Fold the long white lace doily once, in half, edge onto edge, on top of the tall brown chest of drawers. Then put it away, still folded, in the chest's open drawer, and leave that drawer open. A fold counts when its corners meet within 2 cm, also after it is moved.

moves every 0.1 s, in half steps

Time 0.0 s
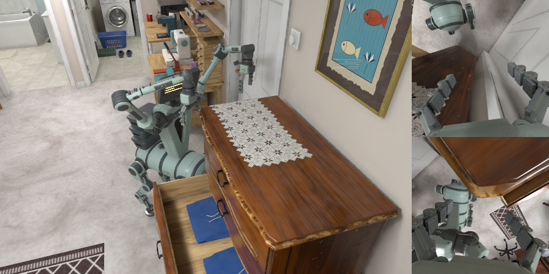C535 R475696580500600500447500415116e395659567 L556691656500600500553500585116e523658729

hold
R500494500 L500494500
R500480500e500482500 L500480500e500482500
R500464500e500464500 L500464500e500464500
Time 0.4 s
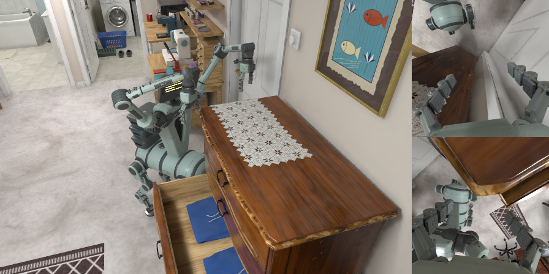C535 R475694580500600500447500415116e395658567 L556689656500600500553500585116e522657729

R500456500e500456500 L500456500e500456500
R500458500e500458500 L500458500e500458500
R500466500e500460498 L500466500e500460502
R500480500e498476498 L500480500e500474502
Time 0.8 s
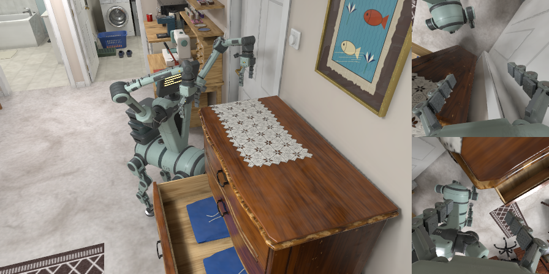C535 R475685580500600500447500415116e395648567 L556680656500600500553500585116e522647729

R500494500 L500494500
hold
hold
hold
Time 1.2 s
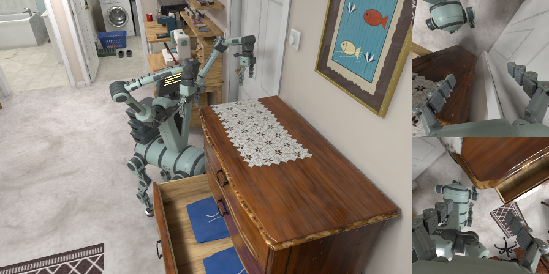C535 R475684580500600500447500415116e395647567 L556679656500600500553500585116e522646729

R499500506496480499460e505512479 L497484496490490502460e508508513
R498500512491458497460e508520470 L497468494479480505460e516520526
R495500519487438494460e501518478 L497452492465470508460e523532541
R494498525485424492500e495516483 L493440491455460509500e524540551
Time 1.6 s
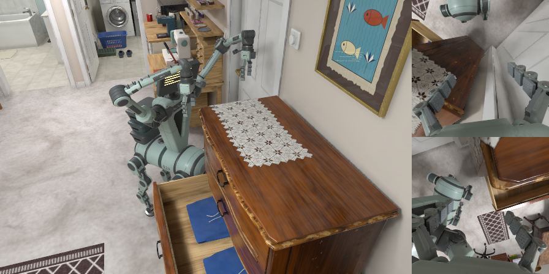C535 R475684582504600494473496404115e395650563 L555673655498599484541515590116e525650734

R492498528483414493460e492514487 L490428489447454512500e515540556
R494498527483410493460e486514490 L492424487445452513460e509540557
R494498527483410493460e488518486 L494430487449456512460e512542549
R494500527481410493462e491522479 L495440491457462511460e516542538
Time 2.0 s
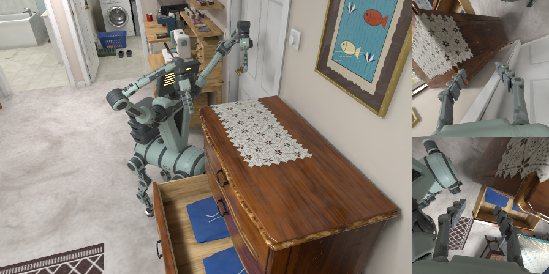C535 R473684589516598487539481410069e393654560 L554657652502585447506553585073e528659746

R498502525479410495500e496524476 L497454492467472507460e516534526
R499504520475412498500 L497470494479482505460e512524514
R505510507470414503500 L497486496488490504460e507512505
R512518498464416506500 L500496498496496501471
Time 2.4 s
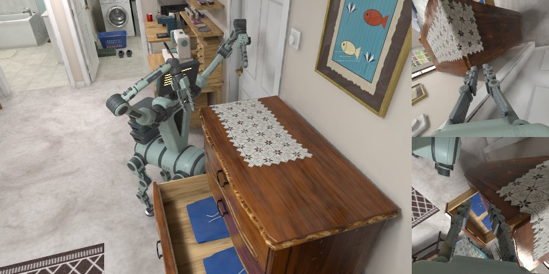C535 R473685593529594483585467459041e393658555 L553650651509574434490567574014e531664750

R519522491459418506500 L500500500500500500500
R520524487454418505500 L500500500
R520524487454418505500
R520524487455420507500e506526475
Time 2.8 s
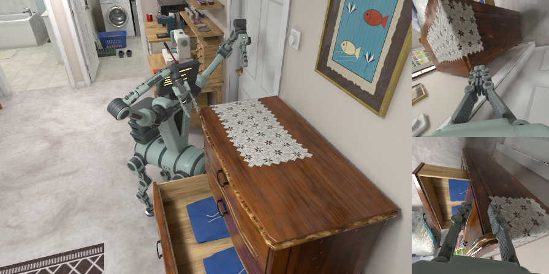C535 R478691590541587472588471537041e395662552 L553650651509574434490567574000e531664750

R520524487453420507500e506532473
R522524486452418505500e496540472
R520524487454418505500e490548473
R520522489455420507500e487550472
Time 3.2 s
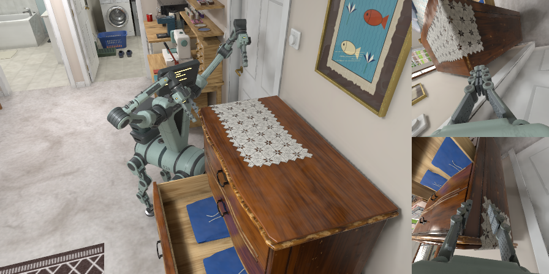C535 R483696587555578471549498587041e394670545 L553650651509574434490567574000e531664750

R519522489457424507500e484552476
R517520491460432504500e482552478
R513516492470448503500
R509510495480464503500
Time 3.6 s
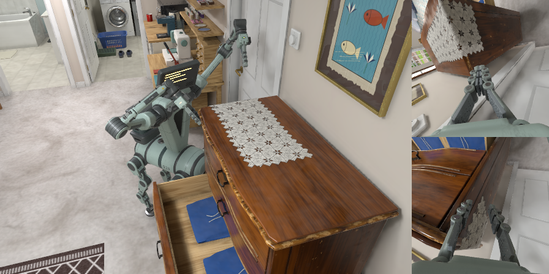C535 R486700585564573478506524597041e391681541 L553650651509574434490567574000e531664750

R504506499490482502500
R500502500
R500500500
hold
R502502500
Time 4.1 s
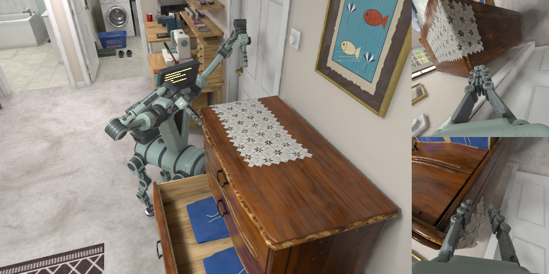C535 R487701585565573480501526596041e390683540 L553650651509574434490567574000e531664750

R514510498
R525520494
R532524495
R532524497
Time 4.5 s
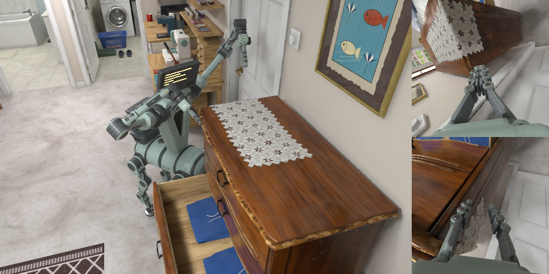C535 R491704584565573480501526596041e393682540 L553650651509574434490567574000e531664750

R530518499
R529514502
R527514504
R527514506
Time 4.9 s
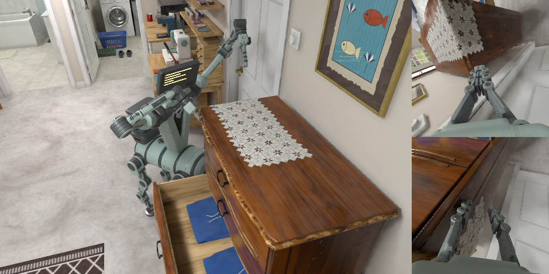C535 R497708584565573479501526596041e398679539 L553650651509574434490567574000e531664750

R527512506
R527512506e530492497
R527512504
R523510505
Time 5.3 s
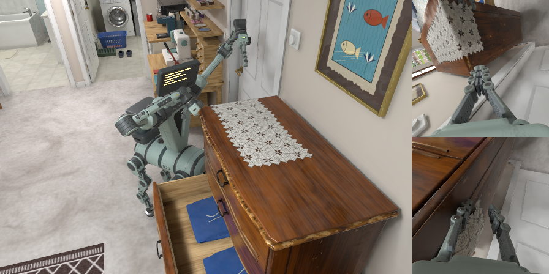C535 R504711586565573479501526596041e404677539 L553650651509574434490567574000e531664750

R512506502
hold
hold
hold
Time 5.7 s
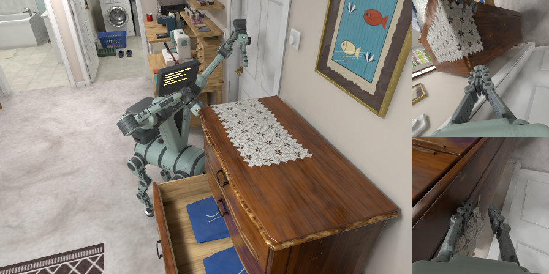C535 R506712586565573479501526596041e406676539 L553650651509574434490567574000e531664750

hold
hold
hold
hold
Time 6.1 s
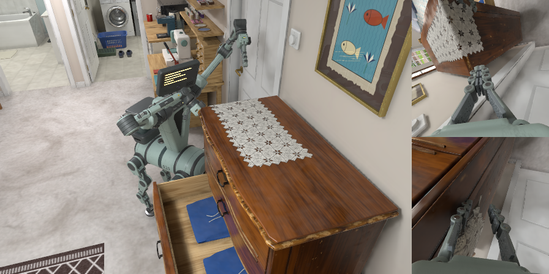C535 R506712586565573479501526596041e406676539 L553650651509574434490567574000e531664750

hold
hold
R500500500500500500460
hold
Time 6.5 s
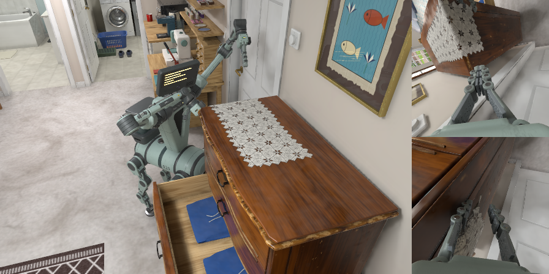C535 R506712586565573479501526596041e405676539 L553650651509574434490567574000e531664750

hold
hold
hold
hold
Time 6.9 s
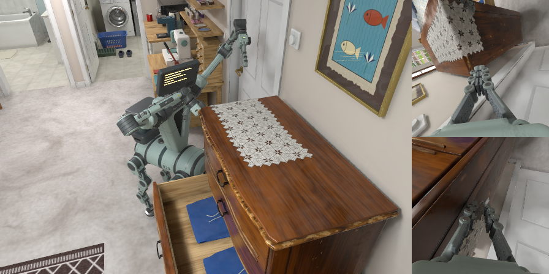C535 R506712586565573479501526596012e405676539 L553650651509574434490567574000e531664750

hold
hold
hold
hold
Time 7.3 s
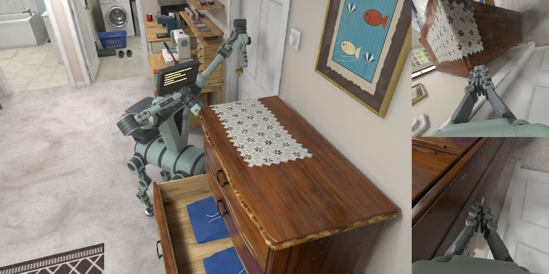C535 R506712586565573479501526596001e406676539 L553650651509574434490567574000e531664750

hold
hold
R500498502502500500500
R497486517512506496500
R493472535525514492500
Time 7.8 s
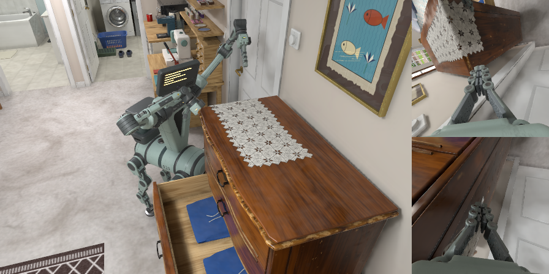C535 R505710588566573482505520598001e405676540 L553650651508574434490567574000e531664750

R488456554541522488500
R485444569554530483500e492484511
R482432578563530486500e492484511
R480428580565526490500e490482512
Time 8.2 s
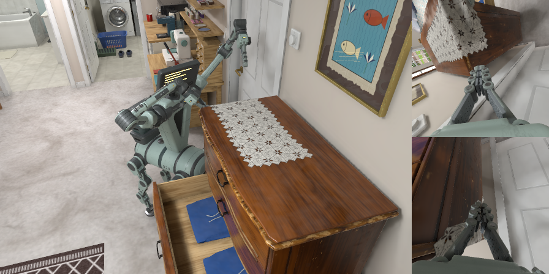C535 R502699602571571495523484596001e404672542 L553650651508574434490567574000e531664750

R476422579568522495500e490484512
R474420577569518501500e491488509
R476418577569514503500e493490507
R476418577567514504500e491490507
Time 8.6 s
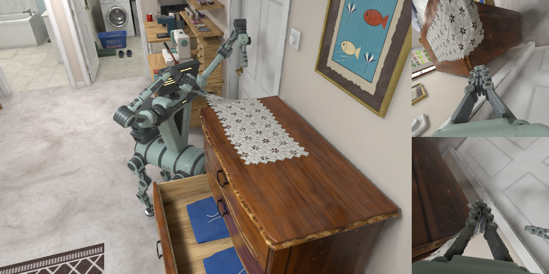C535 R496679621572565523537435566001e402668545 L553650651508574434490567574000e531664750

R473416575567514504500e491492507
R475418571569514503500
R482424553569518503500
R492434526565524504500
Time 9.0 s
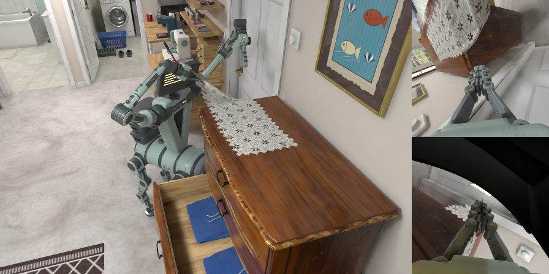C535 R491663634574552542545415527001e399666547 L553650651508574434490567574000e531664750

R502448486564532506500
R513460451564540508500
R518470432564546510500
R519474426563546512500
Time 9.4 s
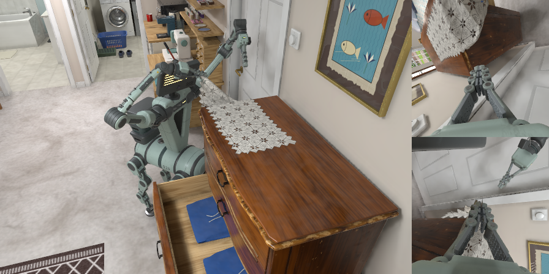C535 R494653624585535539549421464001e390671546 L553650651508574434490567574000e531664750

R521474426561546513500
R522474424561548515500e482506503
R520474424561548515500
R520476422561548513500
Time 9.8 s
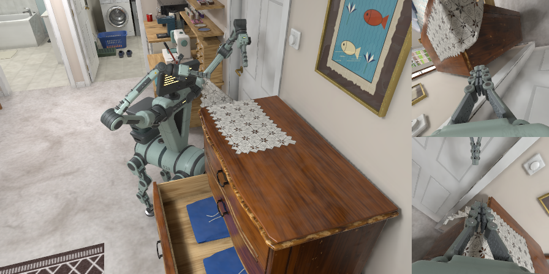C535 R498647607593530522535454419001e386673547 L553650651508574434490567574000e531664750

R526484419562550509500
R531494416561550503500
R539504411560550497500
R544514408562550492500e502498502 L497500496
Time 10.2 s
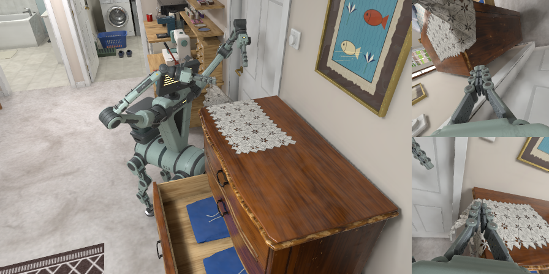C535 R505646590596527503505493400001e383672549 L553650651509574434490567574000e531664750

R546520406561550490500e510494500 L489502481498498498500e507504493
R546522406559550491500e515484504 L477504459494496499500e512504488
R546522404559552491500e522472509 L463508435491492497500
R546522404559552491500e530466510 L451508417490490498500
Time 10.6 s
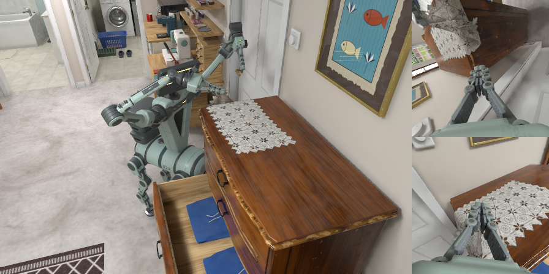C535 R516651566594525475466544417001e386669549 L547651640513571431488571570000e532664747

R542522404559548491500e536468509 L442510404487490496500
R541524402557546491500e539474504 L439510396485488496500
R537524399553542490500 L437510394485488496500
R530524396548536486500 L437510393485488496500
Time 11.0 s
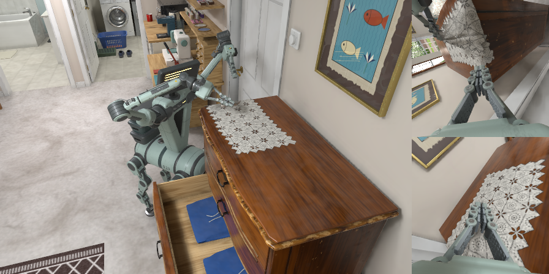C535 R525656544585533458449575457001e394664550 L533653617522563426484577561000e530656739

R528524392545532487500 L437512393485490496500e493464430
R527524390545530487500 L437512393485490496500
R528524392543528487500 L439512392485488496500
R526522397539526488500 L439510396485488496500e467458416
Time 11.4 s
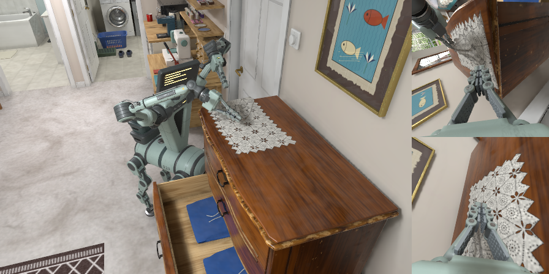C535 R530660523579539452451587491001e401664548 L521656597529556422482583553000e525646723

R525518403531520489500 L443508406485490496500e473470415
R525516415523514490500 L453506418488492498500
R519512438517508493500 L466504440490494498500
R512506460509504495500 L478502461493496497500
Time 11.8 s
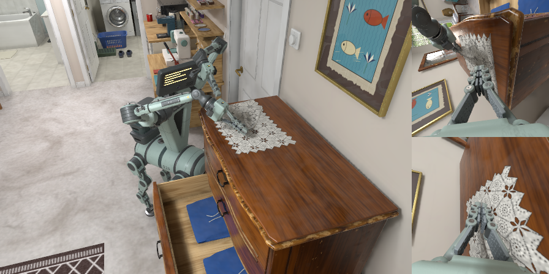C535 R535664503576544452458589515001e409666546 L510658578536548420481588544000e519641707

R507502483504502497500 L489498481496498499500
hold
hold
hold
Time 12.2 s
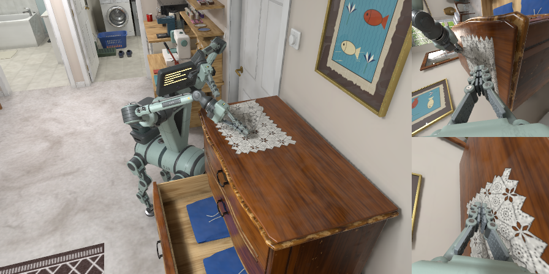C535 R535664502576544452458589516001e410666545 L509657576536547419481588543000e517640704

R500500500
hold
R500500500 L502502498
R499500494502502500500 L504510485500498500500
R500502486504502499500 L505518469500496500500
R499504482506502499500 L506528450500494500500
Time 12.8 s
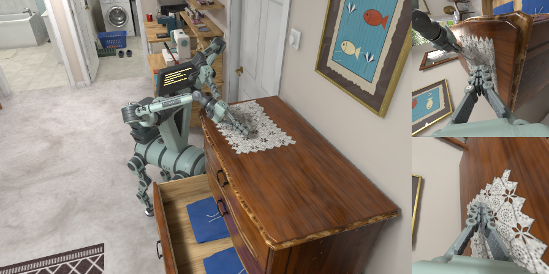C535 R535664501576544452459589517001e411666545 L510659574537547420481588543000e517640701

R499504482506502499500 L509536442500492500500
R498502484504502499500 L509538444500492500500
R498502484504502499500 L511538452500494500500e485502454
R500500484506504499500 L509534468
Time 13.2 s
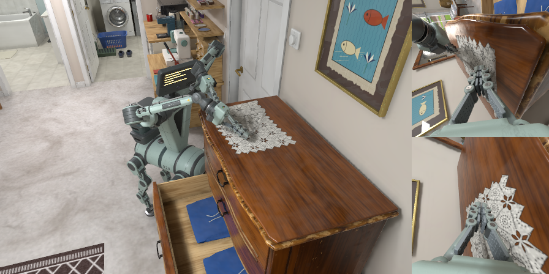C535 R535665497575546452459589521001e412667545 L512668561542547423478588542000e513640689

R500502486 L507526483
R500502488504502499500 L503522495
R498502484 L500518500
R497508480 L500514500
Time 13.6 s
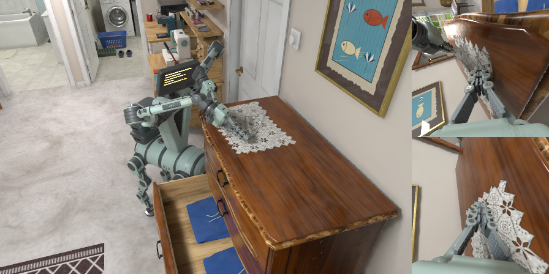C535 R535665494574547453460588525001e413667544 L513671559542546422478589541000e514641687

R498514474
R497520470 L500514500502500502500
R497520470
R498520472
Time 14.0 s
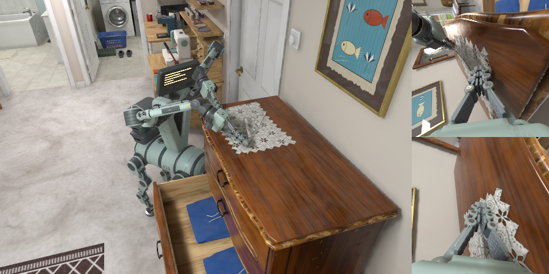C535 R534669489575547453460588524001e413669543 L513671559542545422478589540000e514641687

R500518476
R501518482
R502518486
R502516488502504500500
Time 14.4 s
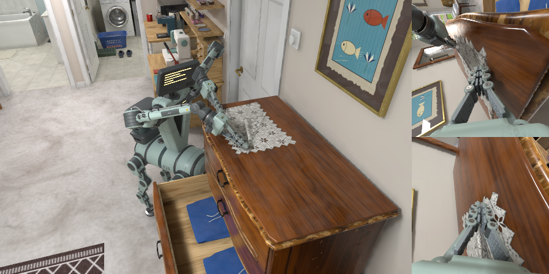C535 R534671487575546453460589524001e412671542 L513671559542545421478589540000e514641687

hold
R502516488
hold
R500516488 L498514498
R491510493 L487510496
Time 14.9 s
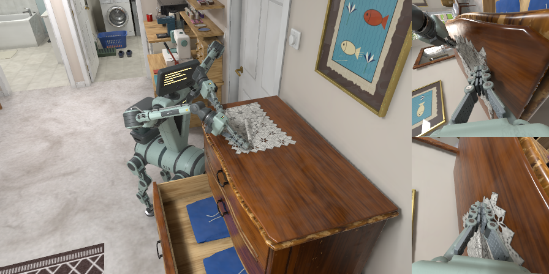C535 R533671487575546453461589525001e412671542 L513671559542545422478589540000e514641687

R479504495 L477506495
R464502491500502502500 L465504493
R456502489 L461504494
R453502487 L460504492
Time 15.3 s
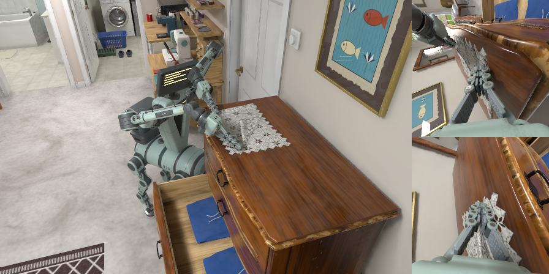C535 R526671486575547453461588525001e406672542 L506671557542546422478589541000e510640685

R453502487 L460504492
R453502487 L458504492
R451502487 L459504494
R453502487e469526495 L461504494
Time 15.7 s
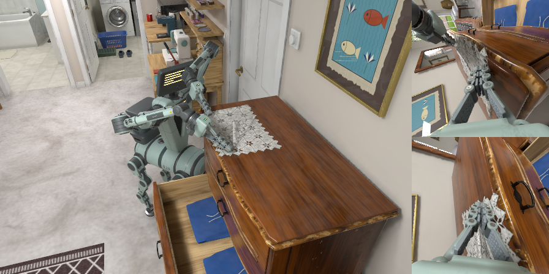C535 R515671484575547453461588525001e398677541 L498671555542546422478589541000e506639682

R456502489 L460504492
R460502488 L465504493
R466498491 L471504496e479494493
R473484494 L484504499
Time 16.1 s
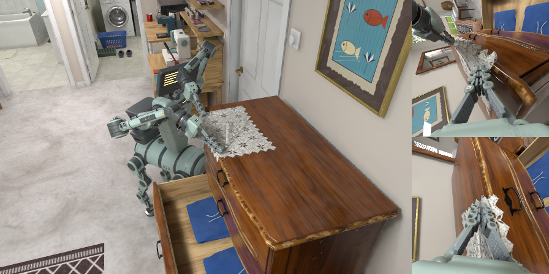C535 R508671482575547453461588525001e393681540 L492671554542546422478589541000e501638679

R477472495
R475472496
R473480496
R481490495
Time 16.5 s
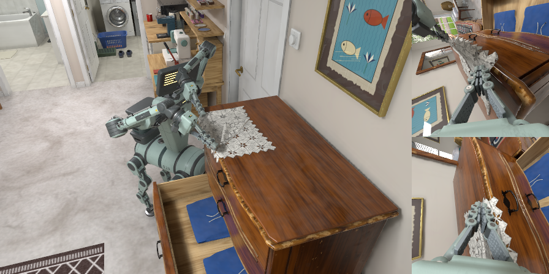C535 R502665481575547453460588525001e391681541 L491671554542546422478589541000e500637679

L498504500
hold
hold
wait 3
L490484504e508504497
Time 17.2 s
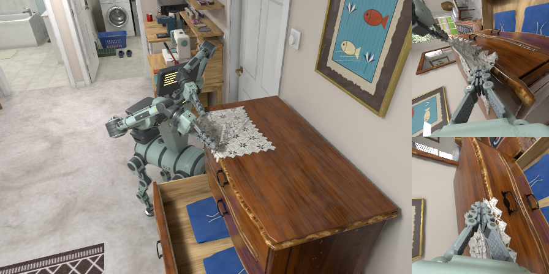C535 R501665481575547453460588525001e391681541 L491671554542546422478589541000e500637679

R502502498 L483466507e513508492
R507502495 L477464508e503502495
R513502492 L473478508
R514502488 L481490505
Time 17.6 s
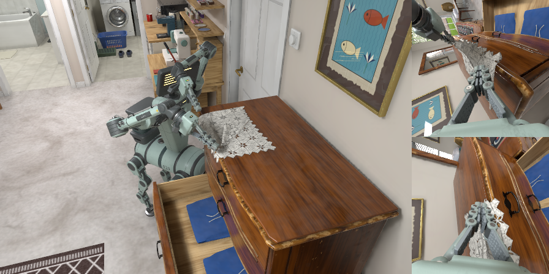C535 R503665480574547453460588525001e392680541 L486665556542547422478588541000e501638678

R512502488 L492498503
R509502495
hold
hold
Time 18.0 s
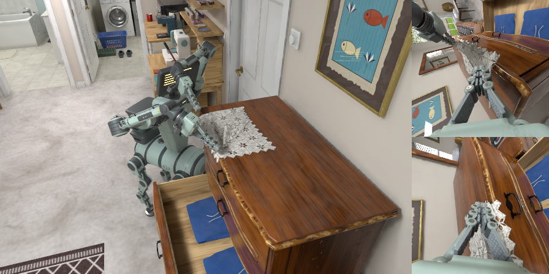C535 R505665478574547453460588525001e394679541 L485665556542547422478588541000e500638678

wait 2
R500500500500500500540 L500500500500500500540
R500500500500500500540 L500500500500500500540
R500500500500500500540 L500500500500500500540
R500500500500500500540 L500500500500500500540
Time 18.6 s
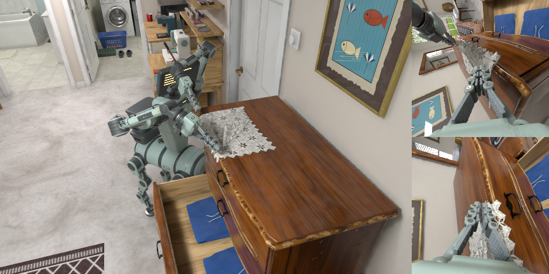C535 R505665478574547453460588525009e394679541 L485665556542547422478588541002e500638678

R500500500500500500539 L500500500500500500540
L500500500500500500540
L500500500500500500536
hold
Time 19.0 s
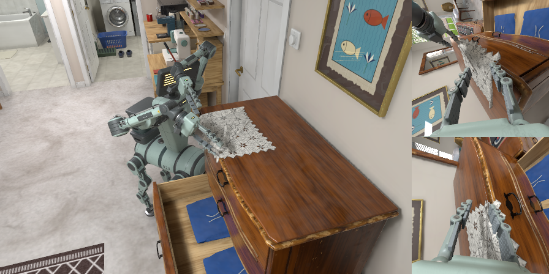C535 R505665478574547453460588525045e394679541 L485665556542547422478588541054e500638678

hold
hold
hold
hold
hold
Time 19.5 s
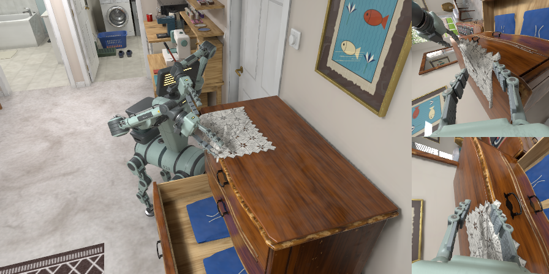C535 R505665478574547453460588525048e394679541 L485665556542547422478588541062e500638678

Le522514486
Le544528473
Le549536466
Le545538465
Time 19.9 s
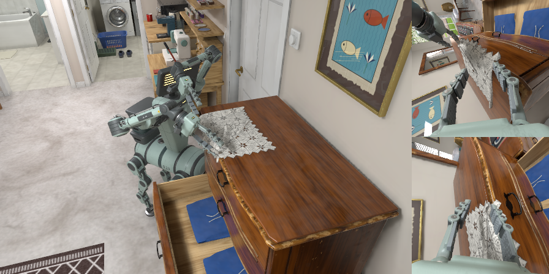C535 R505666478574547453460588525048e394679541 L485665556542547422477588541062e508643674

Le541540463
R494498503 L497500496496502499500e534536470
R480496513500500498500 L493504495487504494500e522520488
R463494522 L487508494480508491500
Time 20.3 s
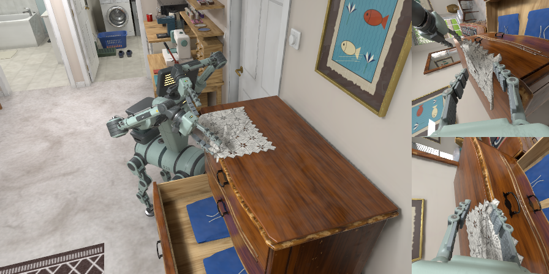C535 R502665480575546452461589525048e392680541 L484665555541541419481591536062e515650668

R454494527497500496500 L480508491474512488500
R453498526495500495500 L480510489470512487500
R450506520495500491500 L478516489467510485500
R447518512489500483500 L476520492470506487500
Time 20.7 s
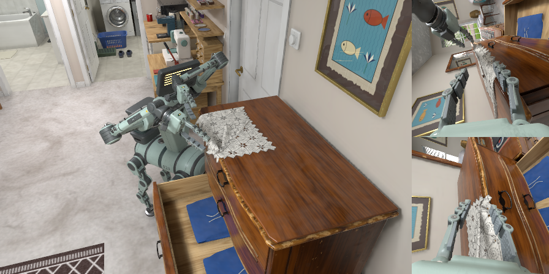C535 R491665486577539450467592521048e382690541 L480668553537516409493599515062e517651669

R448532504484500474500 L477528494474498488500
R459546496481500469500 L481536497480490491500
R487558492481498467500 L484542500489480494500
R507558495481498469500 L491542505493474495500
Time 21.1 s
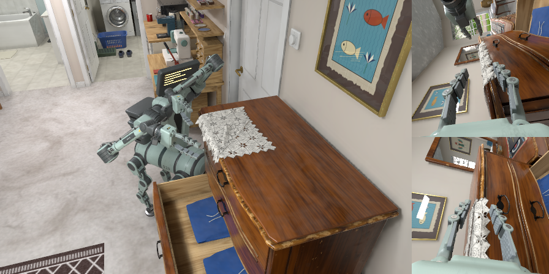C535 R485676485584512447490599506048e372718541 L476676553547502412499600501062e511651661

R512546498484500476500 L493536505495476497500
R510528500490500485500e488536512 L497526505498482498500e472516464
R506514501 L499512504500490500500
R502504500
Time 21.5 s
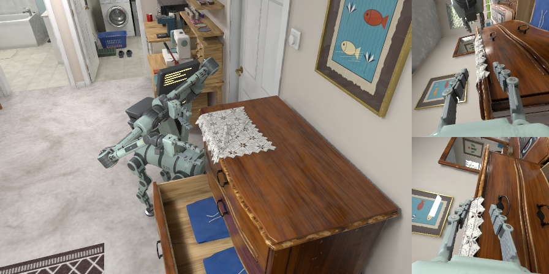C535 R486681485584500446500600500048e370729544 L475681554556500417500600500062e504654654

hold
R500500500500500500500
R500500500
hold
hold
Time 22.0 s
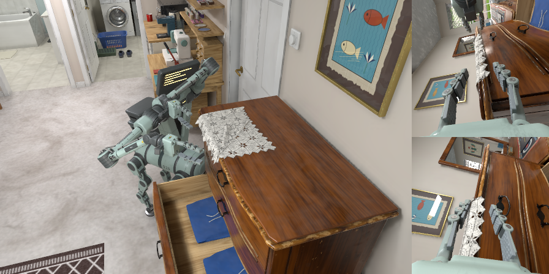C535 R486681485584500446500600500048e370729544 L475681554557500418500600500062e504653654

hold
R517500495500500500514 L515500492
R535500490 L530500483
R546502487 L537502480
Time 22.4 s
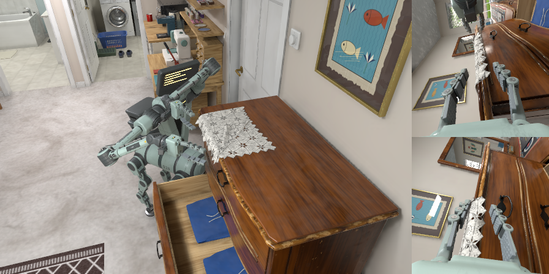C535 R491681483584500446500600500048e371725543 L479681551557500418500600500062e505654654

R546502485 L535500480
R545500487 L530496483
R543498489 L524494488
R529494491 L513492492
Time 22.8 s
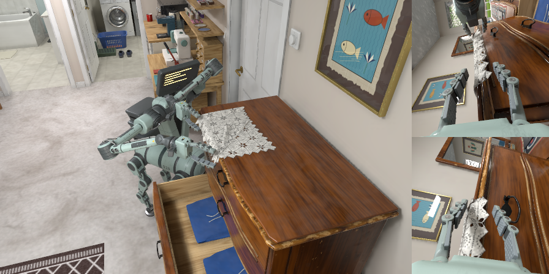C535 R501681481584500446500600500062e374713540 L486680548557500418500600500062e509655655

R513490494 L503490495
R497484496 L494486499
R490480502 L490484500
R486480502 L488484502
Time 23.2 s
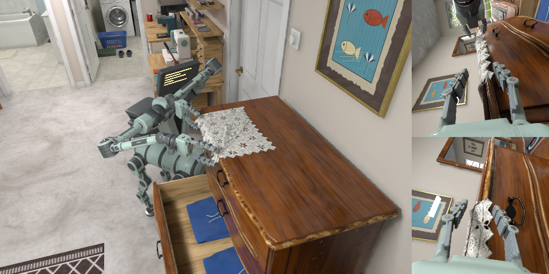C535 R501677480584500446500600500062e375710540 L484677548557500418500600500061e508655656

R486484500 L488486502
R492490499 L492492501
hold
L500500500
hold
R500500500500500500460 L500500500500500500460
R500500500500500500460 L500500500500500500460
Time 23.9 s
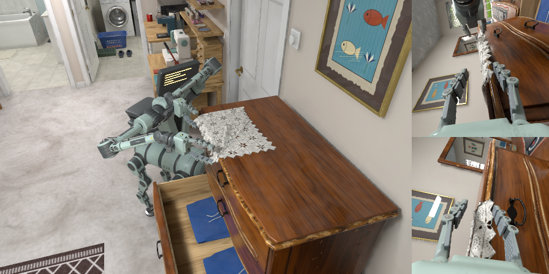C535 R499675480584500446500600500062e375710540 L483675548557500418500600500061e507654656

R500500500500500500460 L500500500500500500460
hold
R500500500500500500460
R500500500500500500460
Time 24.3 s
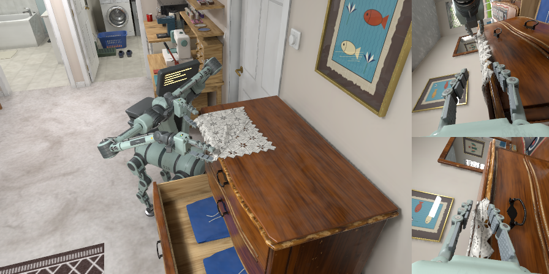C535 R499675480584500446500600500039e375710540 L483675548557500418500600500062e507654656

R500500500500500500461
hold
L500500500500500500460
L500500500500500500460
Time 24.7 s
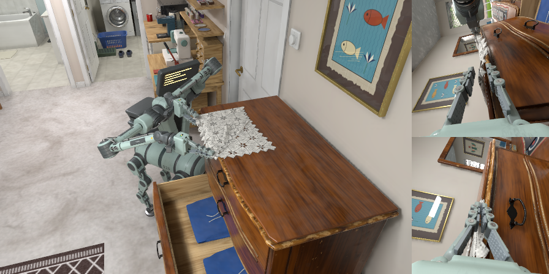C535 R499675480584500446500600500003e375710540 L483675548557500418500600500029e507654656

L500500500500500500471
hold
hold
hold
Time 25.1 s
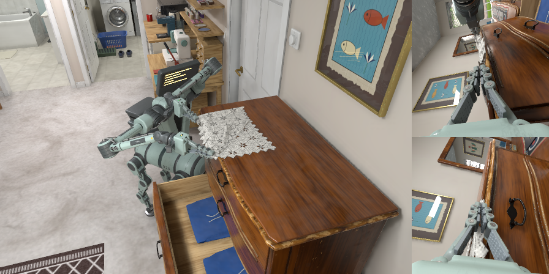C535 R499675480584500446500600500002e375710540 L483675548557500418500600500002e507654656

hold
hold
hold
hold
R500498500 L500496500
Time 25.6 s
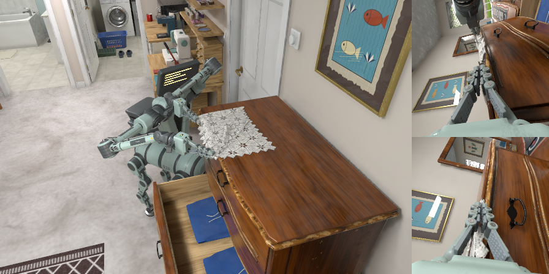C535 R499675480584500446500600500002e375710540 L483675548557500418500600500002e507654656

R502478502 L502480502500502500500
R503454506 L505458503500504500500
R508428511500502500500 L507434509500506500500
R513410516500504500500 L510416515498508500500
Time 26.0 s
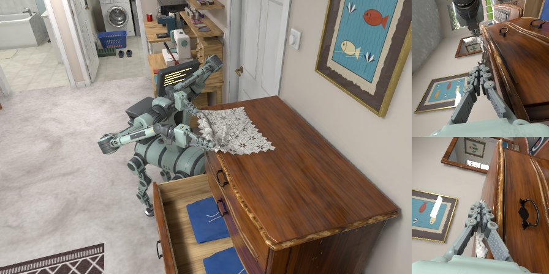C535 R500666481584500446500600500002e377704540 L484667549554500416500600500002e509652660

R521394529500504498500 L518402527495508497500
R529386540497504496500e533418507 L526392538491508495500
R533384545 L529388544489508496500
R536388547498504498500 L531390544489506494500
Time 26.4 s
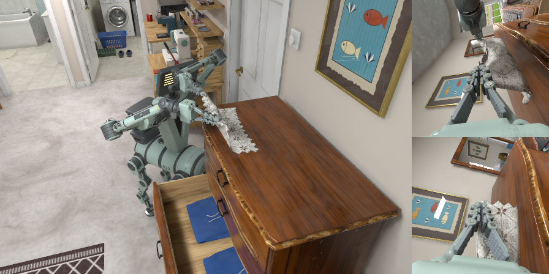C535 R507639490582499443501600499002e384685542 L490641557548493413503600494002e516647673

R538388549497504496500 L537394545489504494500e522486563
R546392549497502494500 L544396546489502494500e520488562
R558398550495502493500 L556400548487496492500e519494556
R571406550495504493500 L568410546484492490500e520498550
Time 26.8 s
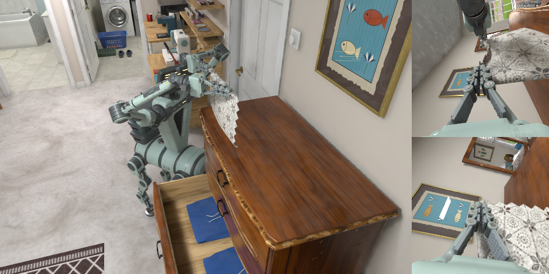C535 R518615501581494442504600497002e396665548 L501618568548483414509598485002e520645686

R578414548495504493500 L576418547484490490500
R585426549495502493500 L584430548485490492500
R595454550493502491500e585462527 L594458546487490492500
R603480549493500491500e592492506 L602486543487488492500
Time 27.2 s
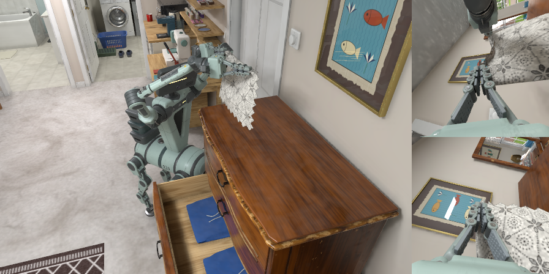C535 R538601513579488440509599493002e414652557 L520605578553470421517596476002e527647696

R599500539495500493500e592514492 L593502536489490492500
R582504530495500493500e583524487 L577506528491492493500
R556502524e561526486 L554504522493494495500
R537502516497498496500e555540477 L535502515495496497500
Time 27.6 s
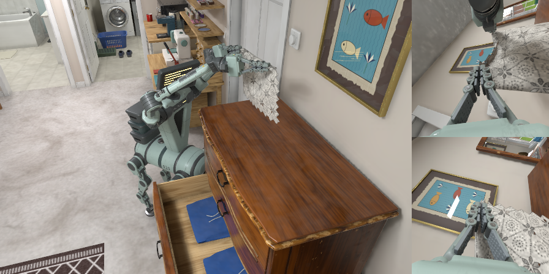C535 R555602520579484441513599490002e433656555 L535606584556463426522593470002e535653704

R517502505e541540477 L517500507
Re516520487 L506500501500498500500
R498498498
hold
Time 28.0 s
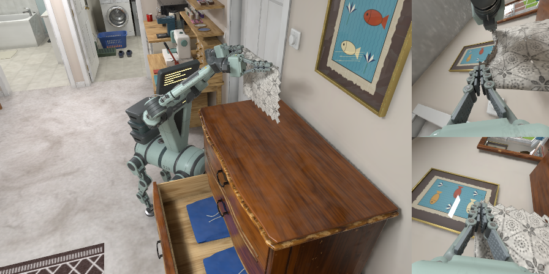C535 R556602519579483442514598490002e438661552 L537606585556463426523593470002e535654705

hold
hold
hold
hold
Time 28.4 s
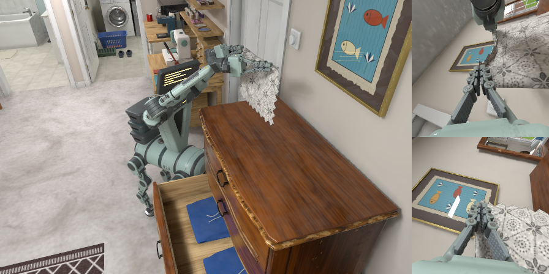C535 R556602520579483442514598490002e438661552 L537606585556463426523593471002e535654705

hold
hold
L500500500
hold
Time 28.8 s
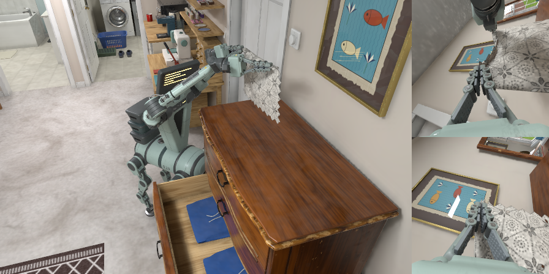C535 R556602520579483442514598490002e438661552 L537606585556463426523593471002e535654705

hold
hold
hold
hold
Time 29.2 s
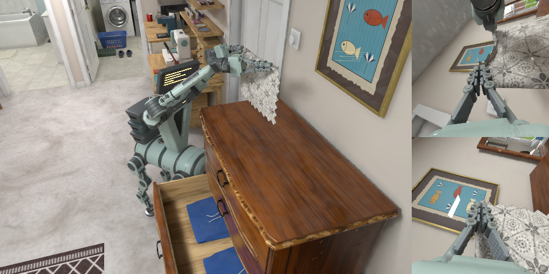C535 R556602520579483442514598490002e438661552 L537606585556463426523593471002e535654705

hold
hold
hold
hold
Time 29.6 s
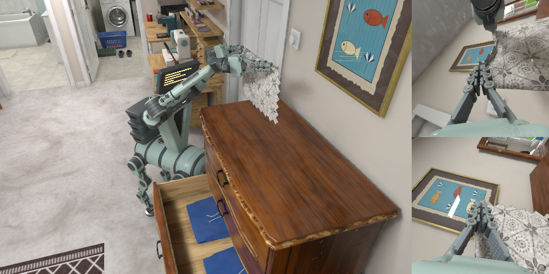C535 R556602520579483442514598490002e438661552 L537606585556463426523593471002e535654705

hold
hold
hold
hold
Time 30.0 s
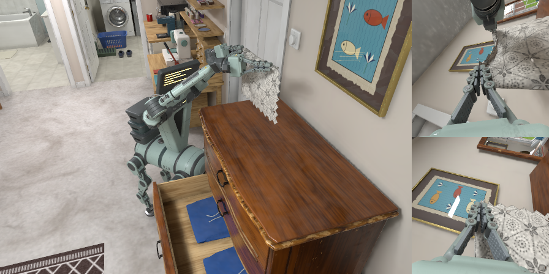C535 R556602520579483442514598490002e438661552 L537606585556463426523593471002e535654705

hold
hold
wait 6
R494512485500500502500 L496512485502500502500
R487526468503500504500 L489524467505502503500
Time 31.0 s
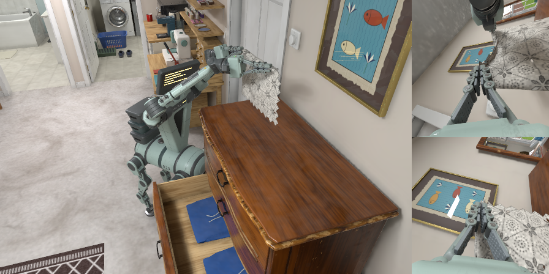C535 R555604518579484441513599490002e437661551 L536608583556464426522593472002e535654703

R476542451505498505500 L481536454507504505500
R469550444505498507500 L474546451509504509500
R460554452508498511500 L465550457511504508500e485492468
R451556461508498513500 L456554464513506508500
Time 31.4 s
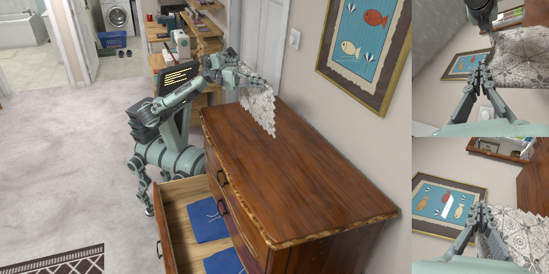C535 R548615507581492442506600495002e429667546 L530618573556473421516596478002e534653696

R446556468508496513500 L451556469516506510500
R446558468510496513500 L451556471516506510500
R448560468510496513500 L451556471514506510500
R448560468510496515500e454534481 L453556471514506510500
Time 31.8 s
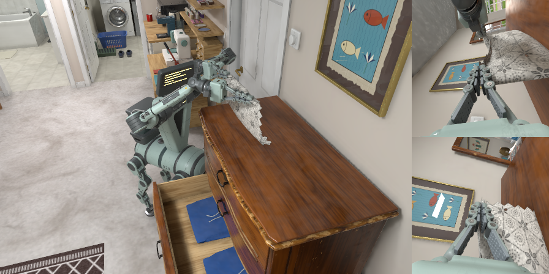C535 R537626501583502444499600501002e416673540 L520629567554485417509599487002e531652690

R446560468510496515500e457536482 L451556471516506510500
R446560468508496513500 L449558472516506510500
R447560472508496513500 L449558474516506510500
R447560474508496511500 L450556476518506509500
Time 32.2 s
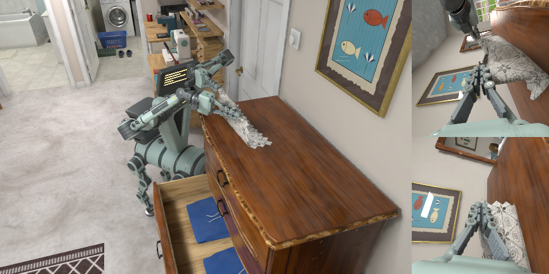C535 R525640494584513447489599507002e406681537 L509642561551498414501600498002e528652682

R446562476506498511500 L450556477518506509500
R446562476506496511500 L448558478518504511500e477496467
R446562476508496511500 L448558478520504511500e475496468
R446562476508496511500 L448556480520504511500
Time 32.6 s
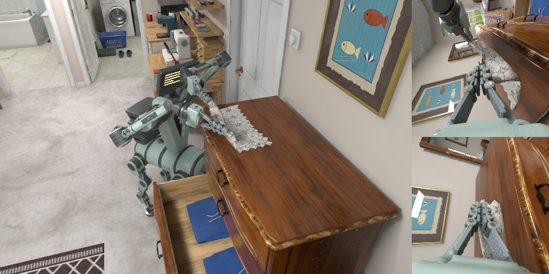C535 R511655488584523451480597512002e395690536 L496656555547517413492599515002e523651675

R448562476505496509500 L452556479518504509500
R452556477505496509500 L456552481518504509500
R461544484505498507500 L463540485515504508500
R474528490503498506500 L474528490509504505500
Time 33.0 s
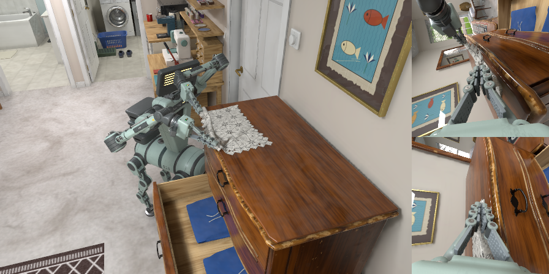C535 R502666484584529454475596514002e387698536 L488666552543529415487596526002e518652667

R487514494 L487514496505502503500
hold
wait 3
L500500500500500500525
hold
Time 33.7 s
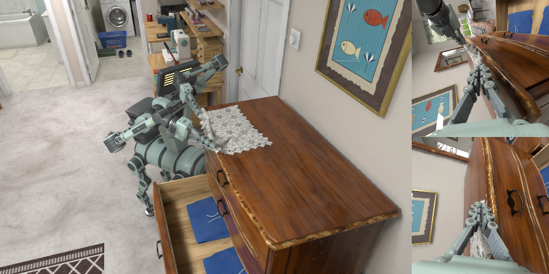C535 R501668483584530454473595515002e386699537 L486668551542531415486595528002e518653666

hold
hold
hold
hold
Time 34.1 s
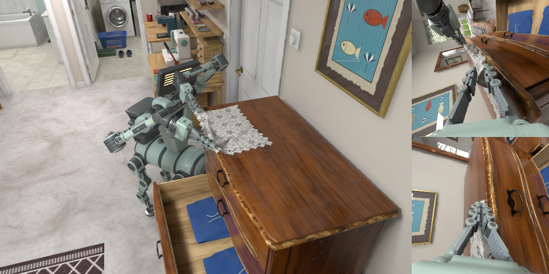C535 R501668483584530454473595515002e386699537 L486668551542531415486595528025e518653666

hold
hold
hold
hold
L498500500498502498500
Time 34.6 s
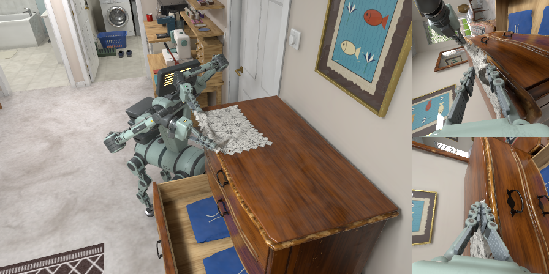C535 R501668483584530454473595515002e386699537 L486668551542531415486595528027e518653666

L481500507487510494500
L464498514478518491500
L464484516478522491500
L477470510485520494500
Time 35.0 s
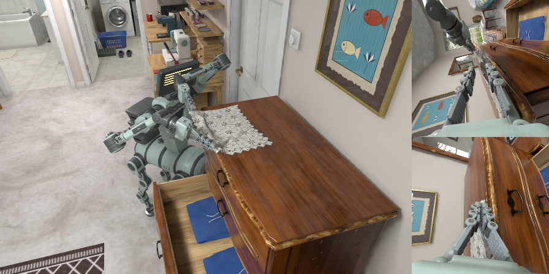C535 R501668483584530454473595515002e386699537 L480665554532516406495599515027e521653669

L492462503491514497500
R500502500 L502464500498508498500
L502476498500504500500
R500500500
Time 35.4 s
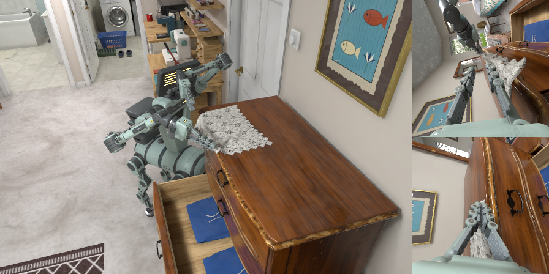C535 R501668483584530454473595515002e386699537 L479659554526514405496599513027e524654672

R500500500500500502500 L500500500
hold
hold
hold
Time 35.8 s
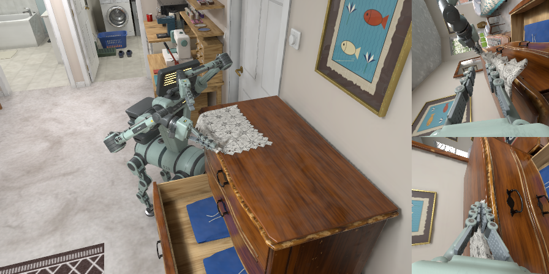C535 R501668483583531454473595515002e386699537 L479659554527514405496599513027e524654672

hold
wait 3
L518500487502500500473
L538500474504500501500
L562502458507500503500e514514496
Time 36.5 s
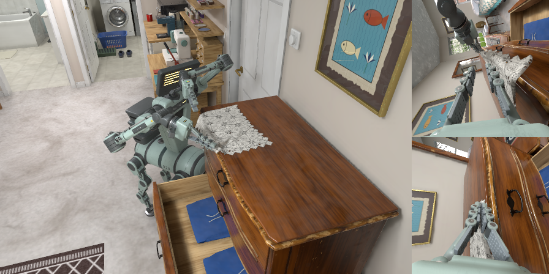C535 R501668483583531454473595515002e386699537 L485659550526516405496599516027e525655671

L577502447509500503500
L588500440510500502500
L597502434513500504500
L601502432513498504500
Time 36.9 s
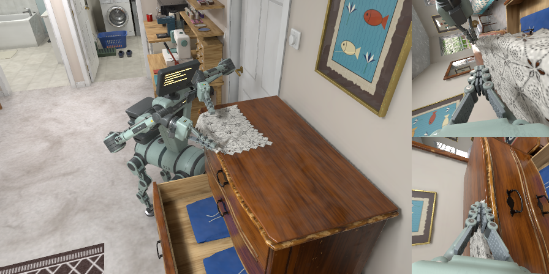C535 R501668483583531454473595515002e386699537 L506660536526526407493597525000e528660668

L599502432510498502500
L599500432510500502500
L599500432510500502500
L591504437509498503500
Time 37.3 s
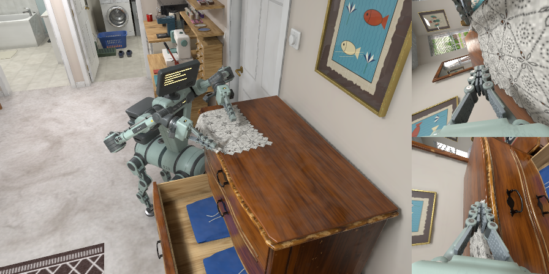C535 R501668483583531454473595515002e386699537 L527660521526534410490594533000e526668657

L582508443508498501500
L571520448
L562538454500500500500
L547544464
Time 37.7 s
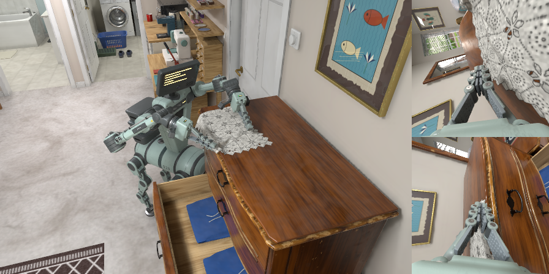C535 R501668483583531454473595515002e386699537 L543666510526538411489593536000e517676643

L529536475
L512526488
L503522495
R504500501 L510518502
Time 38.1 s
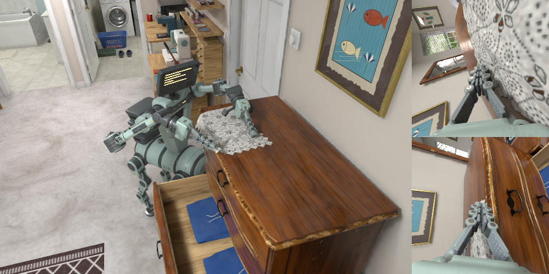C535 R501668483583531454473595515002e386699537 L546672508526537411490593535000e517680641

R512500502 L522510509
R517500503 L532506513
R519502503 L539506514
R519502503 L536506513
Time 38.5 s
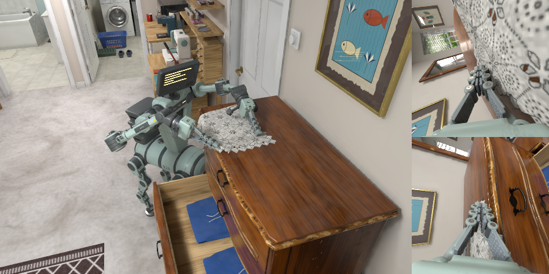C535 R504668484583531454473595515002e388697536 L552672511526536411490593535000e521681643

R516502501 L536506513
R516502501 L537506515
R516500501 L535506515
R512500502 L528506510
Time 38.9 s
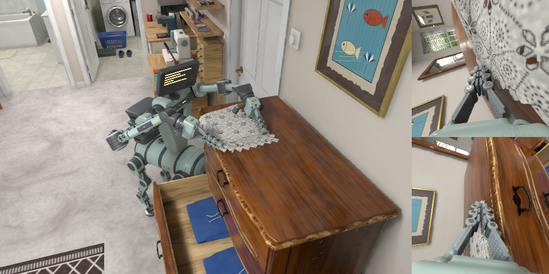C535 R508668485583531454473595515002e390696536 L558672514526536410490593535000e524682645

hold
hold
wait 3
R500500498500500500525
hold
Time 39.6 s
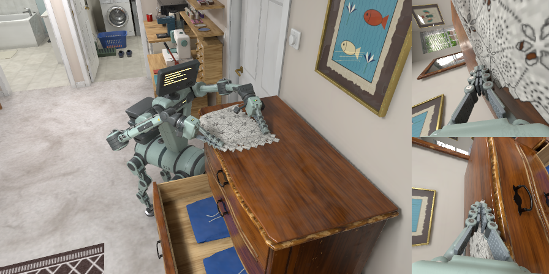C535 R508668485583531454473595514002e390696536 L559672514526536410490593535000e524682645

hold
hold
hold
hold
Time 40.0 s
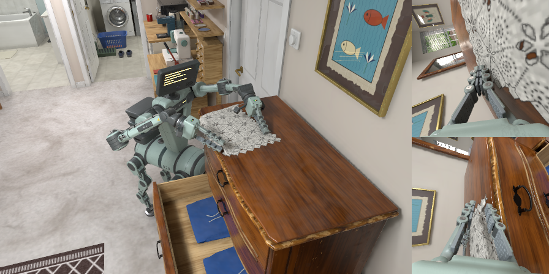C535 R508668485583531454473595515027e390696536 L559672514526536411490593535000e524682645

hold
L502506500
hold
R493500505502502502500 L500496502
R480498515503506504500e490508502 L495480509
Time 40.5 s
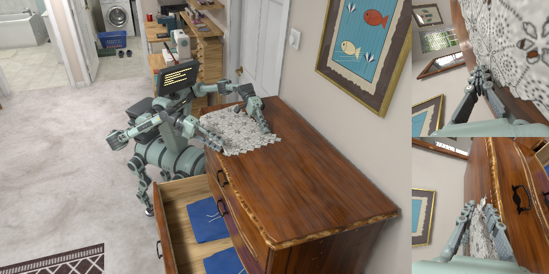C535 R507668486583532454472595516027e390696536 L559671514526537411490593535000e524682645

R467496521503506506500e488508502 L481468519
R460494527503506508500e485504504 L465470532
R462486526505506509500e492496503 L460478539
R469478521506504511500 L458480541
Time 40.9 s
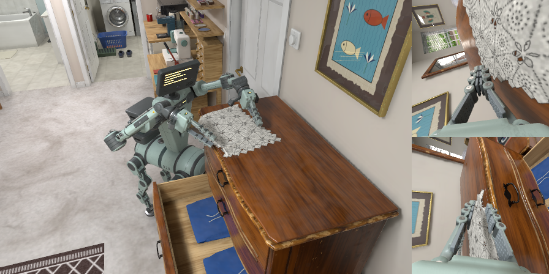C535 R498665491578538451467592520027e387697537 L552665521526537411490593535000e529677653

R478476516505502509500 L463484536
R483476511505502507500 L470486527
R491482507505500505500 L484492515
L495498505
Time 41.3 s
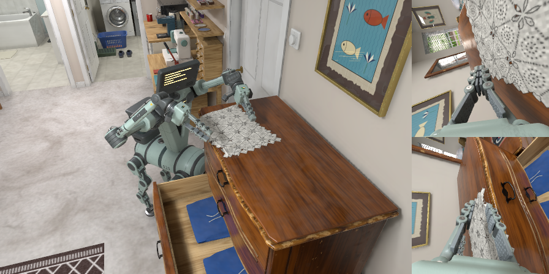C535 R495661494576544452463590523027e389693537 L547662527526537411490593535000e533673659

hold
hold
R502500498500504500473 L499500504
R514502486498516502500 L490500526502498502500
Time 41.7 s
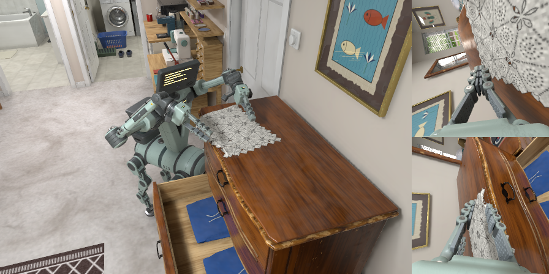C535 R496661493575544450464590525027e389692537 L546663527526537411489593536000e533673660

R530506469499532504500 L480500552504496501500
R542512457499546506500 L472498579504494501500
R549514448497556509500 L465498597507494503500
R547516450497554507500 L458498608509494503500
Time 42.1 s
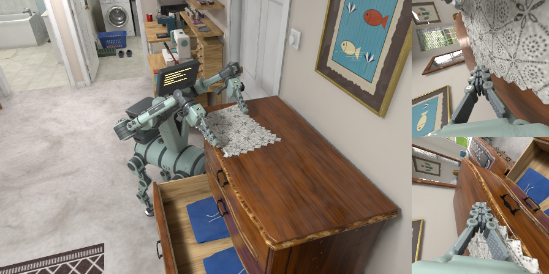C535 R505664483550547427469588536000e401682538 L539662546530541414487591538000e539668674

R540522457497544505500e582464505 L456498610509494503500
R524528470498526502500e551490500 L456500604509494503500
R512530486500510500500 L460500593509494503500
R501526494 L469498574507496503500
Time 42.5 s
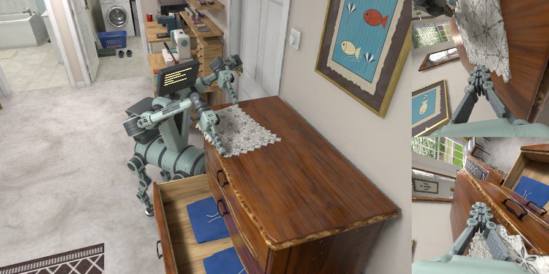C535 R510669478536547420474588540000e413678538 L530662568533545417484589542000e541663691

R500522498 L478498552505496503500
R503516495 L490500526504498501500
R506506489
R508504485 L500502498
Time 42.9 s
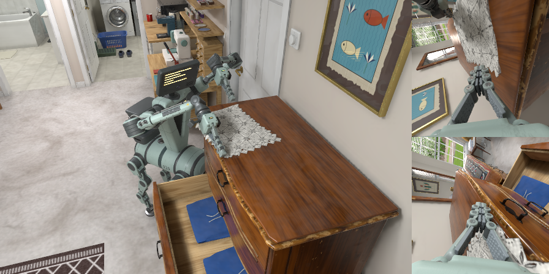C535 R511671476537547420474588540000e412679538 L528662573534547418482588543000e542662696

R508504487
hold
R501504496
hold
hold
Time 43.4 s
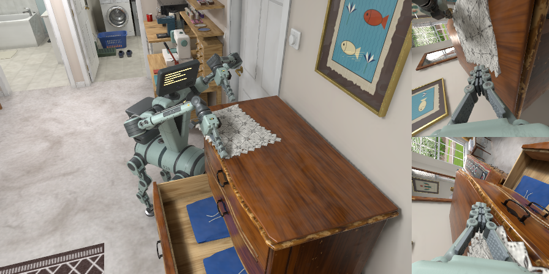C535 R511671475537547420474588540000e413679538 L528662573534547418482588543000e541662695

R500486502500496500500
R504466510500488500500
R515456530504468497500
R530460550505448495500
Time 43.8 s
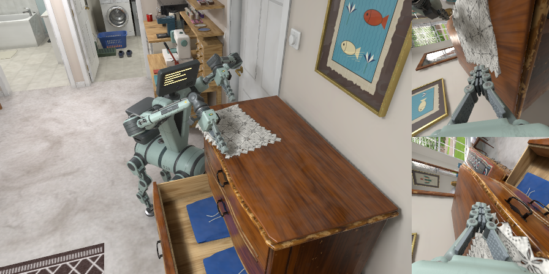C535 R513665478547547425470588537000e412678538 L528662573534547418482588543000e541662695

R542482558505440493500
R549506557503440495500e486530488
R536528537502460498500e490534487
R515540516502482498500
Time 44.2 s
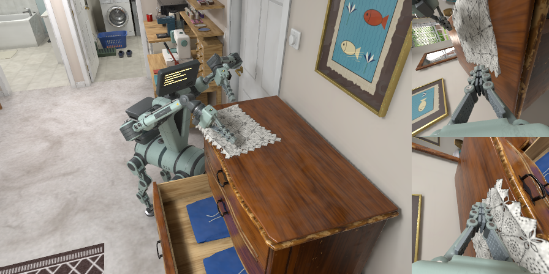C535 R522665489573547450461588526000e408683536 L528662573534547418482588543000e541662695

R503538506
R498528500
R487514496
R473504494
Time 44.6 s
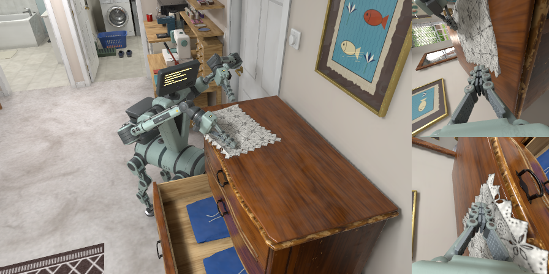C535 R521671490574546452461589525000e405687535 L528662573534547418482588543000e541662695

R462504492
R460504490
R460502488
R462502490
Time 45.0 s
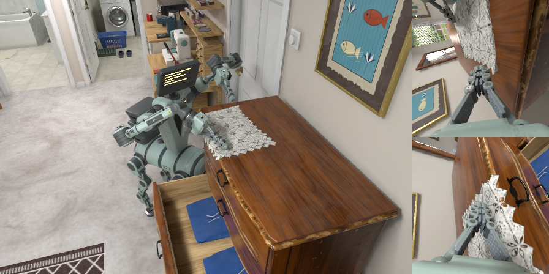C535 R513671488575546452461589525000e399690535 L528662573534547418482588543000e541662695

R466502491
R470500492
R477486494
R479470495 L500500500
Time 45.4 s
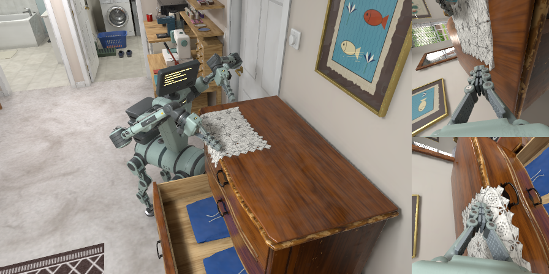C535 R506670486574547452461588525000e395691536 L528662573534547418482588544000e541662695

R475466496
R473476494
R481490495
hold
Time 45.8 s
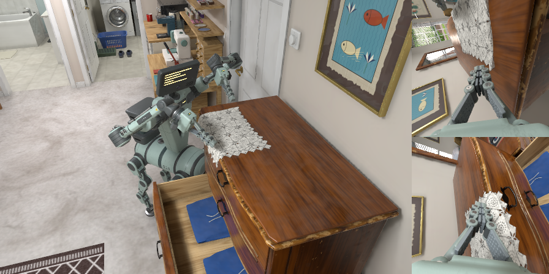C535 R501665485574547452460588525000e394690536 L528662573534547418482588543000e541662695

hold
hold
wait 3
R478504499495500493540
R455510499489500483540
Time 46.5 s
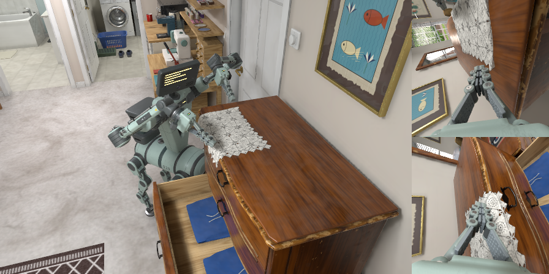C535 R499665485575545451462589524000e391692536 L528662573534547418482588543000e541662695

R435516498484500474540
R433524498481498469540
R455544497478498465540
R481560493478500465540
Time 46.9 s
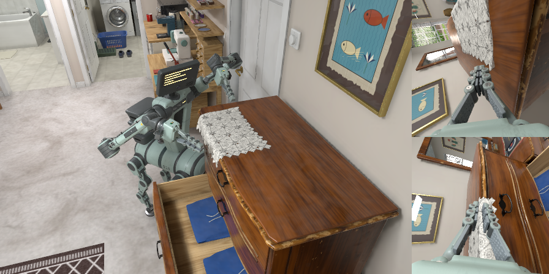C535 R487671485583519447484598510016e374713541 L528662573534547418482588543000e541662695

R497558494482500473540
R504542499487498482532
R504522501495498491500
hold
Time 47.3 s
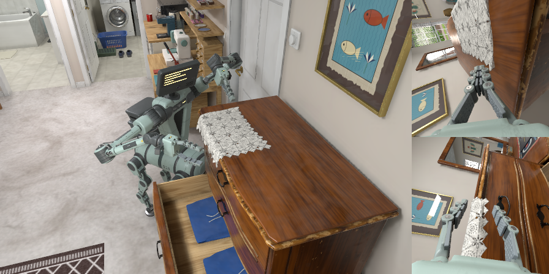C535 R486681484584500446500600500062e366722545 L528662573534547418482588543000e541662695

R500500500500500500500
hold
hold
R507504493500486502500
R514508484500472502500
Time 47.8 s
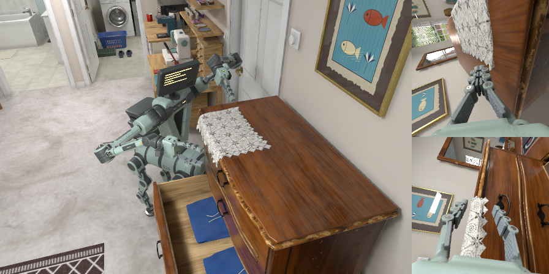C535 R487681483588501453499600500062e367722545 L528662573534547418482588543000e541662695

R513508480502468500500
R513506482502468500500
R514504484500468498500
R514504484498468498500
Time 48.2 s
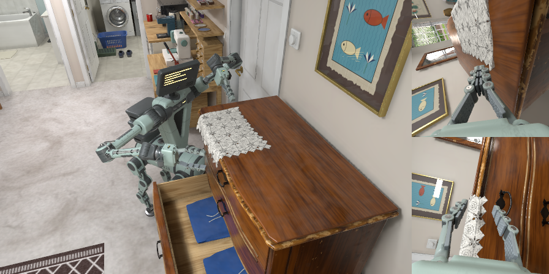C535 R491683479597501475499600501062e370719543 L528662573534547418482588543000e541662695

R516504483498468500500
R522502484500470500500
R531502489500476498500
R540500494
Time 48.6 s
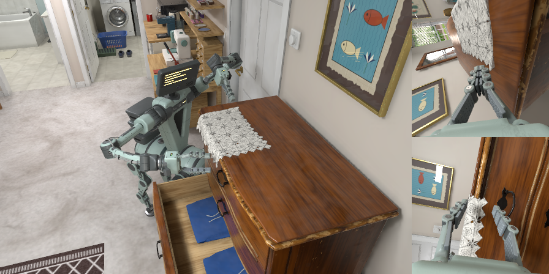C535 R496684476600500496500600500062e378709538 L528662573534547418482588543000e541662695

R540498498500498500500
R531494501
R516490500
R502484498
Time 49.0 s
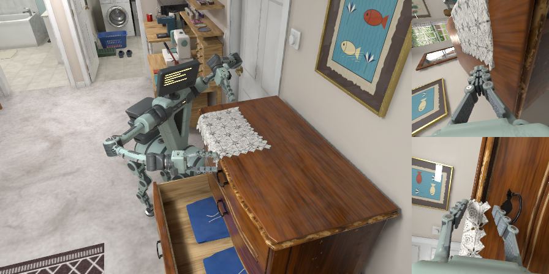C535 R502682476600500496500600500062e383705537 L528662573534547418482588543000e541662695

R491478497
R486478498
R485478496
R485478494
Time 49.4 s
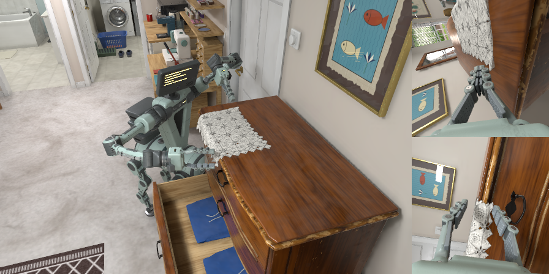C535 R499677475600500496500600500062e383704537 L528662573534547418482588543000e541662695

R485478496
R486478498
R486476498
R488478498
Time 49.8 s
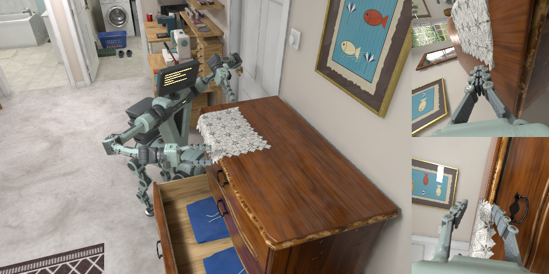C535 R495672474600500496500600500062e383703537 L528662573534547418482588543000e541662695

R490480498
hold
hold
hold
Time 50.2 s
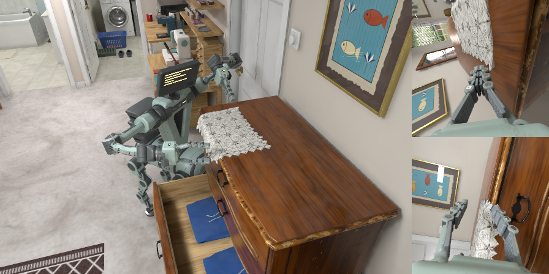C535 R494670474600500496500600500062e383702537 L528662573534547418482588543000e541662695

R500500500
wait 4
R498508498500500500463
R496516499
R494524499
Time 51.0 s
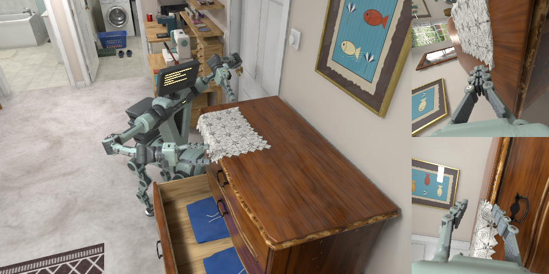C535 R494672474600500495500600500062e382703537 L528662573534547418482588543000e541662695

R494526499
R493524497
R494520499
R496516499
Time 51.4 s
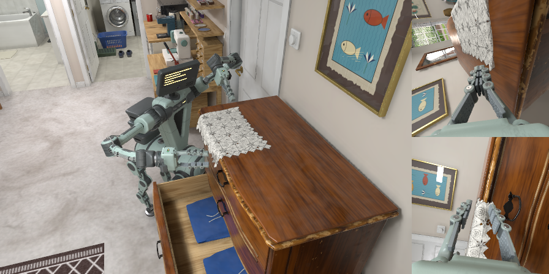C535 R493677474600500495500600500036e380706538 L528662573534547418482588543000e541662695

R496512499
hold
hold
hold
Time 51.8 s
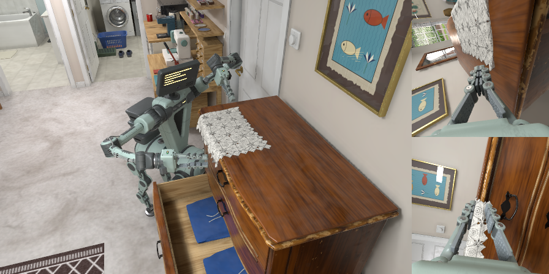C535 R492679473600500496500600500025e380707538 L528662573534547418482588543000e541662695

hold
hold
hold
hold
R509512505500500500537
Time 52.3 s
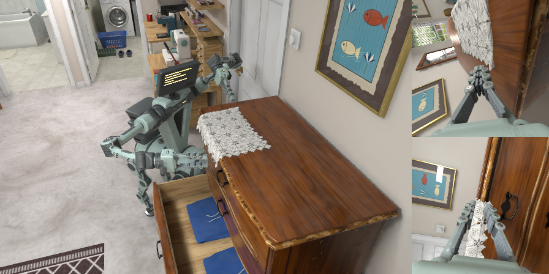C535 R492679473600500496500600500025e380707538 L528662573534547418482588543000e541662695

R517524507
R523524505
R527516506
R533508507
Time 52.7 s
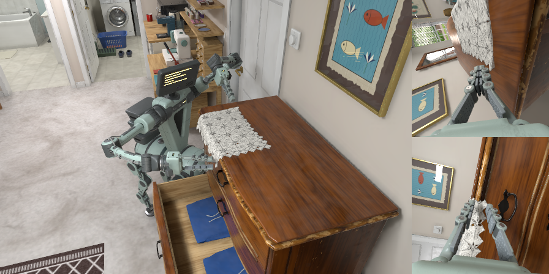C535 R498683475600500496500600500034e381707538 L528662573534547418482588543000e541662695

R533502505
R525496502
R516490501
R506486499
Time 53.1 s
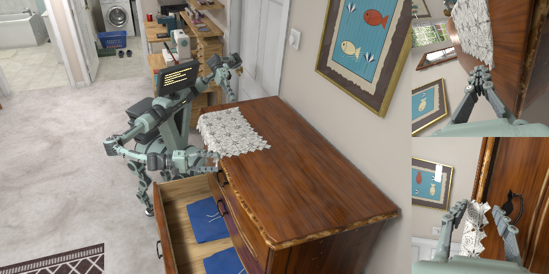C535 R503682476600500496500600500062e384704537 L528662573534547418482588543000e541662695

R498482498
R492480499
R490480500
R488482498
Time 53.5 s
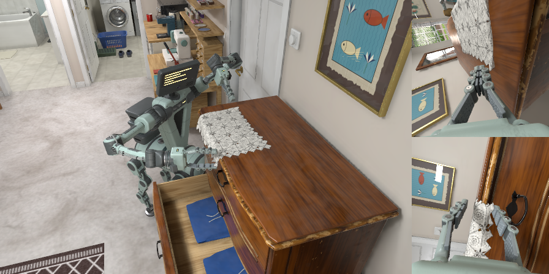C535 R501678475600500496500600500062e384703537 L528662573534547418482588543000e541662695

R485484496
R483486495
R481488497
R481490497
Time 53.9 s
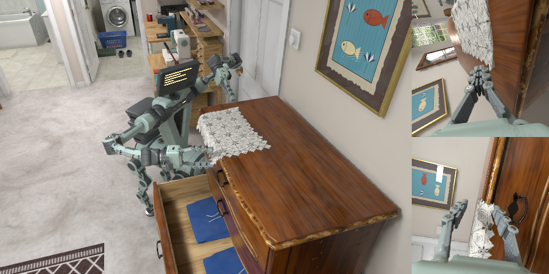C535 R497675474600500496500600500062e383703537 L528662573534547418482588543000e541662695

R483490497
R490494498
hold
hold
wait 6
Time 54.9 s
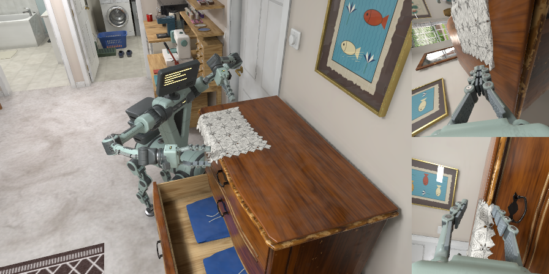C535 R495674474600500496500600500062e382703537 L528662573534547418482588543000e541662695

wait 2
R500502500500500500460
R500506500500500500460
R500512500500500500460
R502516500
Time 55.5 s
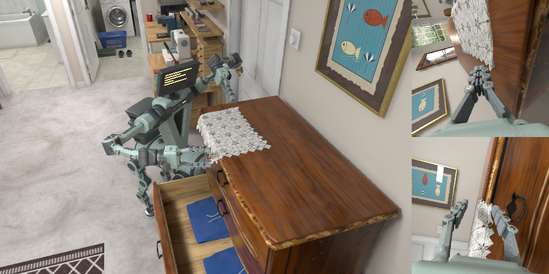C535 R495675474600500496500600500060e382704537 L528662573534547418482588543000e541662695

R502516500500500500460
R500516500500500500460
R500512500500500500461
R500508500
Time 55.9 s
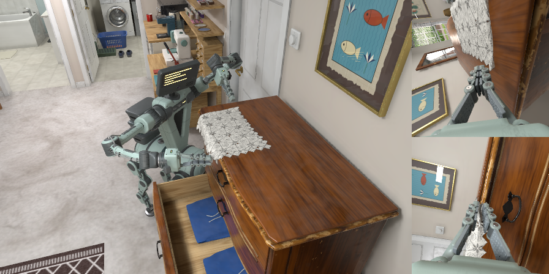C535 R496678474600500495500600500004e381705537 L528662573534547418482588543000e541662695

hold
R500502500
hold
hold
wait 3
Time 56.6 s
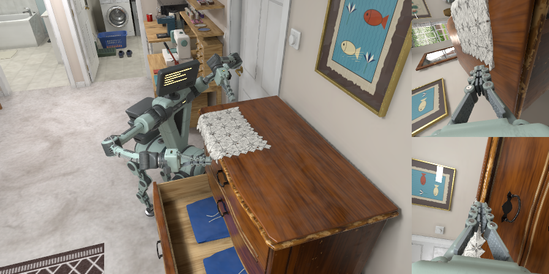C535 R496679474600500495500600500002e381705537 L528662573534547418482588543000e541662695

R498490498
R495482497
R495480497
R497482496
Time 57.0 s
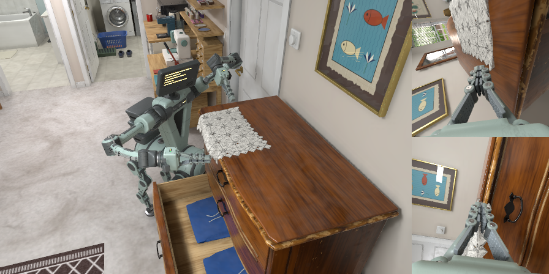C535 R495676473600500496500600500002e382704537 L528662573534547418482588543000e541662695

R499484492500498500500
R502484490
R506486489500498500500
R508488489
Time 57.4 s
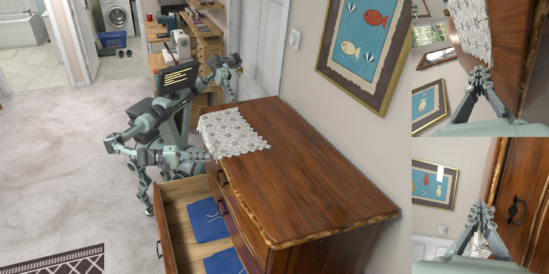C535 R495673472600500497500600500002e385701537 L528662573534547418482588543000e541662695

R505494493
hold
hold
hold
hold
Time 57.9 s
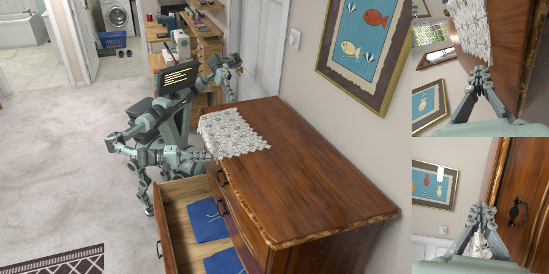C535 R496672471600500497500600500002e386700536 L528662573534547418482588543000e541662695

R500498500501500506500 L498510484
R502496500500500514500 L495522468e494498477
R502496500501500518500e518480497 L494528460
R502498500501500518500 L492526463
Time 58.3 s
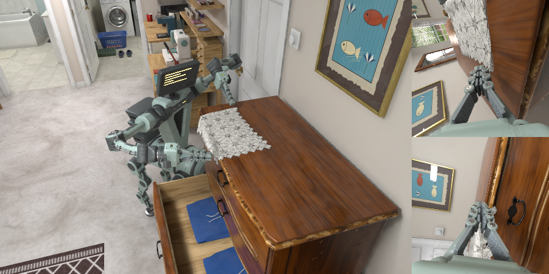C535 R496671471600509497491600500002e389697536 L527666567534547418482588544000e540662691

R502498500500500514500 L493524471
R502496500500500512500 L497520482
R502496500500500514500 L501518492
R502496500500500512500 L503518495
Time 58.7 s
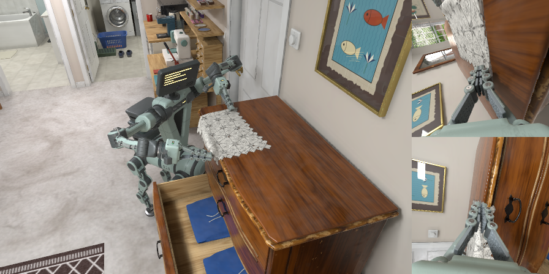C535 R496671470598518497482598500002e392692536 L526670563534547418482588543000e540663687

R510498502501500508500 L510510498
R520500501 L517504503
R526502500 L521504505
R526500500 L521504505
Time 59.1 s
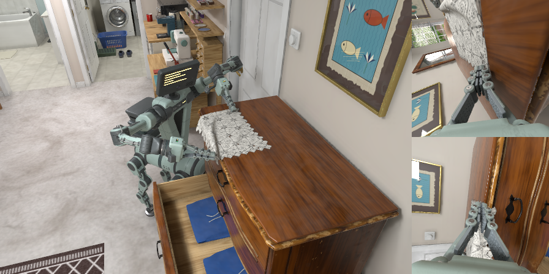C535 R500670471597523498477597501002e396689536 L529671563534547418482588543000e542664688

R522500501 L519504503
R520500501 L519504503
R512500500 L514504502
hold
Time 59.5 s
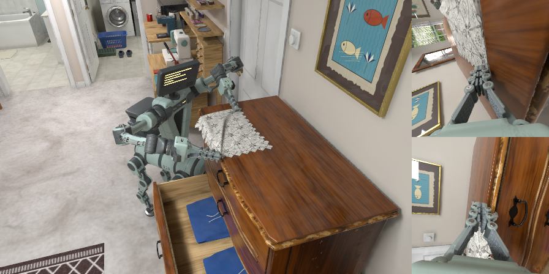C535 R504670471597523498477597501002e398688536 L532671563533547418482589543000e543665690

hold
hold
hold
R502500512499502504500 L512504510
R504500526499504508500 L523504519
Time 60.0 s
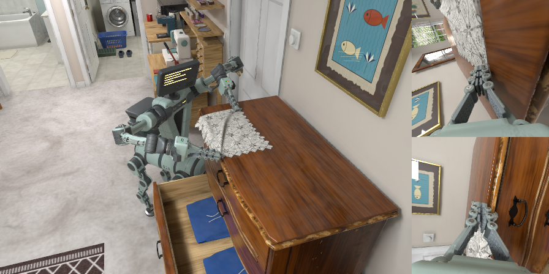C535 R504670472597524497476597501002e397688536 L533671564534547418482589543000e543666691

R508496535502506510500 L528504526
R508496535502506512500e485496504 L528504526
R505498534500504512500 L528504526
R505500532500504512500 L528504526
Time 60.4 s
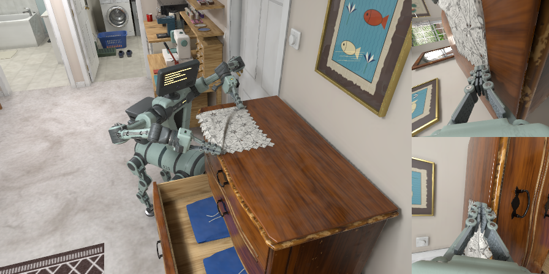C535 R505669479595531493469595502002e393687537 L538671569534546418482589543000e546668696

R507498529502504510500 L526506522
R506498525501502508500 L521506519
R504500514 L514506510
R501502504500500502500
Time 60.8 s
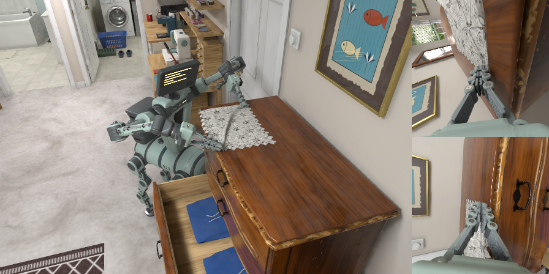C535 R506669485593537491463593503002e392685538 L543671573533546418482589543000e548670700

hold
hold
R502500500
R502500500500500502500 L504502497
R502502502501500504500 L505486491
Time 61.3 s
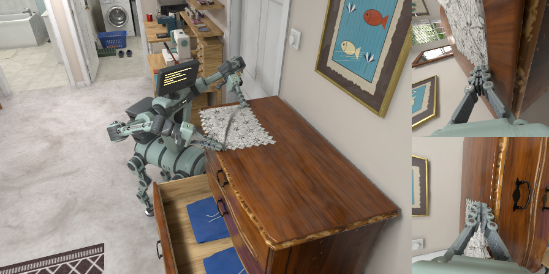C535 R506669485592537491463593503002e392685539 L543671573534546418482589543000e548670700

R503502504501500506500 L503470477
R501500504501500506500 L502466447
R499500504501500506500 L503474417
R500504502501500508500 L507488400498502498500
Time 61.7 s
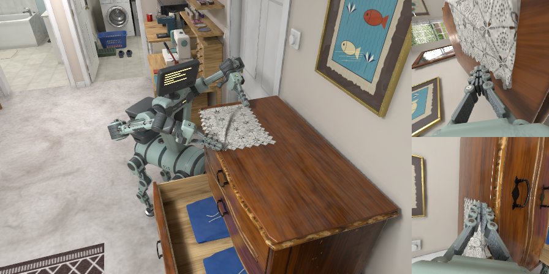C535 R507669486591541491459591504002e393683539 L544666565533547418482588544000e544667689

R502504502501500506500 L508498394493504497500e473506417
R503500504499500504500 L512504393491506497500e473514417
R501502504501500504500 L512504393491508497500
R501504504501500504500 L513506391491508497500
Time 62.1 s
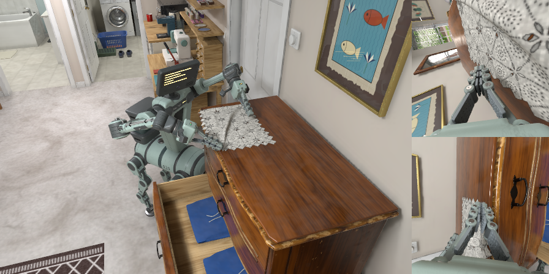C535 R507670486589545491455589504002e394682539 L546666539530544415485590541000e537670669

R500504502501500504500 L512506393489508496500
R500504500 L512508395489506496500
R500504500500500502500 L513508403491504497500
R500506500 L510514423
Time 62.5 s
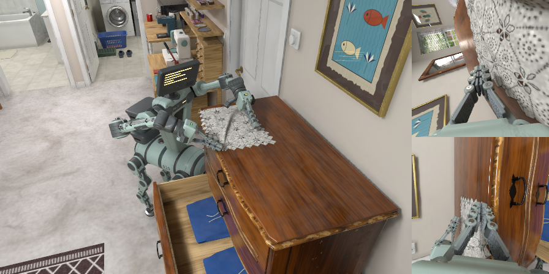C535 R507671487588547491454588505002e394681539 L549667516526539412488592537000e524677648

R500506502 L508520448
R500506500 L508520474498500498500
R500508500 L507520491
L512512498
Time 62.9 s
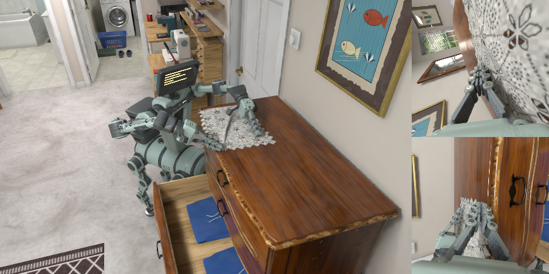C535 R507671487588546491454589504001e394682539 L550672509526538411489593536000e517681640

L514506500
L518506499
L518506501
L512506502
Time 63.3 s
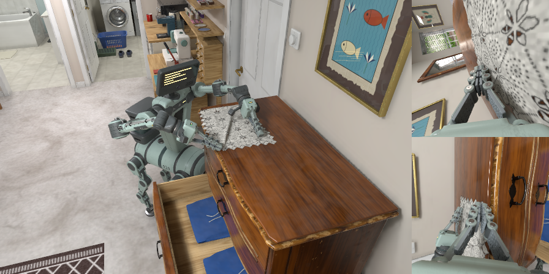C535 R507671487588546491454589504001e394682539 L553672509526537411490593536000e517682640

L508506501
hold
hold
R495500497500500498500
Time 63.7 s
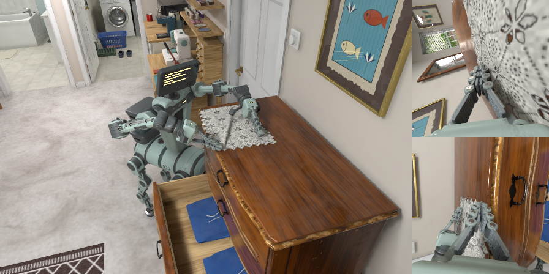C535 R507671487588546491454589504001e394682539 L554672510526537411489593536000e517682640

R487490496499500492500
R481488495499500480500
R479494497498500472500
R483500497499500480500
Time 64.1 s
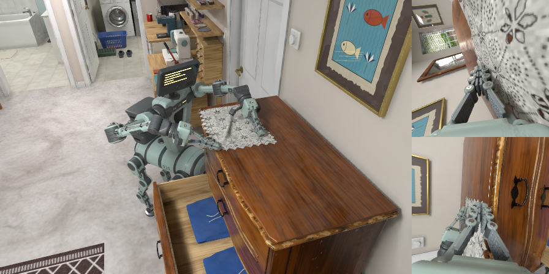C535 R503669486594534490467594503002e387689539 L554672510526537411489593536000e517682640

hold
hold
R502502500
hold
hold
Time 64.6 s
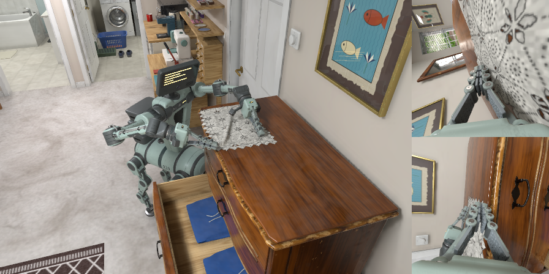C535 R502669486595531490469595503002e386691539 L554672510526537411489593536000e517682640

hold
R504502497
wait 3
R500502500500500500519
hold
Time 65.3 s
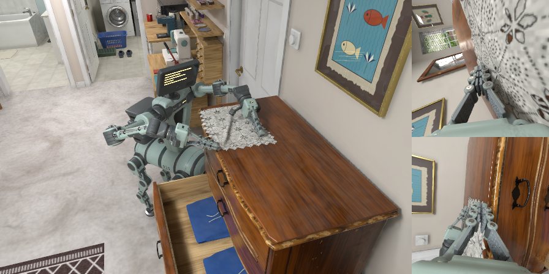C535 R502669486595531491469595503002e386691539 L554672510526537411489593536000e517682640

hold
hold
hold
hold
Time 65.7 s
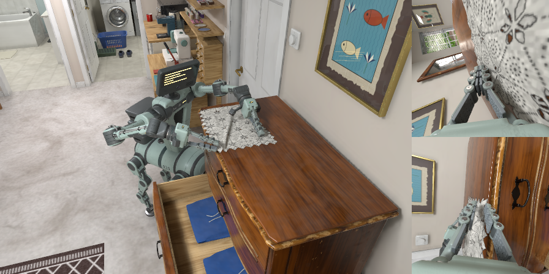C535 R502669486595531490469595503020e386691539 L554672510526537411489593536000e517682640

hold
hold
R494502499
R482500501
R474498502
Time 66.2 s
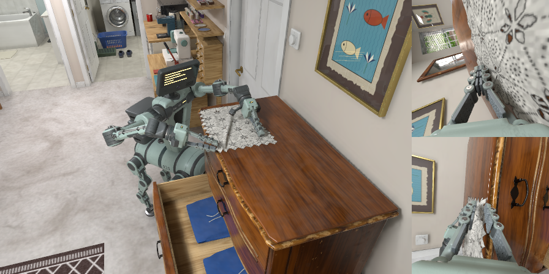C535 R501669486595531491469595503021e385692539 L554672510526537411489593536000e517682640

R474494504
R479490507
R485486510
R493490507
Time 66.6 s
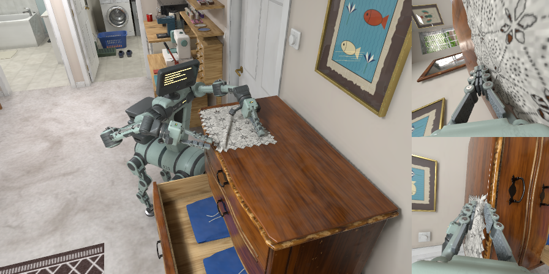C535 R496667488595531490470595503021e382694539 L554672510526537411489593536000e517682640

R498496502
hold
hold
R509500517501504504480
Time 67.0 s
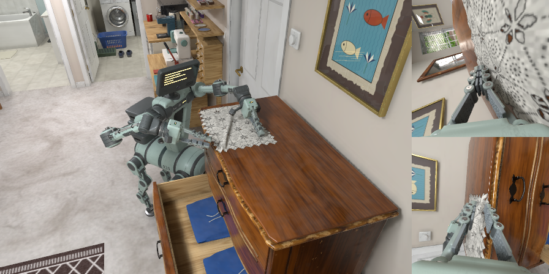C535 R495666489595531490469595503021e382694539 L554672510526537411489593536000e517682640

R518502536501508508500
R525500557502512512500
R531502570502514516500
R534502576503516518500
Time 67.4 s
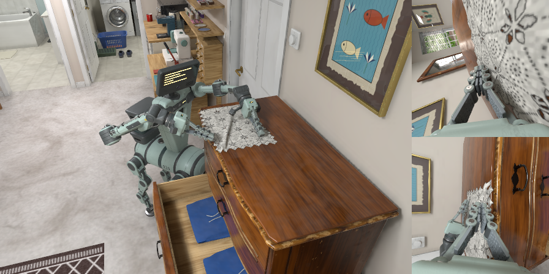C535 R500666500591539483462592507000e381690541 L554672510526537411489593536000e517682640

R534506574505516517500
R527512558504510510500
R520520537501504504500
R511524517
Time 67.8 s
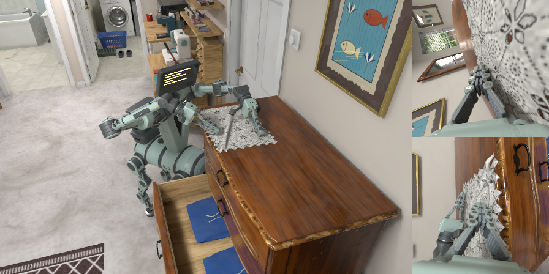C535 R506669513585546476455589512000e382683543 L554672510526537411489593536000e517682640

R503522508
R492514501
R482504501
R476504502502500502500
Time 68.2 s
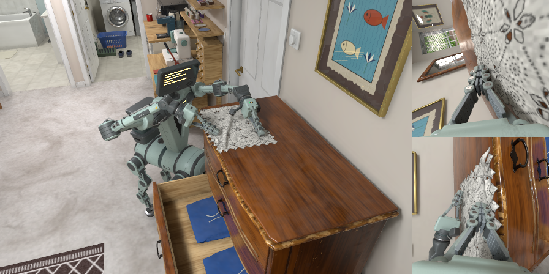C535 R505671515585546476455589512000e381686543 L554672510526537411489593536000e517682640

R478504501 L502504500
R488498498 L498488502
R495492497 L495472509
R499488496500502500500 L486466525
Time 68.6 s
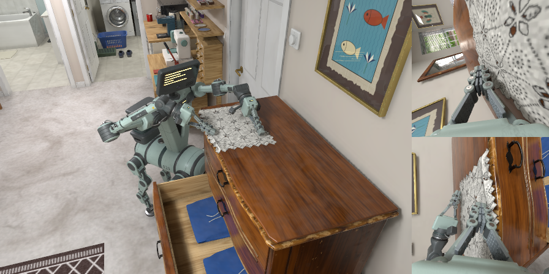C535 R502671515585547477455588513000e379688543 L553669510526538411489593536000e515680640

R502488500 L478472540
R502490500 L473480549
R503490491500504500500 L458482557
R503490481500510500500 L446486567502498502500
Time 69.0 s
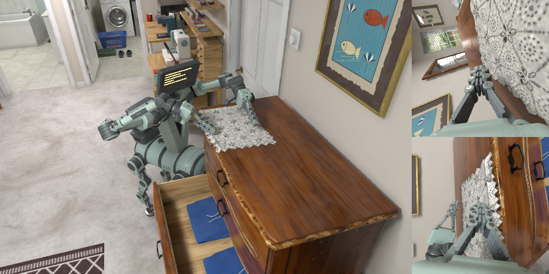C535 R502668514585547475455588514000e380685543 L547664520527537411489593536000e528674653

R507492479500512500500e512486500 L436492573504494501500
R508492474500514500500 L430500572505492503500
R506494471500514500500 L428504568507490503500
R506494475498514500500 L428504568507490503500
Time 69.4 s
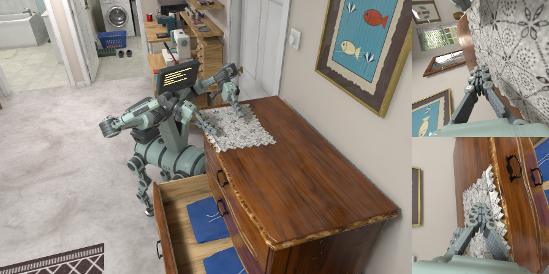C535 R503667509582547468456588518000e382682544 L534663534531539413486592537000e533665667

R506496477498514500500 L428502568507490503500
R508496476500514500500 L428502568507490503500
R506496475500512500500 L427502566506492501500
R505496477500510500500 L425502566506492501500
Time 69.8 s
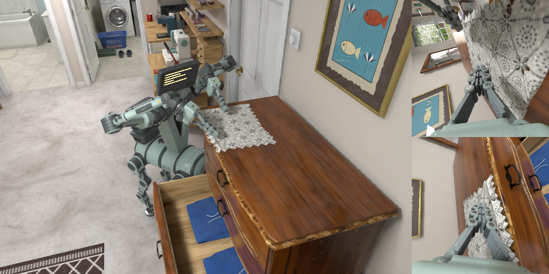C535 R505666503578547459458588522000e385677545 L518663549537543417482590539000e530657676

R505496483500510498500 L431502563505490503500
R504498487500508498500 L438502556505492503500e473466522
R504498489500506500500 L454502544504494501500
R502498490500506500500 L468502529504496501500
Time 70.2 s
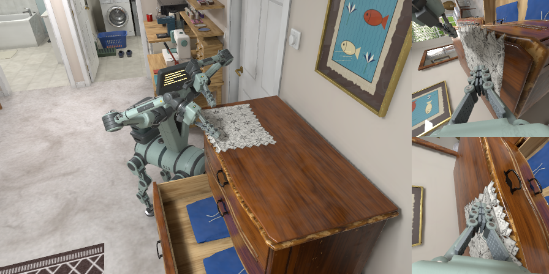C535 R506665499575547454460588525000e387675545 L503664564542546421479589540000e525650681

L484502515
hold
R500500498
hold
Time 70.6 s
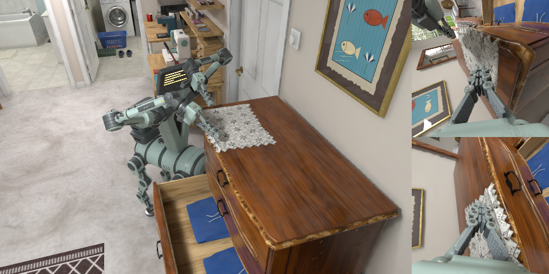C535 R506665499575547453461588525000e387674546 L501664565542547422478588541000e525650681

R502502500 L498500498
R516508498 L496510490
R529516491 L495522483
R533520489 L497528480
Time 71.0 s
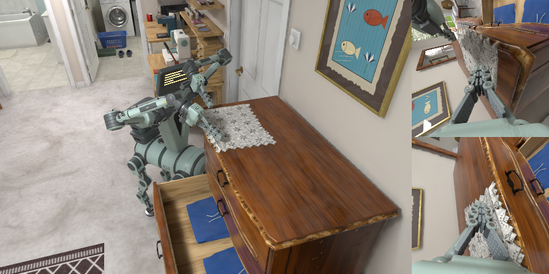C535 R510666498575547453461588525000e389673545 L500666563542547422478588541000e524650679

R527522492 L498528484
R516520498 L499522492
R504520499 L498520498
R491512493 L489512494
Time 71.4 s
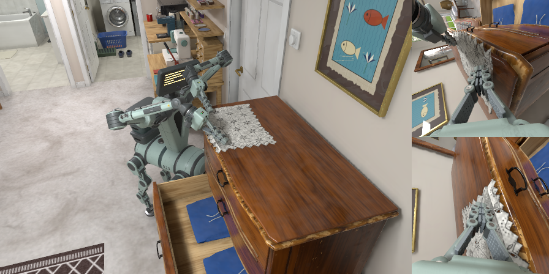C535 R513671497574547453460588525000e391673545 L500671561542547422478588541000e525651677

R477504485 L477504485
R470504478 L466504479
R468504477 L466504477
R473504480 L471504480
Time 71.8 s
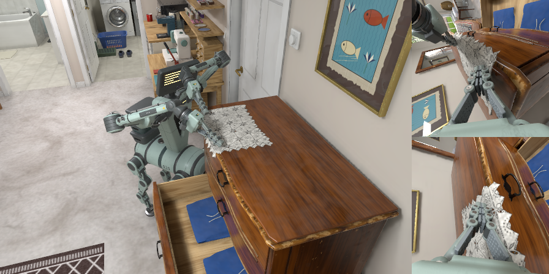C535 R509671494575546453461589525000e387677544 L495671558542546422478589541000e520650673

R477502483 L475502484
R480488487 L478488491
R478472491 L481472497
R475468496 L478466501
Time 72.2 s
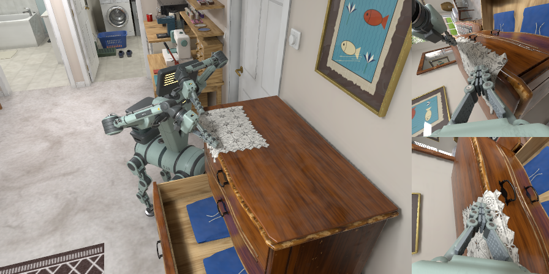C535 R503669490575547453461588525000e386678544 L490669556542547422478588541000e516649670

R471476496 L472476502
R481490495 L480490499
R493498497
hold
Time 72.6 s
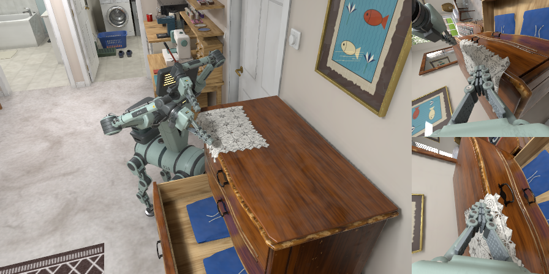C535 R499666489575547453461588525000e384679544 L486665556542547422478588541000e513648669

hold
hold
L500500500
hold
R498498500
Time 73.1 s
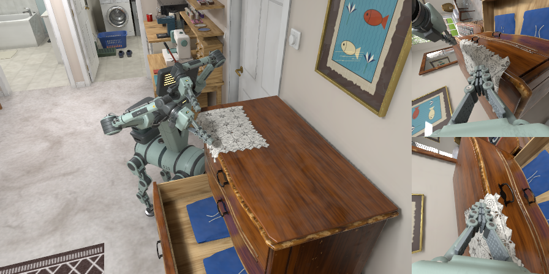C535 R499666490575547453461588525000e384679544 L486665556542547422478588541000e513648669

hold
hold
hold
R485498508498500500540 L492502503491502497540
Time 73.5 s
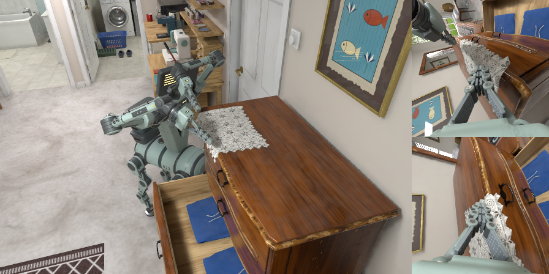C535 R498665490575547453461588525000e384679544 L486665556542546422478589540000e513648669

R471496519498500498540 L485504504481506493540
R460492527497500496540 L479506507474510488540
R457494525497500496540 L475508508470512487540
R456502517495500493540 L473512508467512485540
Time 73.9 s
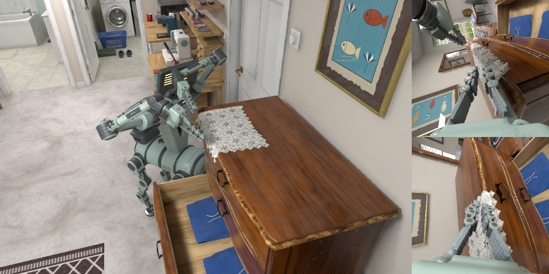C535 R489664495576543451463590523013e378686544 L481667558539524411489597522018e516647673

R459514506492500485540 L471516507469510485540
R464530489486500476540 L475524506474500488538
R474546478481500469529 L479532507480492489500e474504466
R493558481478500465500 L481540507487482492500e460506452
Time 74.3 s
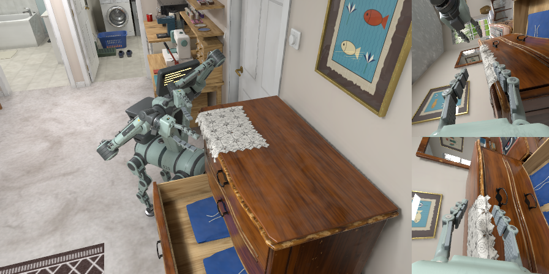C535 R483670493582525448479597513061e373714541 L476672559540505408498600505062e513647670

R508558489479500467500e505644509 L487546506491474497500e452512439
R514546496484500476500e502600516 L491538505495474497500e455516444
R510532498489500483500e504566514 L495530505498480498500e471518454
R506516501 L499516504498488500500e488514474
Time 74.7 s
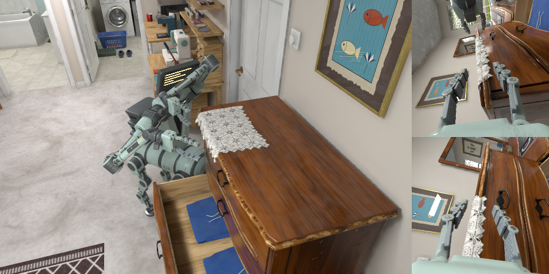C535 R485681492584500446500600500062e374738543 L473681560556500417500600500062e505651658

L500504502500496500500
R500500500500500500500
hold
R504500497 L504502497
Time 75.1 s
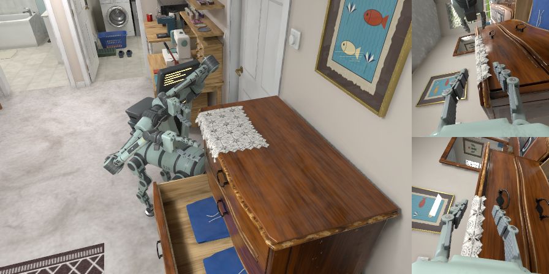C535 R485681492584500446500600500062e374739544 L473681561557500418500600500062e504651657

R519502493 L515508492
R537504490 L528512484
R546504487 L537508480
R550502486 L542502483
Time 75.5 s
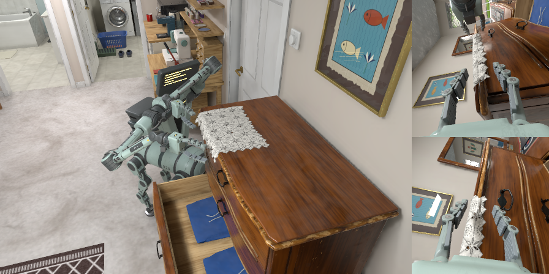C535 R493682489584500446500600500062e374732542 L480683557557500418500600500062e507653657

R551500488 L536496486
R545498489 L527492490
R527492492 L511488494
R510488496 L500482498
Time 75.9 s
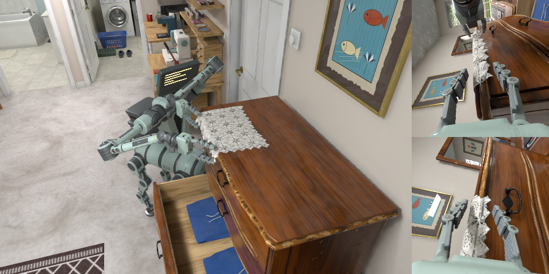C535 R501680487584500446500600500062e374714540 L485681555557500418500600500062e511653659

R496484499 L490480502
R488480500 L486480502
R484478500 L486482502
R484482499 L486484502
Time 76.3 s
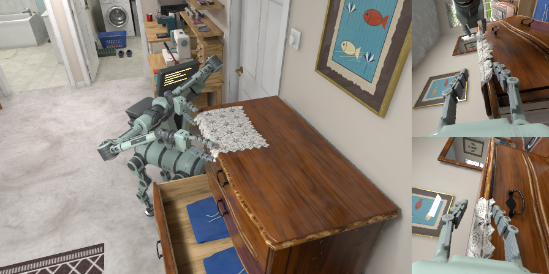C535 R499676487584500446500600500062e374714540 L482676556557500418500600500062e509652660

R490488500 L492490499
hold
hold
hold
R500502500500500500460 L500500500500500500460
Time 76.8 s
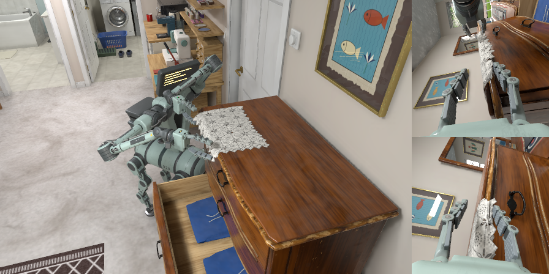C535 R498675487584500446500600500062e374715540 L481675555557500418500600500062e508652659

R500502500500500500460 L500500500500500500460
R500500500500500500460 L500500500500500500460
hold
L500500502500500500460
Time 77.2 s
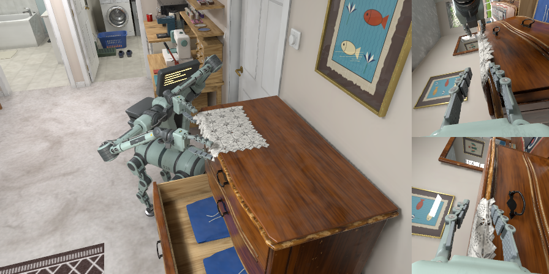C535 R498675487584500446500600500049e374715540 L481675555557500418500600500038e508652659

R500500500500500500460 L500500500500500500460
R500500500500500500460 L500500500500500500469
R500500500500500500471
hold
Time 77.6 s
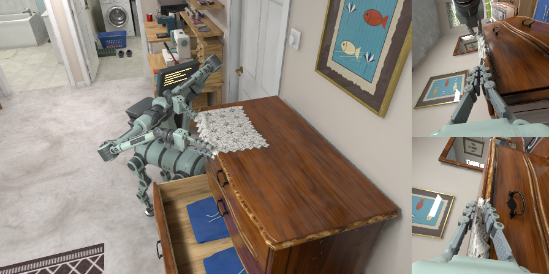C535 R498675487584500446500600500021e374715540 L481675556556500417500600500002e508652660

hold
hold
hold
hold
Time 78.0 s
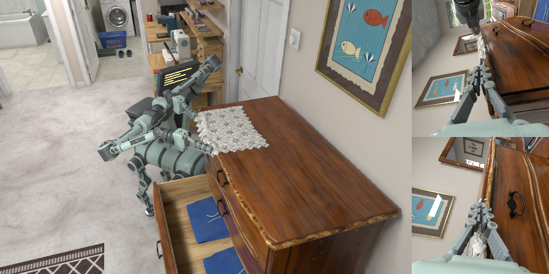C535 R498675487584500446500600500002e374715540 L481675556557500417500600500002e508652660

hold
hold
hold
R500486500 L500484500
R500470500 L502470500
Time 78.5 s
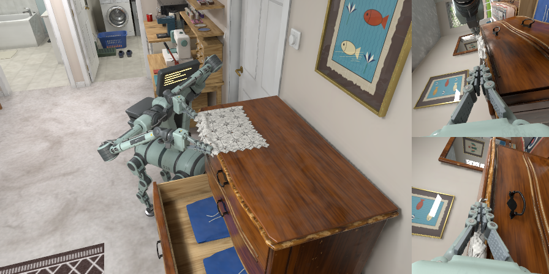C535 R498674487584500446500600500002e374714541 L481674555557500418500600500002e508651660

R500466502 L502468502
R500472500 L502472502
R500484498 L500484500
hold
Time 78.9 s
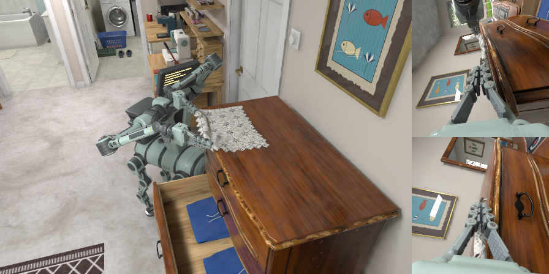C535 R498668487584500446500600500002e373707541 L482668556556500417500600500002e509650662

hold
L500500500
hold
R500496500 L500496500
R495478497 L497478496498504500500
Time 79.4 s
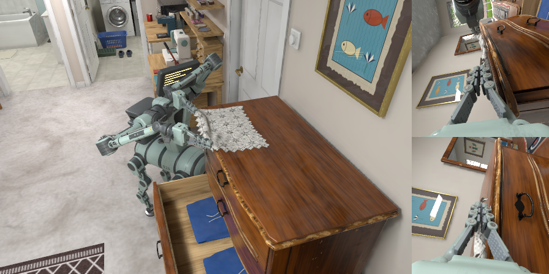C535 R498668487584500446500600500002e373707541 L482668556557500417500600500002e509650662

R489454494 L495454493498508500500
R483424493 L491426491498514498500
R476402488 L486406488495518497500
R469390481500498502500 L477392481495524497500
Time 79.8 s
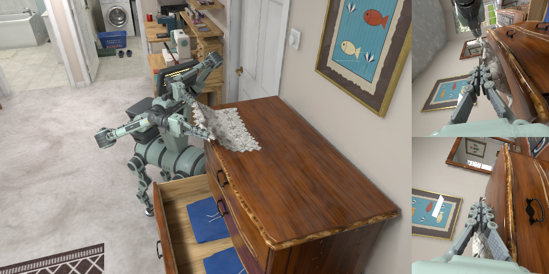C535 R495656485584500446500600500002e373695544 L480656554550498413501600498002e511648666

R459390474503498506500e513428518 L468390477493530497500e509492521
R453396469505498507500 L461396472493536497500
R455412471505496509500 L457416472494536499500
R463464473505496509500 L466472475500530500500
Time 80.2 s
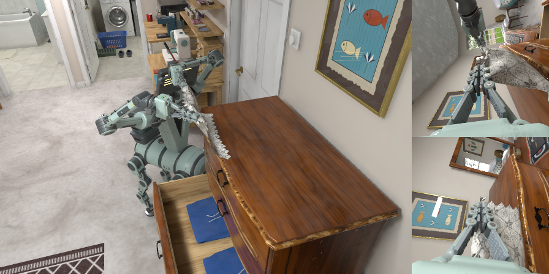C535 R485632479585506448495600503002e378679547 L473633548529495404501600495002e512648669

R472522476505498509500 L476532477506522499500
R482580476505498509500 L484582478510514500500
R491614481507498509500 L491614481515508504500
R493626483507498509500 L494624485519506503500e519528479
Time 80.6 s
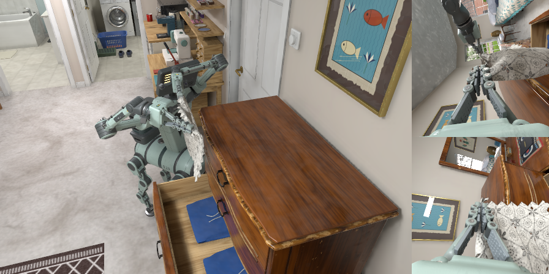C535 R480644474586515451486599508002e375688545 L468646543514501401500600501002e518654665

R494626485506496511500 L496626486518504501500e515526479
R496626488506496511500 L496624488519502503500e512528476
R500628490506498511500 L500624490519500503500e512532474
R507628493505500509500 L509624495516498501500e512534474
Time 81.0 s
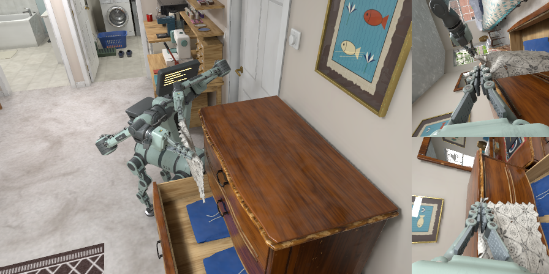C535 R479672471585524453479597511002e373709541 L467673541512515402498599515002e521660660

R514624498505500507500 L512622498514496502500e512534474
R516626500503500506500 L514622500517494503500e508534472
R516626500503500506500e505588507 L516622500517492503500e506536471
R520624501503500506500e502568512 L520622499514490502500e503540469
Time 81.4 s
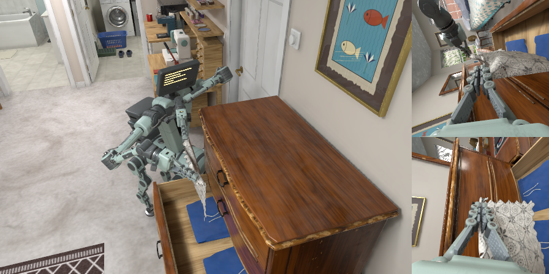C535 R483700471584529454475596514002e375731541 L470701540516526405495597526002e523668654

R527620504503500506500 L525620502512488502500e504542471
R537620506503500506500 L533616507510484502500e502542471
R544614509503498504500 L542612510510480502500e502542471
R542602510503498504500 L540602508509480503500e500540474
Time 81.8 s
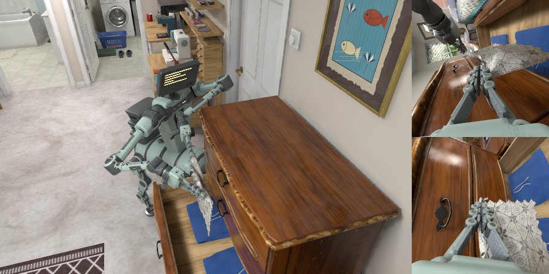C535 R490727472583532455472595515002e375741544 L478727541526534410490594532002e524678647

R538590508 L533588507506484501500
R527564506502500502500 L525562506504488501500
R517542505 L519540505504490501500
R509518503 L509520503
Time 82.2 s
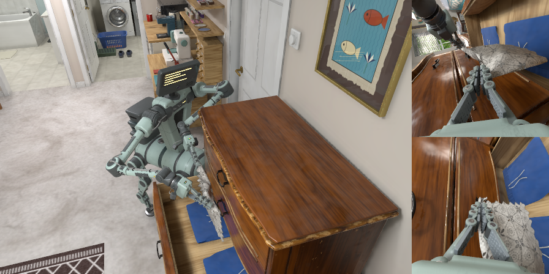C535 R497742474583534455470594516002e377744544 L484742543535537414486593534002e524685643

hold
R500500500
hold
hold
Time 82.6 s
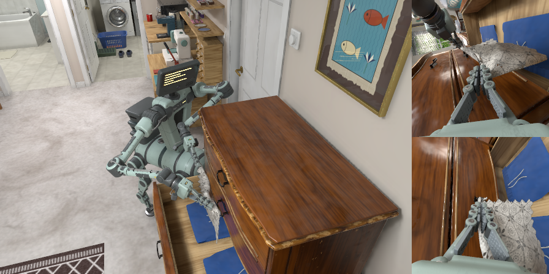C535 R497743474583534455470594516002e377745544 L484742543535538414486593535002e524685643

hold
hold
hold
hold
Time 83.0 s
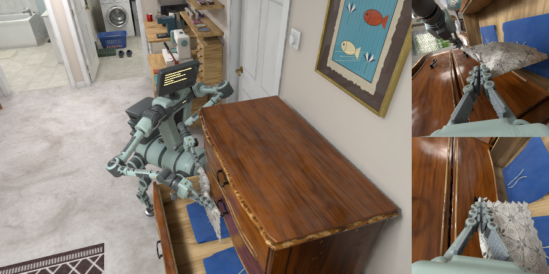C535 R497743474583534455470594516002e377745544 L484742543535538414486593535002e524685643

hold
hold
hold
hold
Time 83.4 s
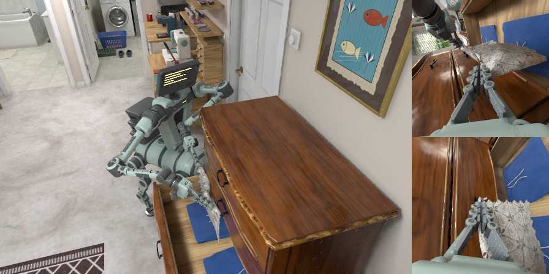C535 R497743474583534455470594516002e377745544 L484742543535538414486593535002e524685643

hold
hold
hold
hold
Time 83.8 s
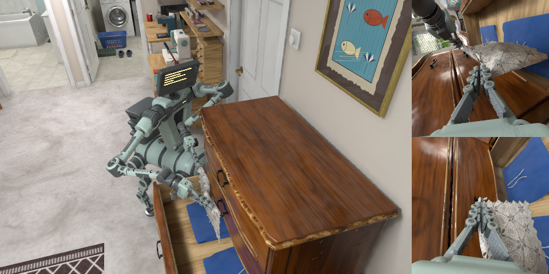C535 R497743474583534455470594516002e377745544 L484742543535538414486593535002e524685643

hold
hold
hold
hold
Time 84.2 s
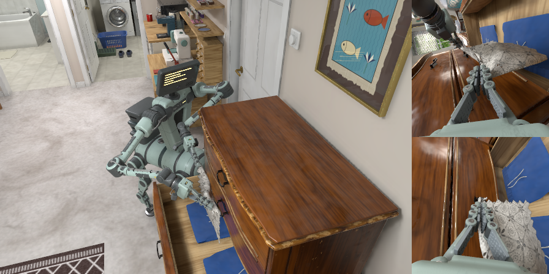C535 R497743474583534455470594516002e377745544 L484742543535538414486593535002e524685643

hold
hold
R496520499500500502500 L500516500
R491542497503500506500 L498534498502502502500
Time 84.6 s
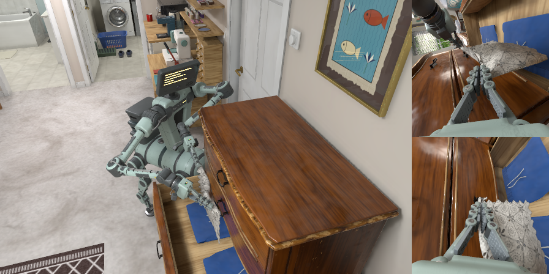C535 R497744474582535455469594516002e377745545 L484744543535538414486593535002e524686643

R481560495508502511500 L490546498505504507500
R471564494511502519500 L483548497508506511500
R458564492514502526500 L475550494511510517500
R450562490517504530500 L467552493512512522500
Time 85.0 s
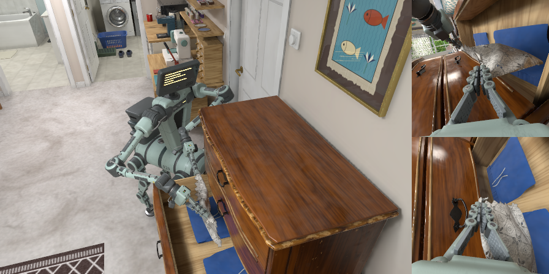C535 R491758472576548458458587524002e375744545 L480754542528545415480589541002e525692641

R448562488517504532500 L461550494512512526500e508530497
R450562490515502534500 L454546491513512528500
R454560491512500541500 L450544490513512530500
R456554493509498545500 L450542492513510530500
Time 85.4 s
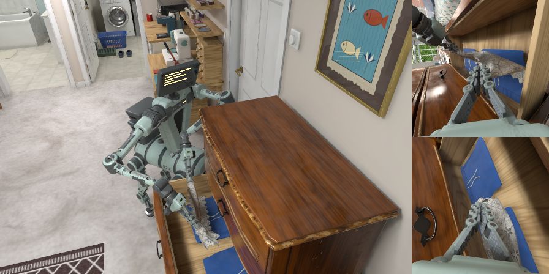C535 R481770470563568463440573533002e375735542 L472764540512555418468581550002e526700640

R454550491507496547500 L450540492515506530500
R454550491507496547500 L448538490517504530500
R459552494505496548500 L446536488516502528500
R461550494505494548500 L448532490516500528500
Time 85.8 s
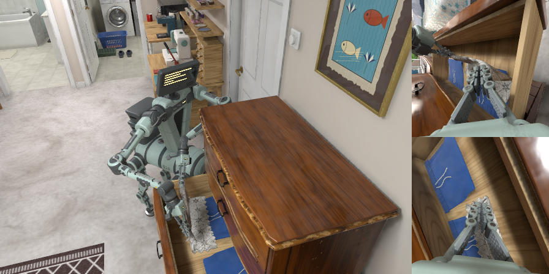C535 R471782468536588469418546534002e383736539 L460773538495565425453565560002e524708637

R463548494505494548500 L450528492514500526500e479526483
R467544495507496543500 L456526491512500522500e479522485
R473534496503496534500 L465522493511500519500e484524488
R482524499502498524500 L475516496508502513500
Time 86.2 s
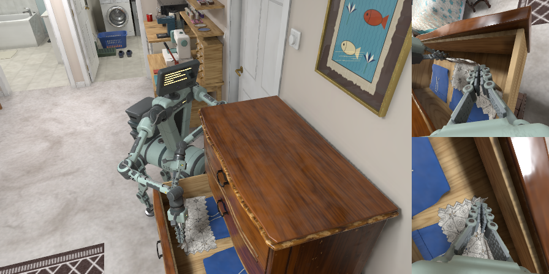C535 R463792467503596474406512531002e395741536 L449780535481571433442547566002e520714633

R490510500500500512500 L488506498
R498506500501500504500 L496504501500500502500
hold
hold
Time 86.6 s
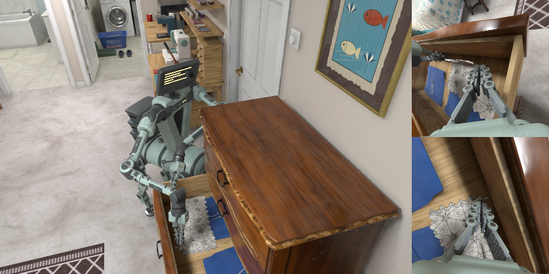C535 R461794467498597474405506531002e397742536 L447781535479572433441545567002e519715633

hold
R500500500500500500521 L500500500500500500528
hold
hold
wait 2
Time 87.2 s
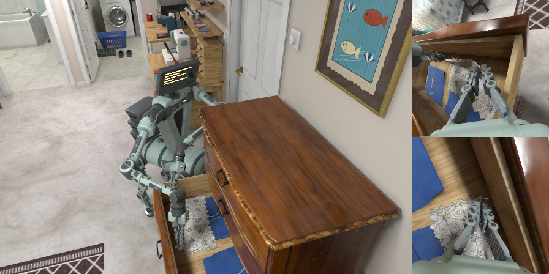C535 R461794467498597474405506531006e397742536 L447781535479572433441545567012e519715633

hold
hold
hold
hold
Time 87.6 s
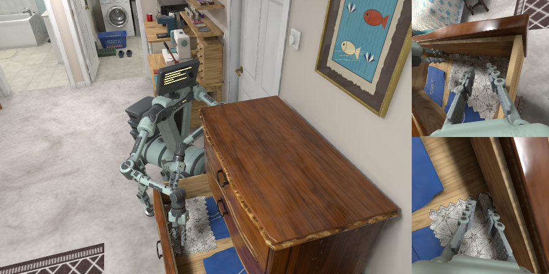C535 R461794467498597474405506531023e397742536 L447780535479572433441545567030e519715633

hold
R500496500 L500498502
R498478500 L499484508
R496456501 L499464516498500500500
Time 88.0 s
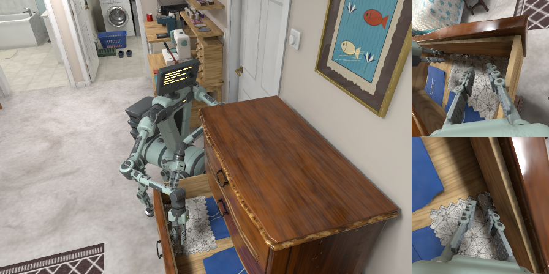C535 R461792467498597474405506531023e396741536 L447779536479572433441545567030e520714633

R494434503499500496500 L498444525496500501500
R495418505500502490500 L499430531494498503500
R497406507500508476500 L502422536492496503500
R499406508498512464500 L508418537492494501500
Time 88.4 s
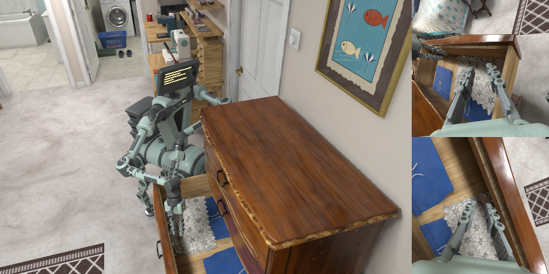C535 R460775468506596474407515534023e391735536 L447764542479568430439547564030e525708638

R499408508497514458500 L510418537492494501500e526456526
R501410508499514456500e416402521 L512420537492494501500e527458528
R504414510499512458500e416348531 L511428533494494503500e520464525
R505420509498512462500e434336541 L509436529494494503500e516466524
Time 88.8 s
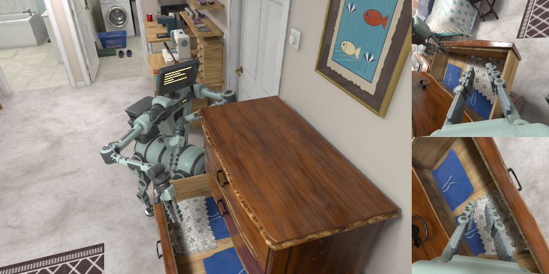C535 R460757470531591471419541541023e374713540 L449749550481564426436550559030e531699644

R503438508499510468500e460384539 L508450523494496501500e513474518
R498458502500508476500 L506464515496498501500
R496478499 L503482506
R498494500501500496500
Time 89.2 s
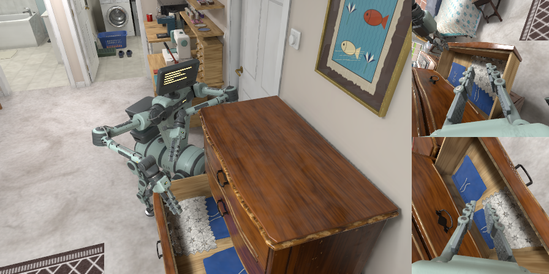C535 R461745471547582467432557546023e368697547 L451739554482561423434551555030e533695647

R500500500
hold
R500500498500502500500
R502504488501508496500
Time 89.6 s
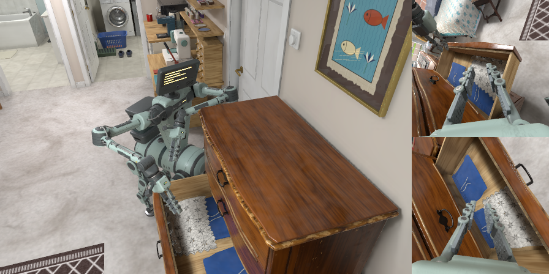C535 R461744471547582468433557547023e367697547 L451739554482561423434551555030e533695647

R506508473505516491500 L500500500
R511512456508528487500
R513516443511538480500
R516518433514544475500
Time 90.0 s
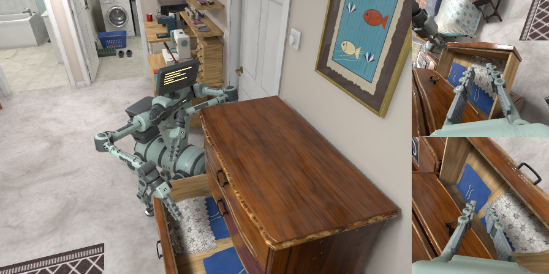C535 R463747462549579463450560562023e371705543 L451739554482561423434551555030e533695647

R515518425514548475500
R514522421514550475500
R516520421514552474500
R519518424514552474500
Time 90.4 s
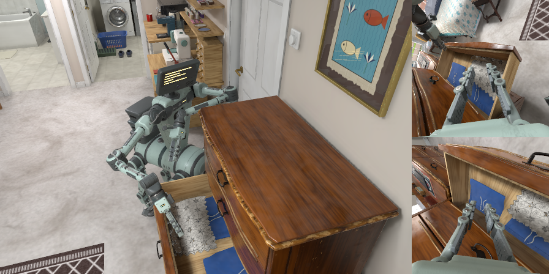C535 R466751447549575456483558580023e385729537 L451739554483561423434551556030e533695647

R519518424512550474500
R516520423512550476500
R514520423514552475500
R515516429512548476500
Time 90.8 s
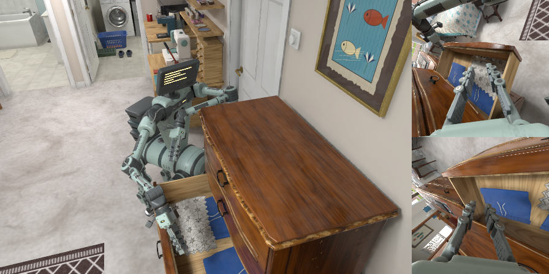C535 R469756431544572447525547585023e403736533 L451739554483561423434551555030e533695647

R514512437509542480500
R509508454506532485500
R505504469502522490500
R501502482501512496500
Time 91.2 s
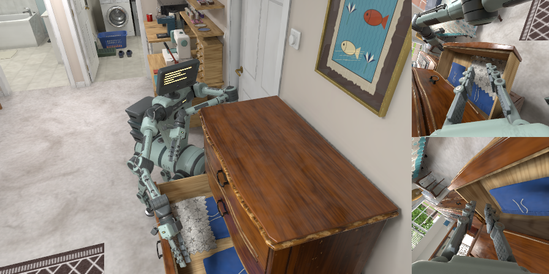C535 R472759418539571441555534576023e417733531 L451739554483561423434551555030e533695647

R501500494500504498500
hold
hold
hold
hold
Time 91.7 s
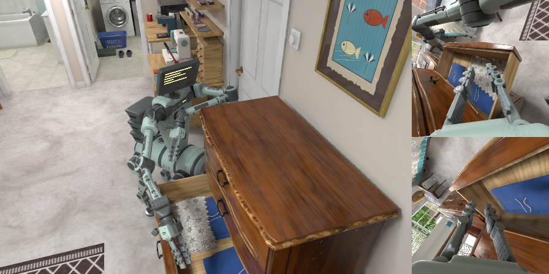C535 R472759417538571440557533575023e418733531 L451739554482561423434551556030e533695647

R500498498
hold
hold
R500500500
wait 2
R497482507498498500500
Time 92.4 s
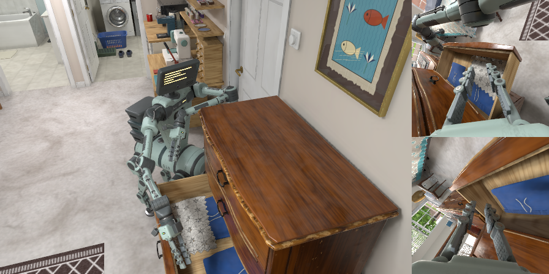C535 R472759417538571440557533575023e418733531 L451739554482561423434551556030e533695647

R492462513496496501500
R487444518496494501500
R487432522496494501500e462486500
R488430524494494503500
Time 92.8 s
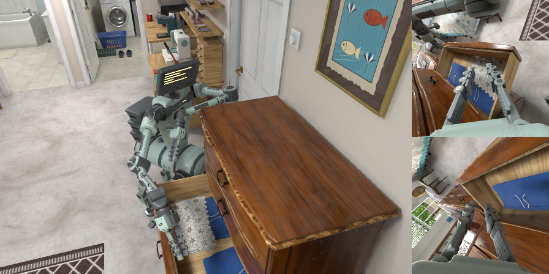C535 R470747421540569439554536576023e411732531 L451739554482561423434551556030e533695647

R488434524494492503500
R491450518496494501500
R494466511498496498500
R497484505
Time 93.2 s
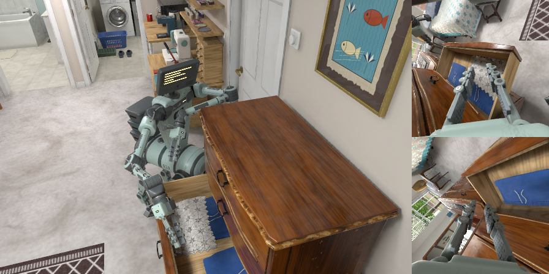C535 R468736425541567439550539577023e406730531 L451739554482561423434551556030e533695647

hold
hold
hold
hold
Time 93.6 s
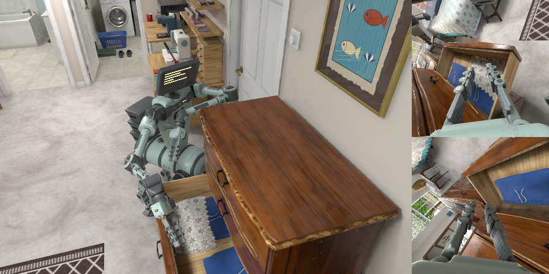C535 R468735425542567439550539577023e406729531 L451739554482561423434551556030e533695647

hold
hold
hold
hold
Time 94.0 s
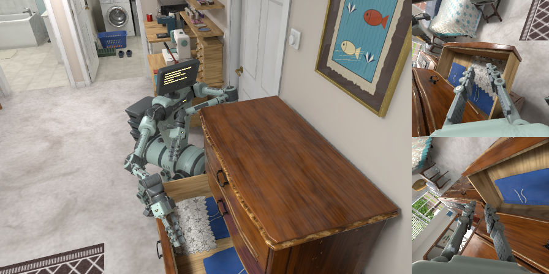C535 R468735425542567439550539577023e406729531 L451739554482561423434551556030e533695647

done
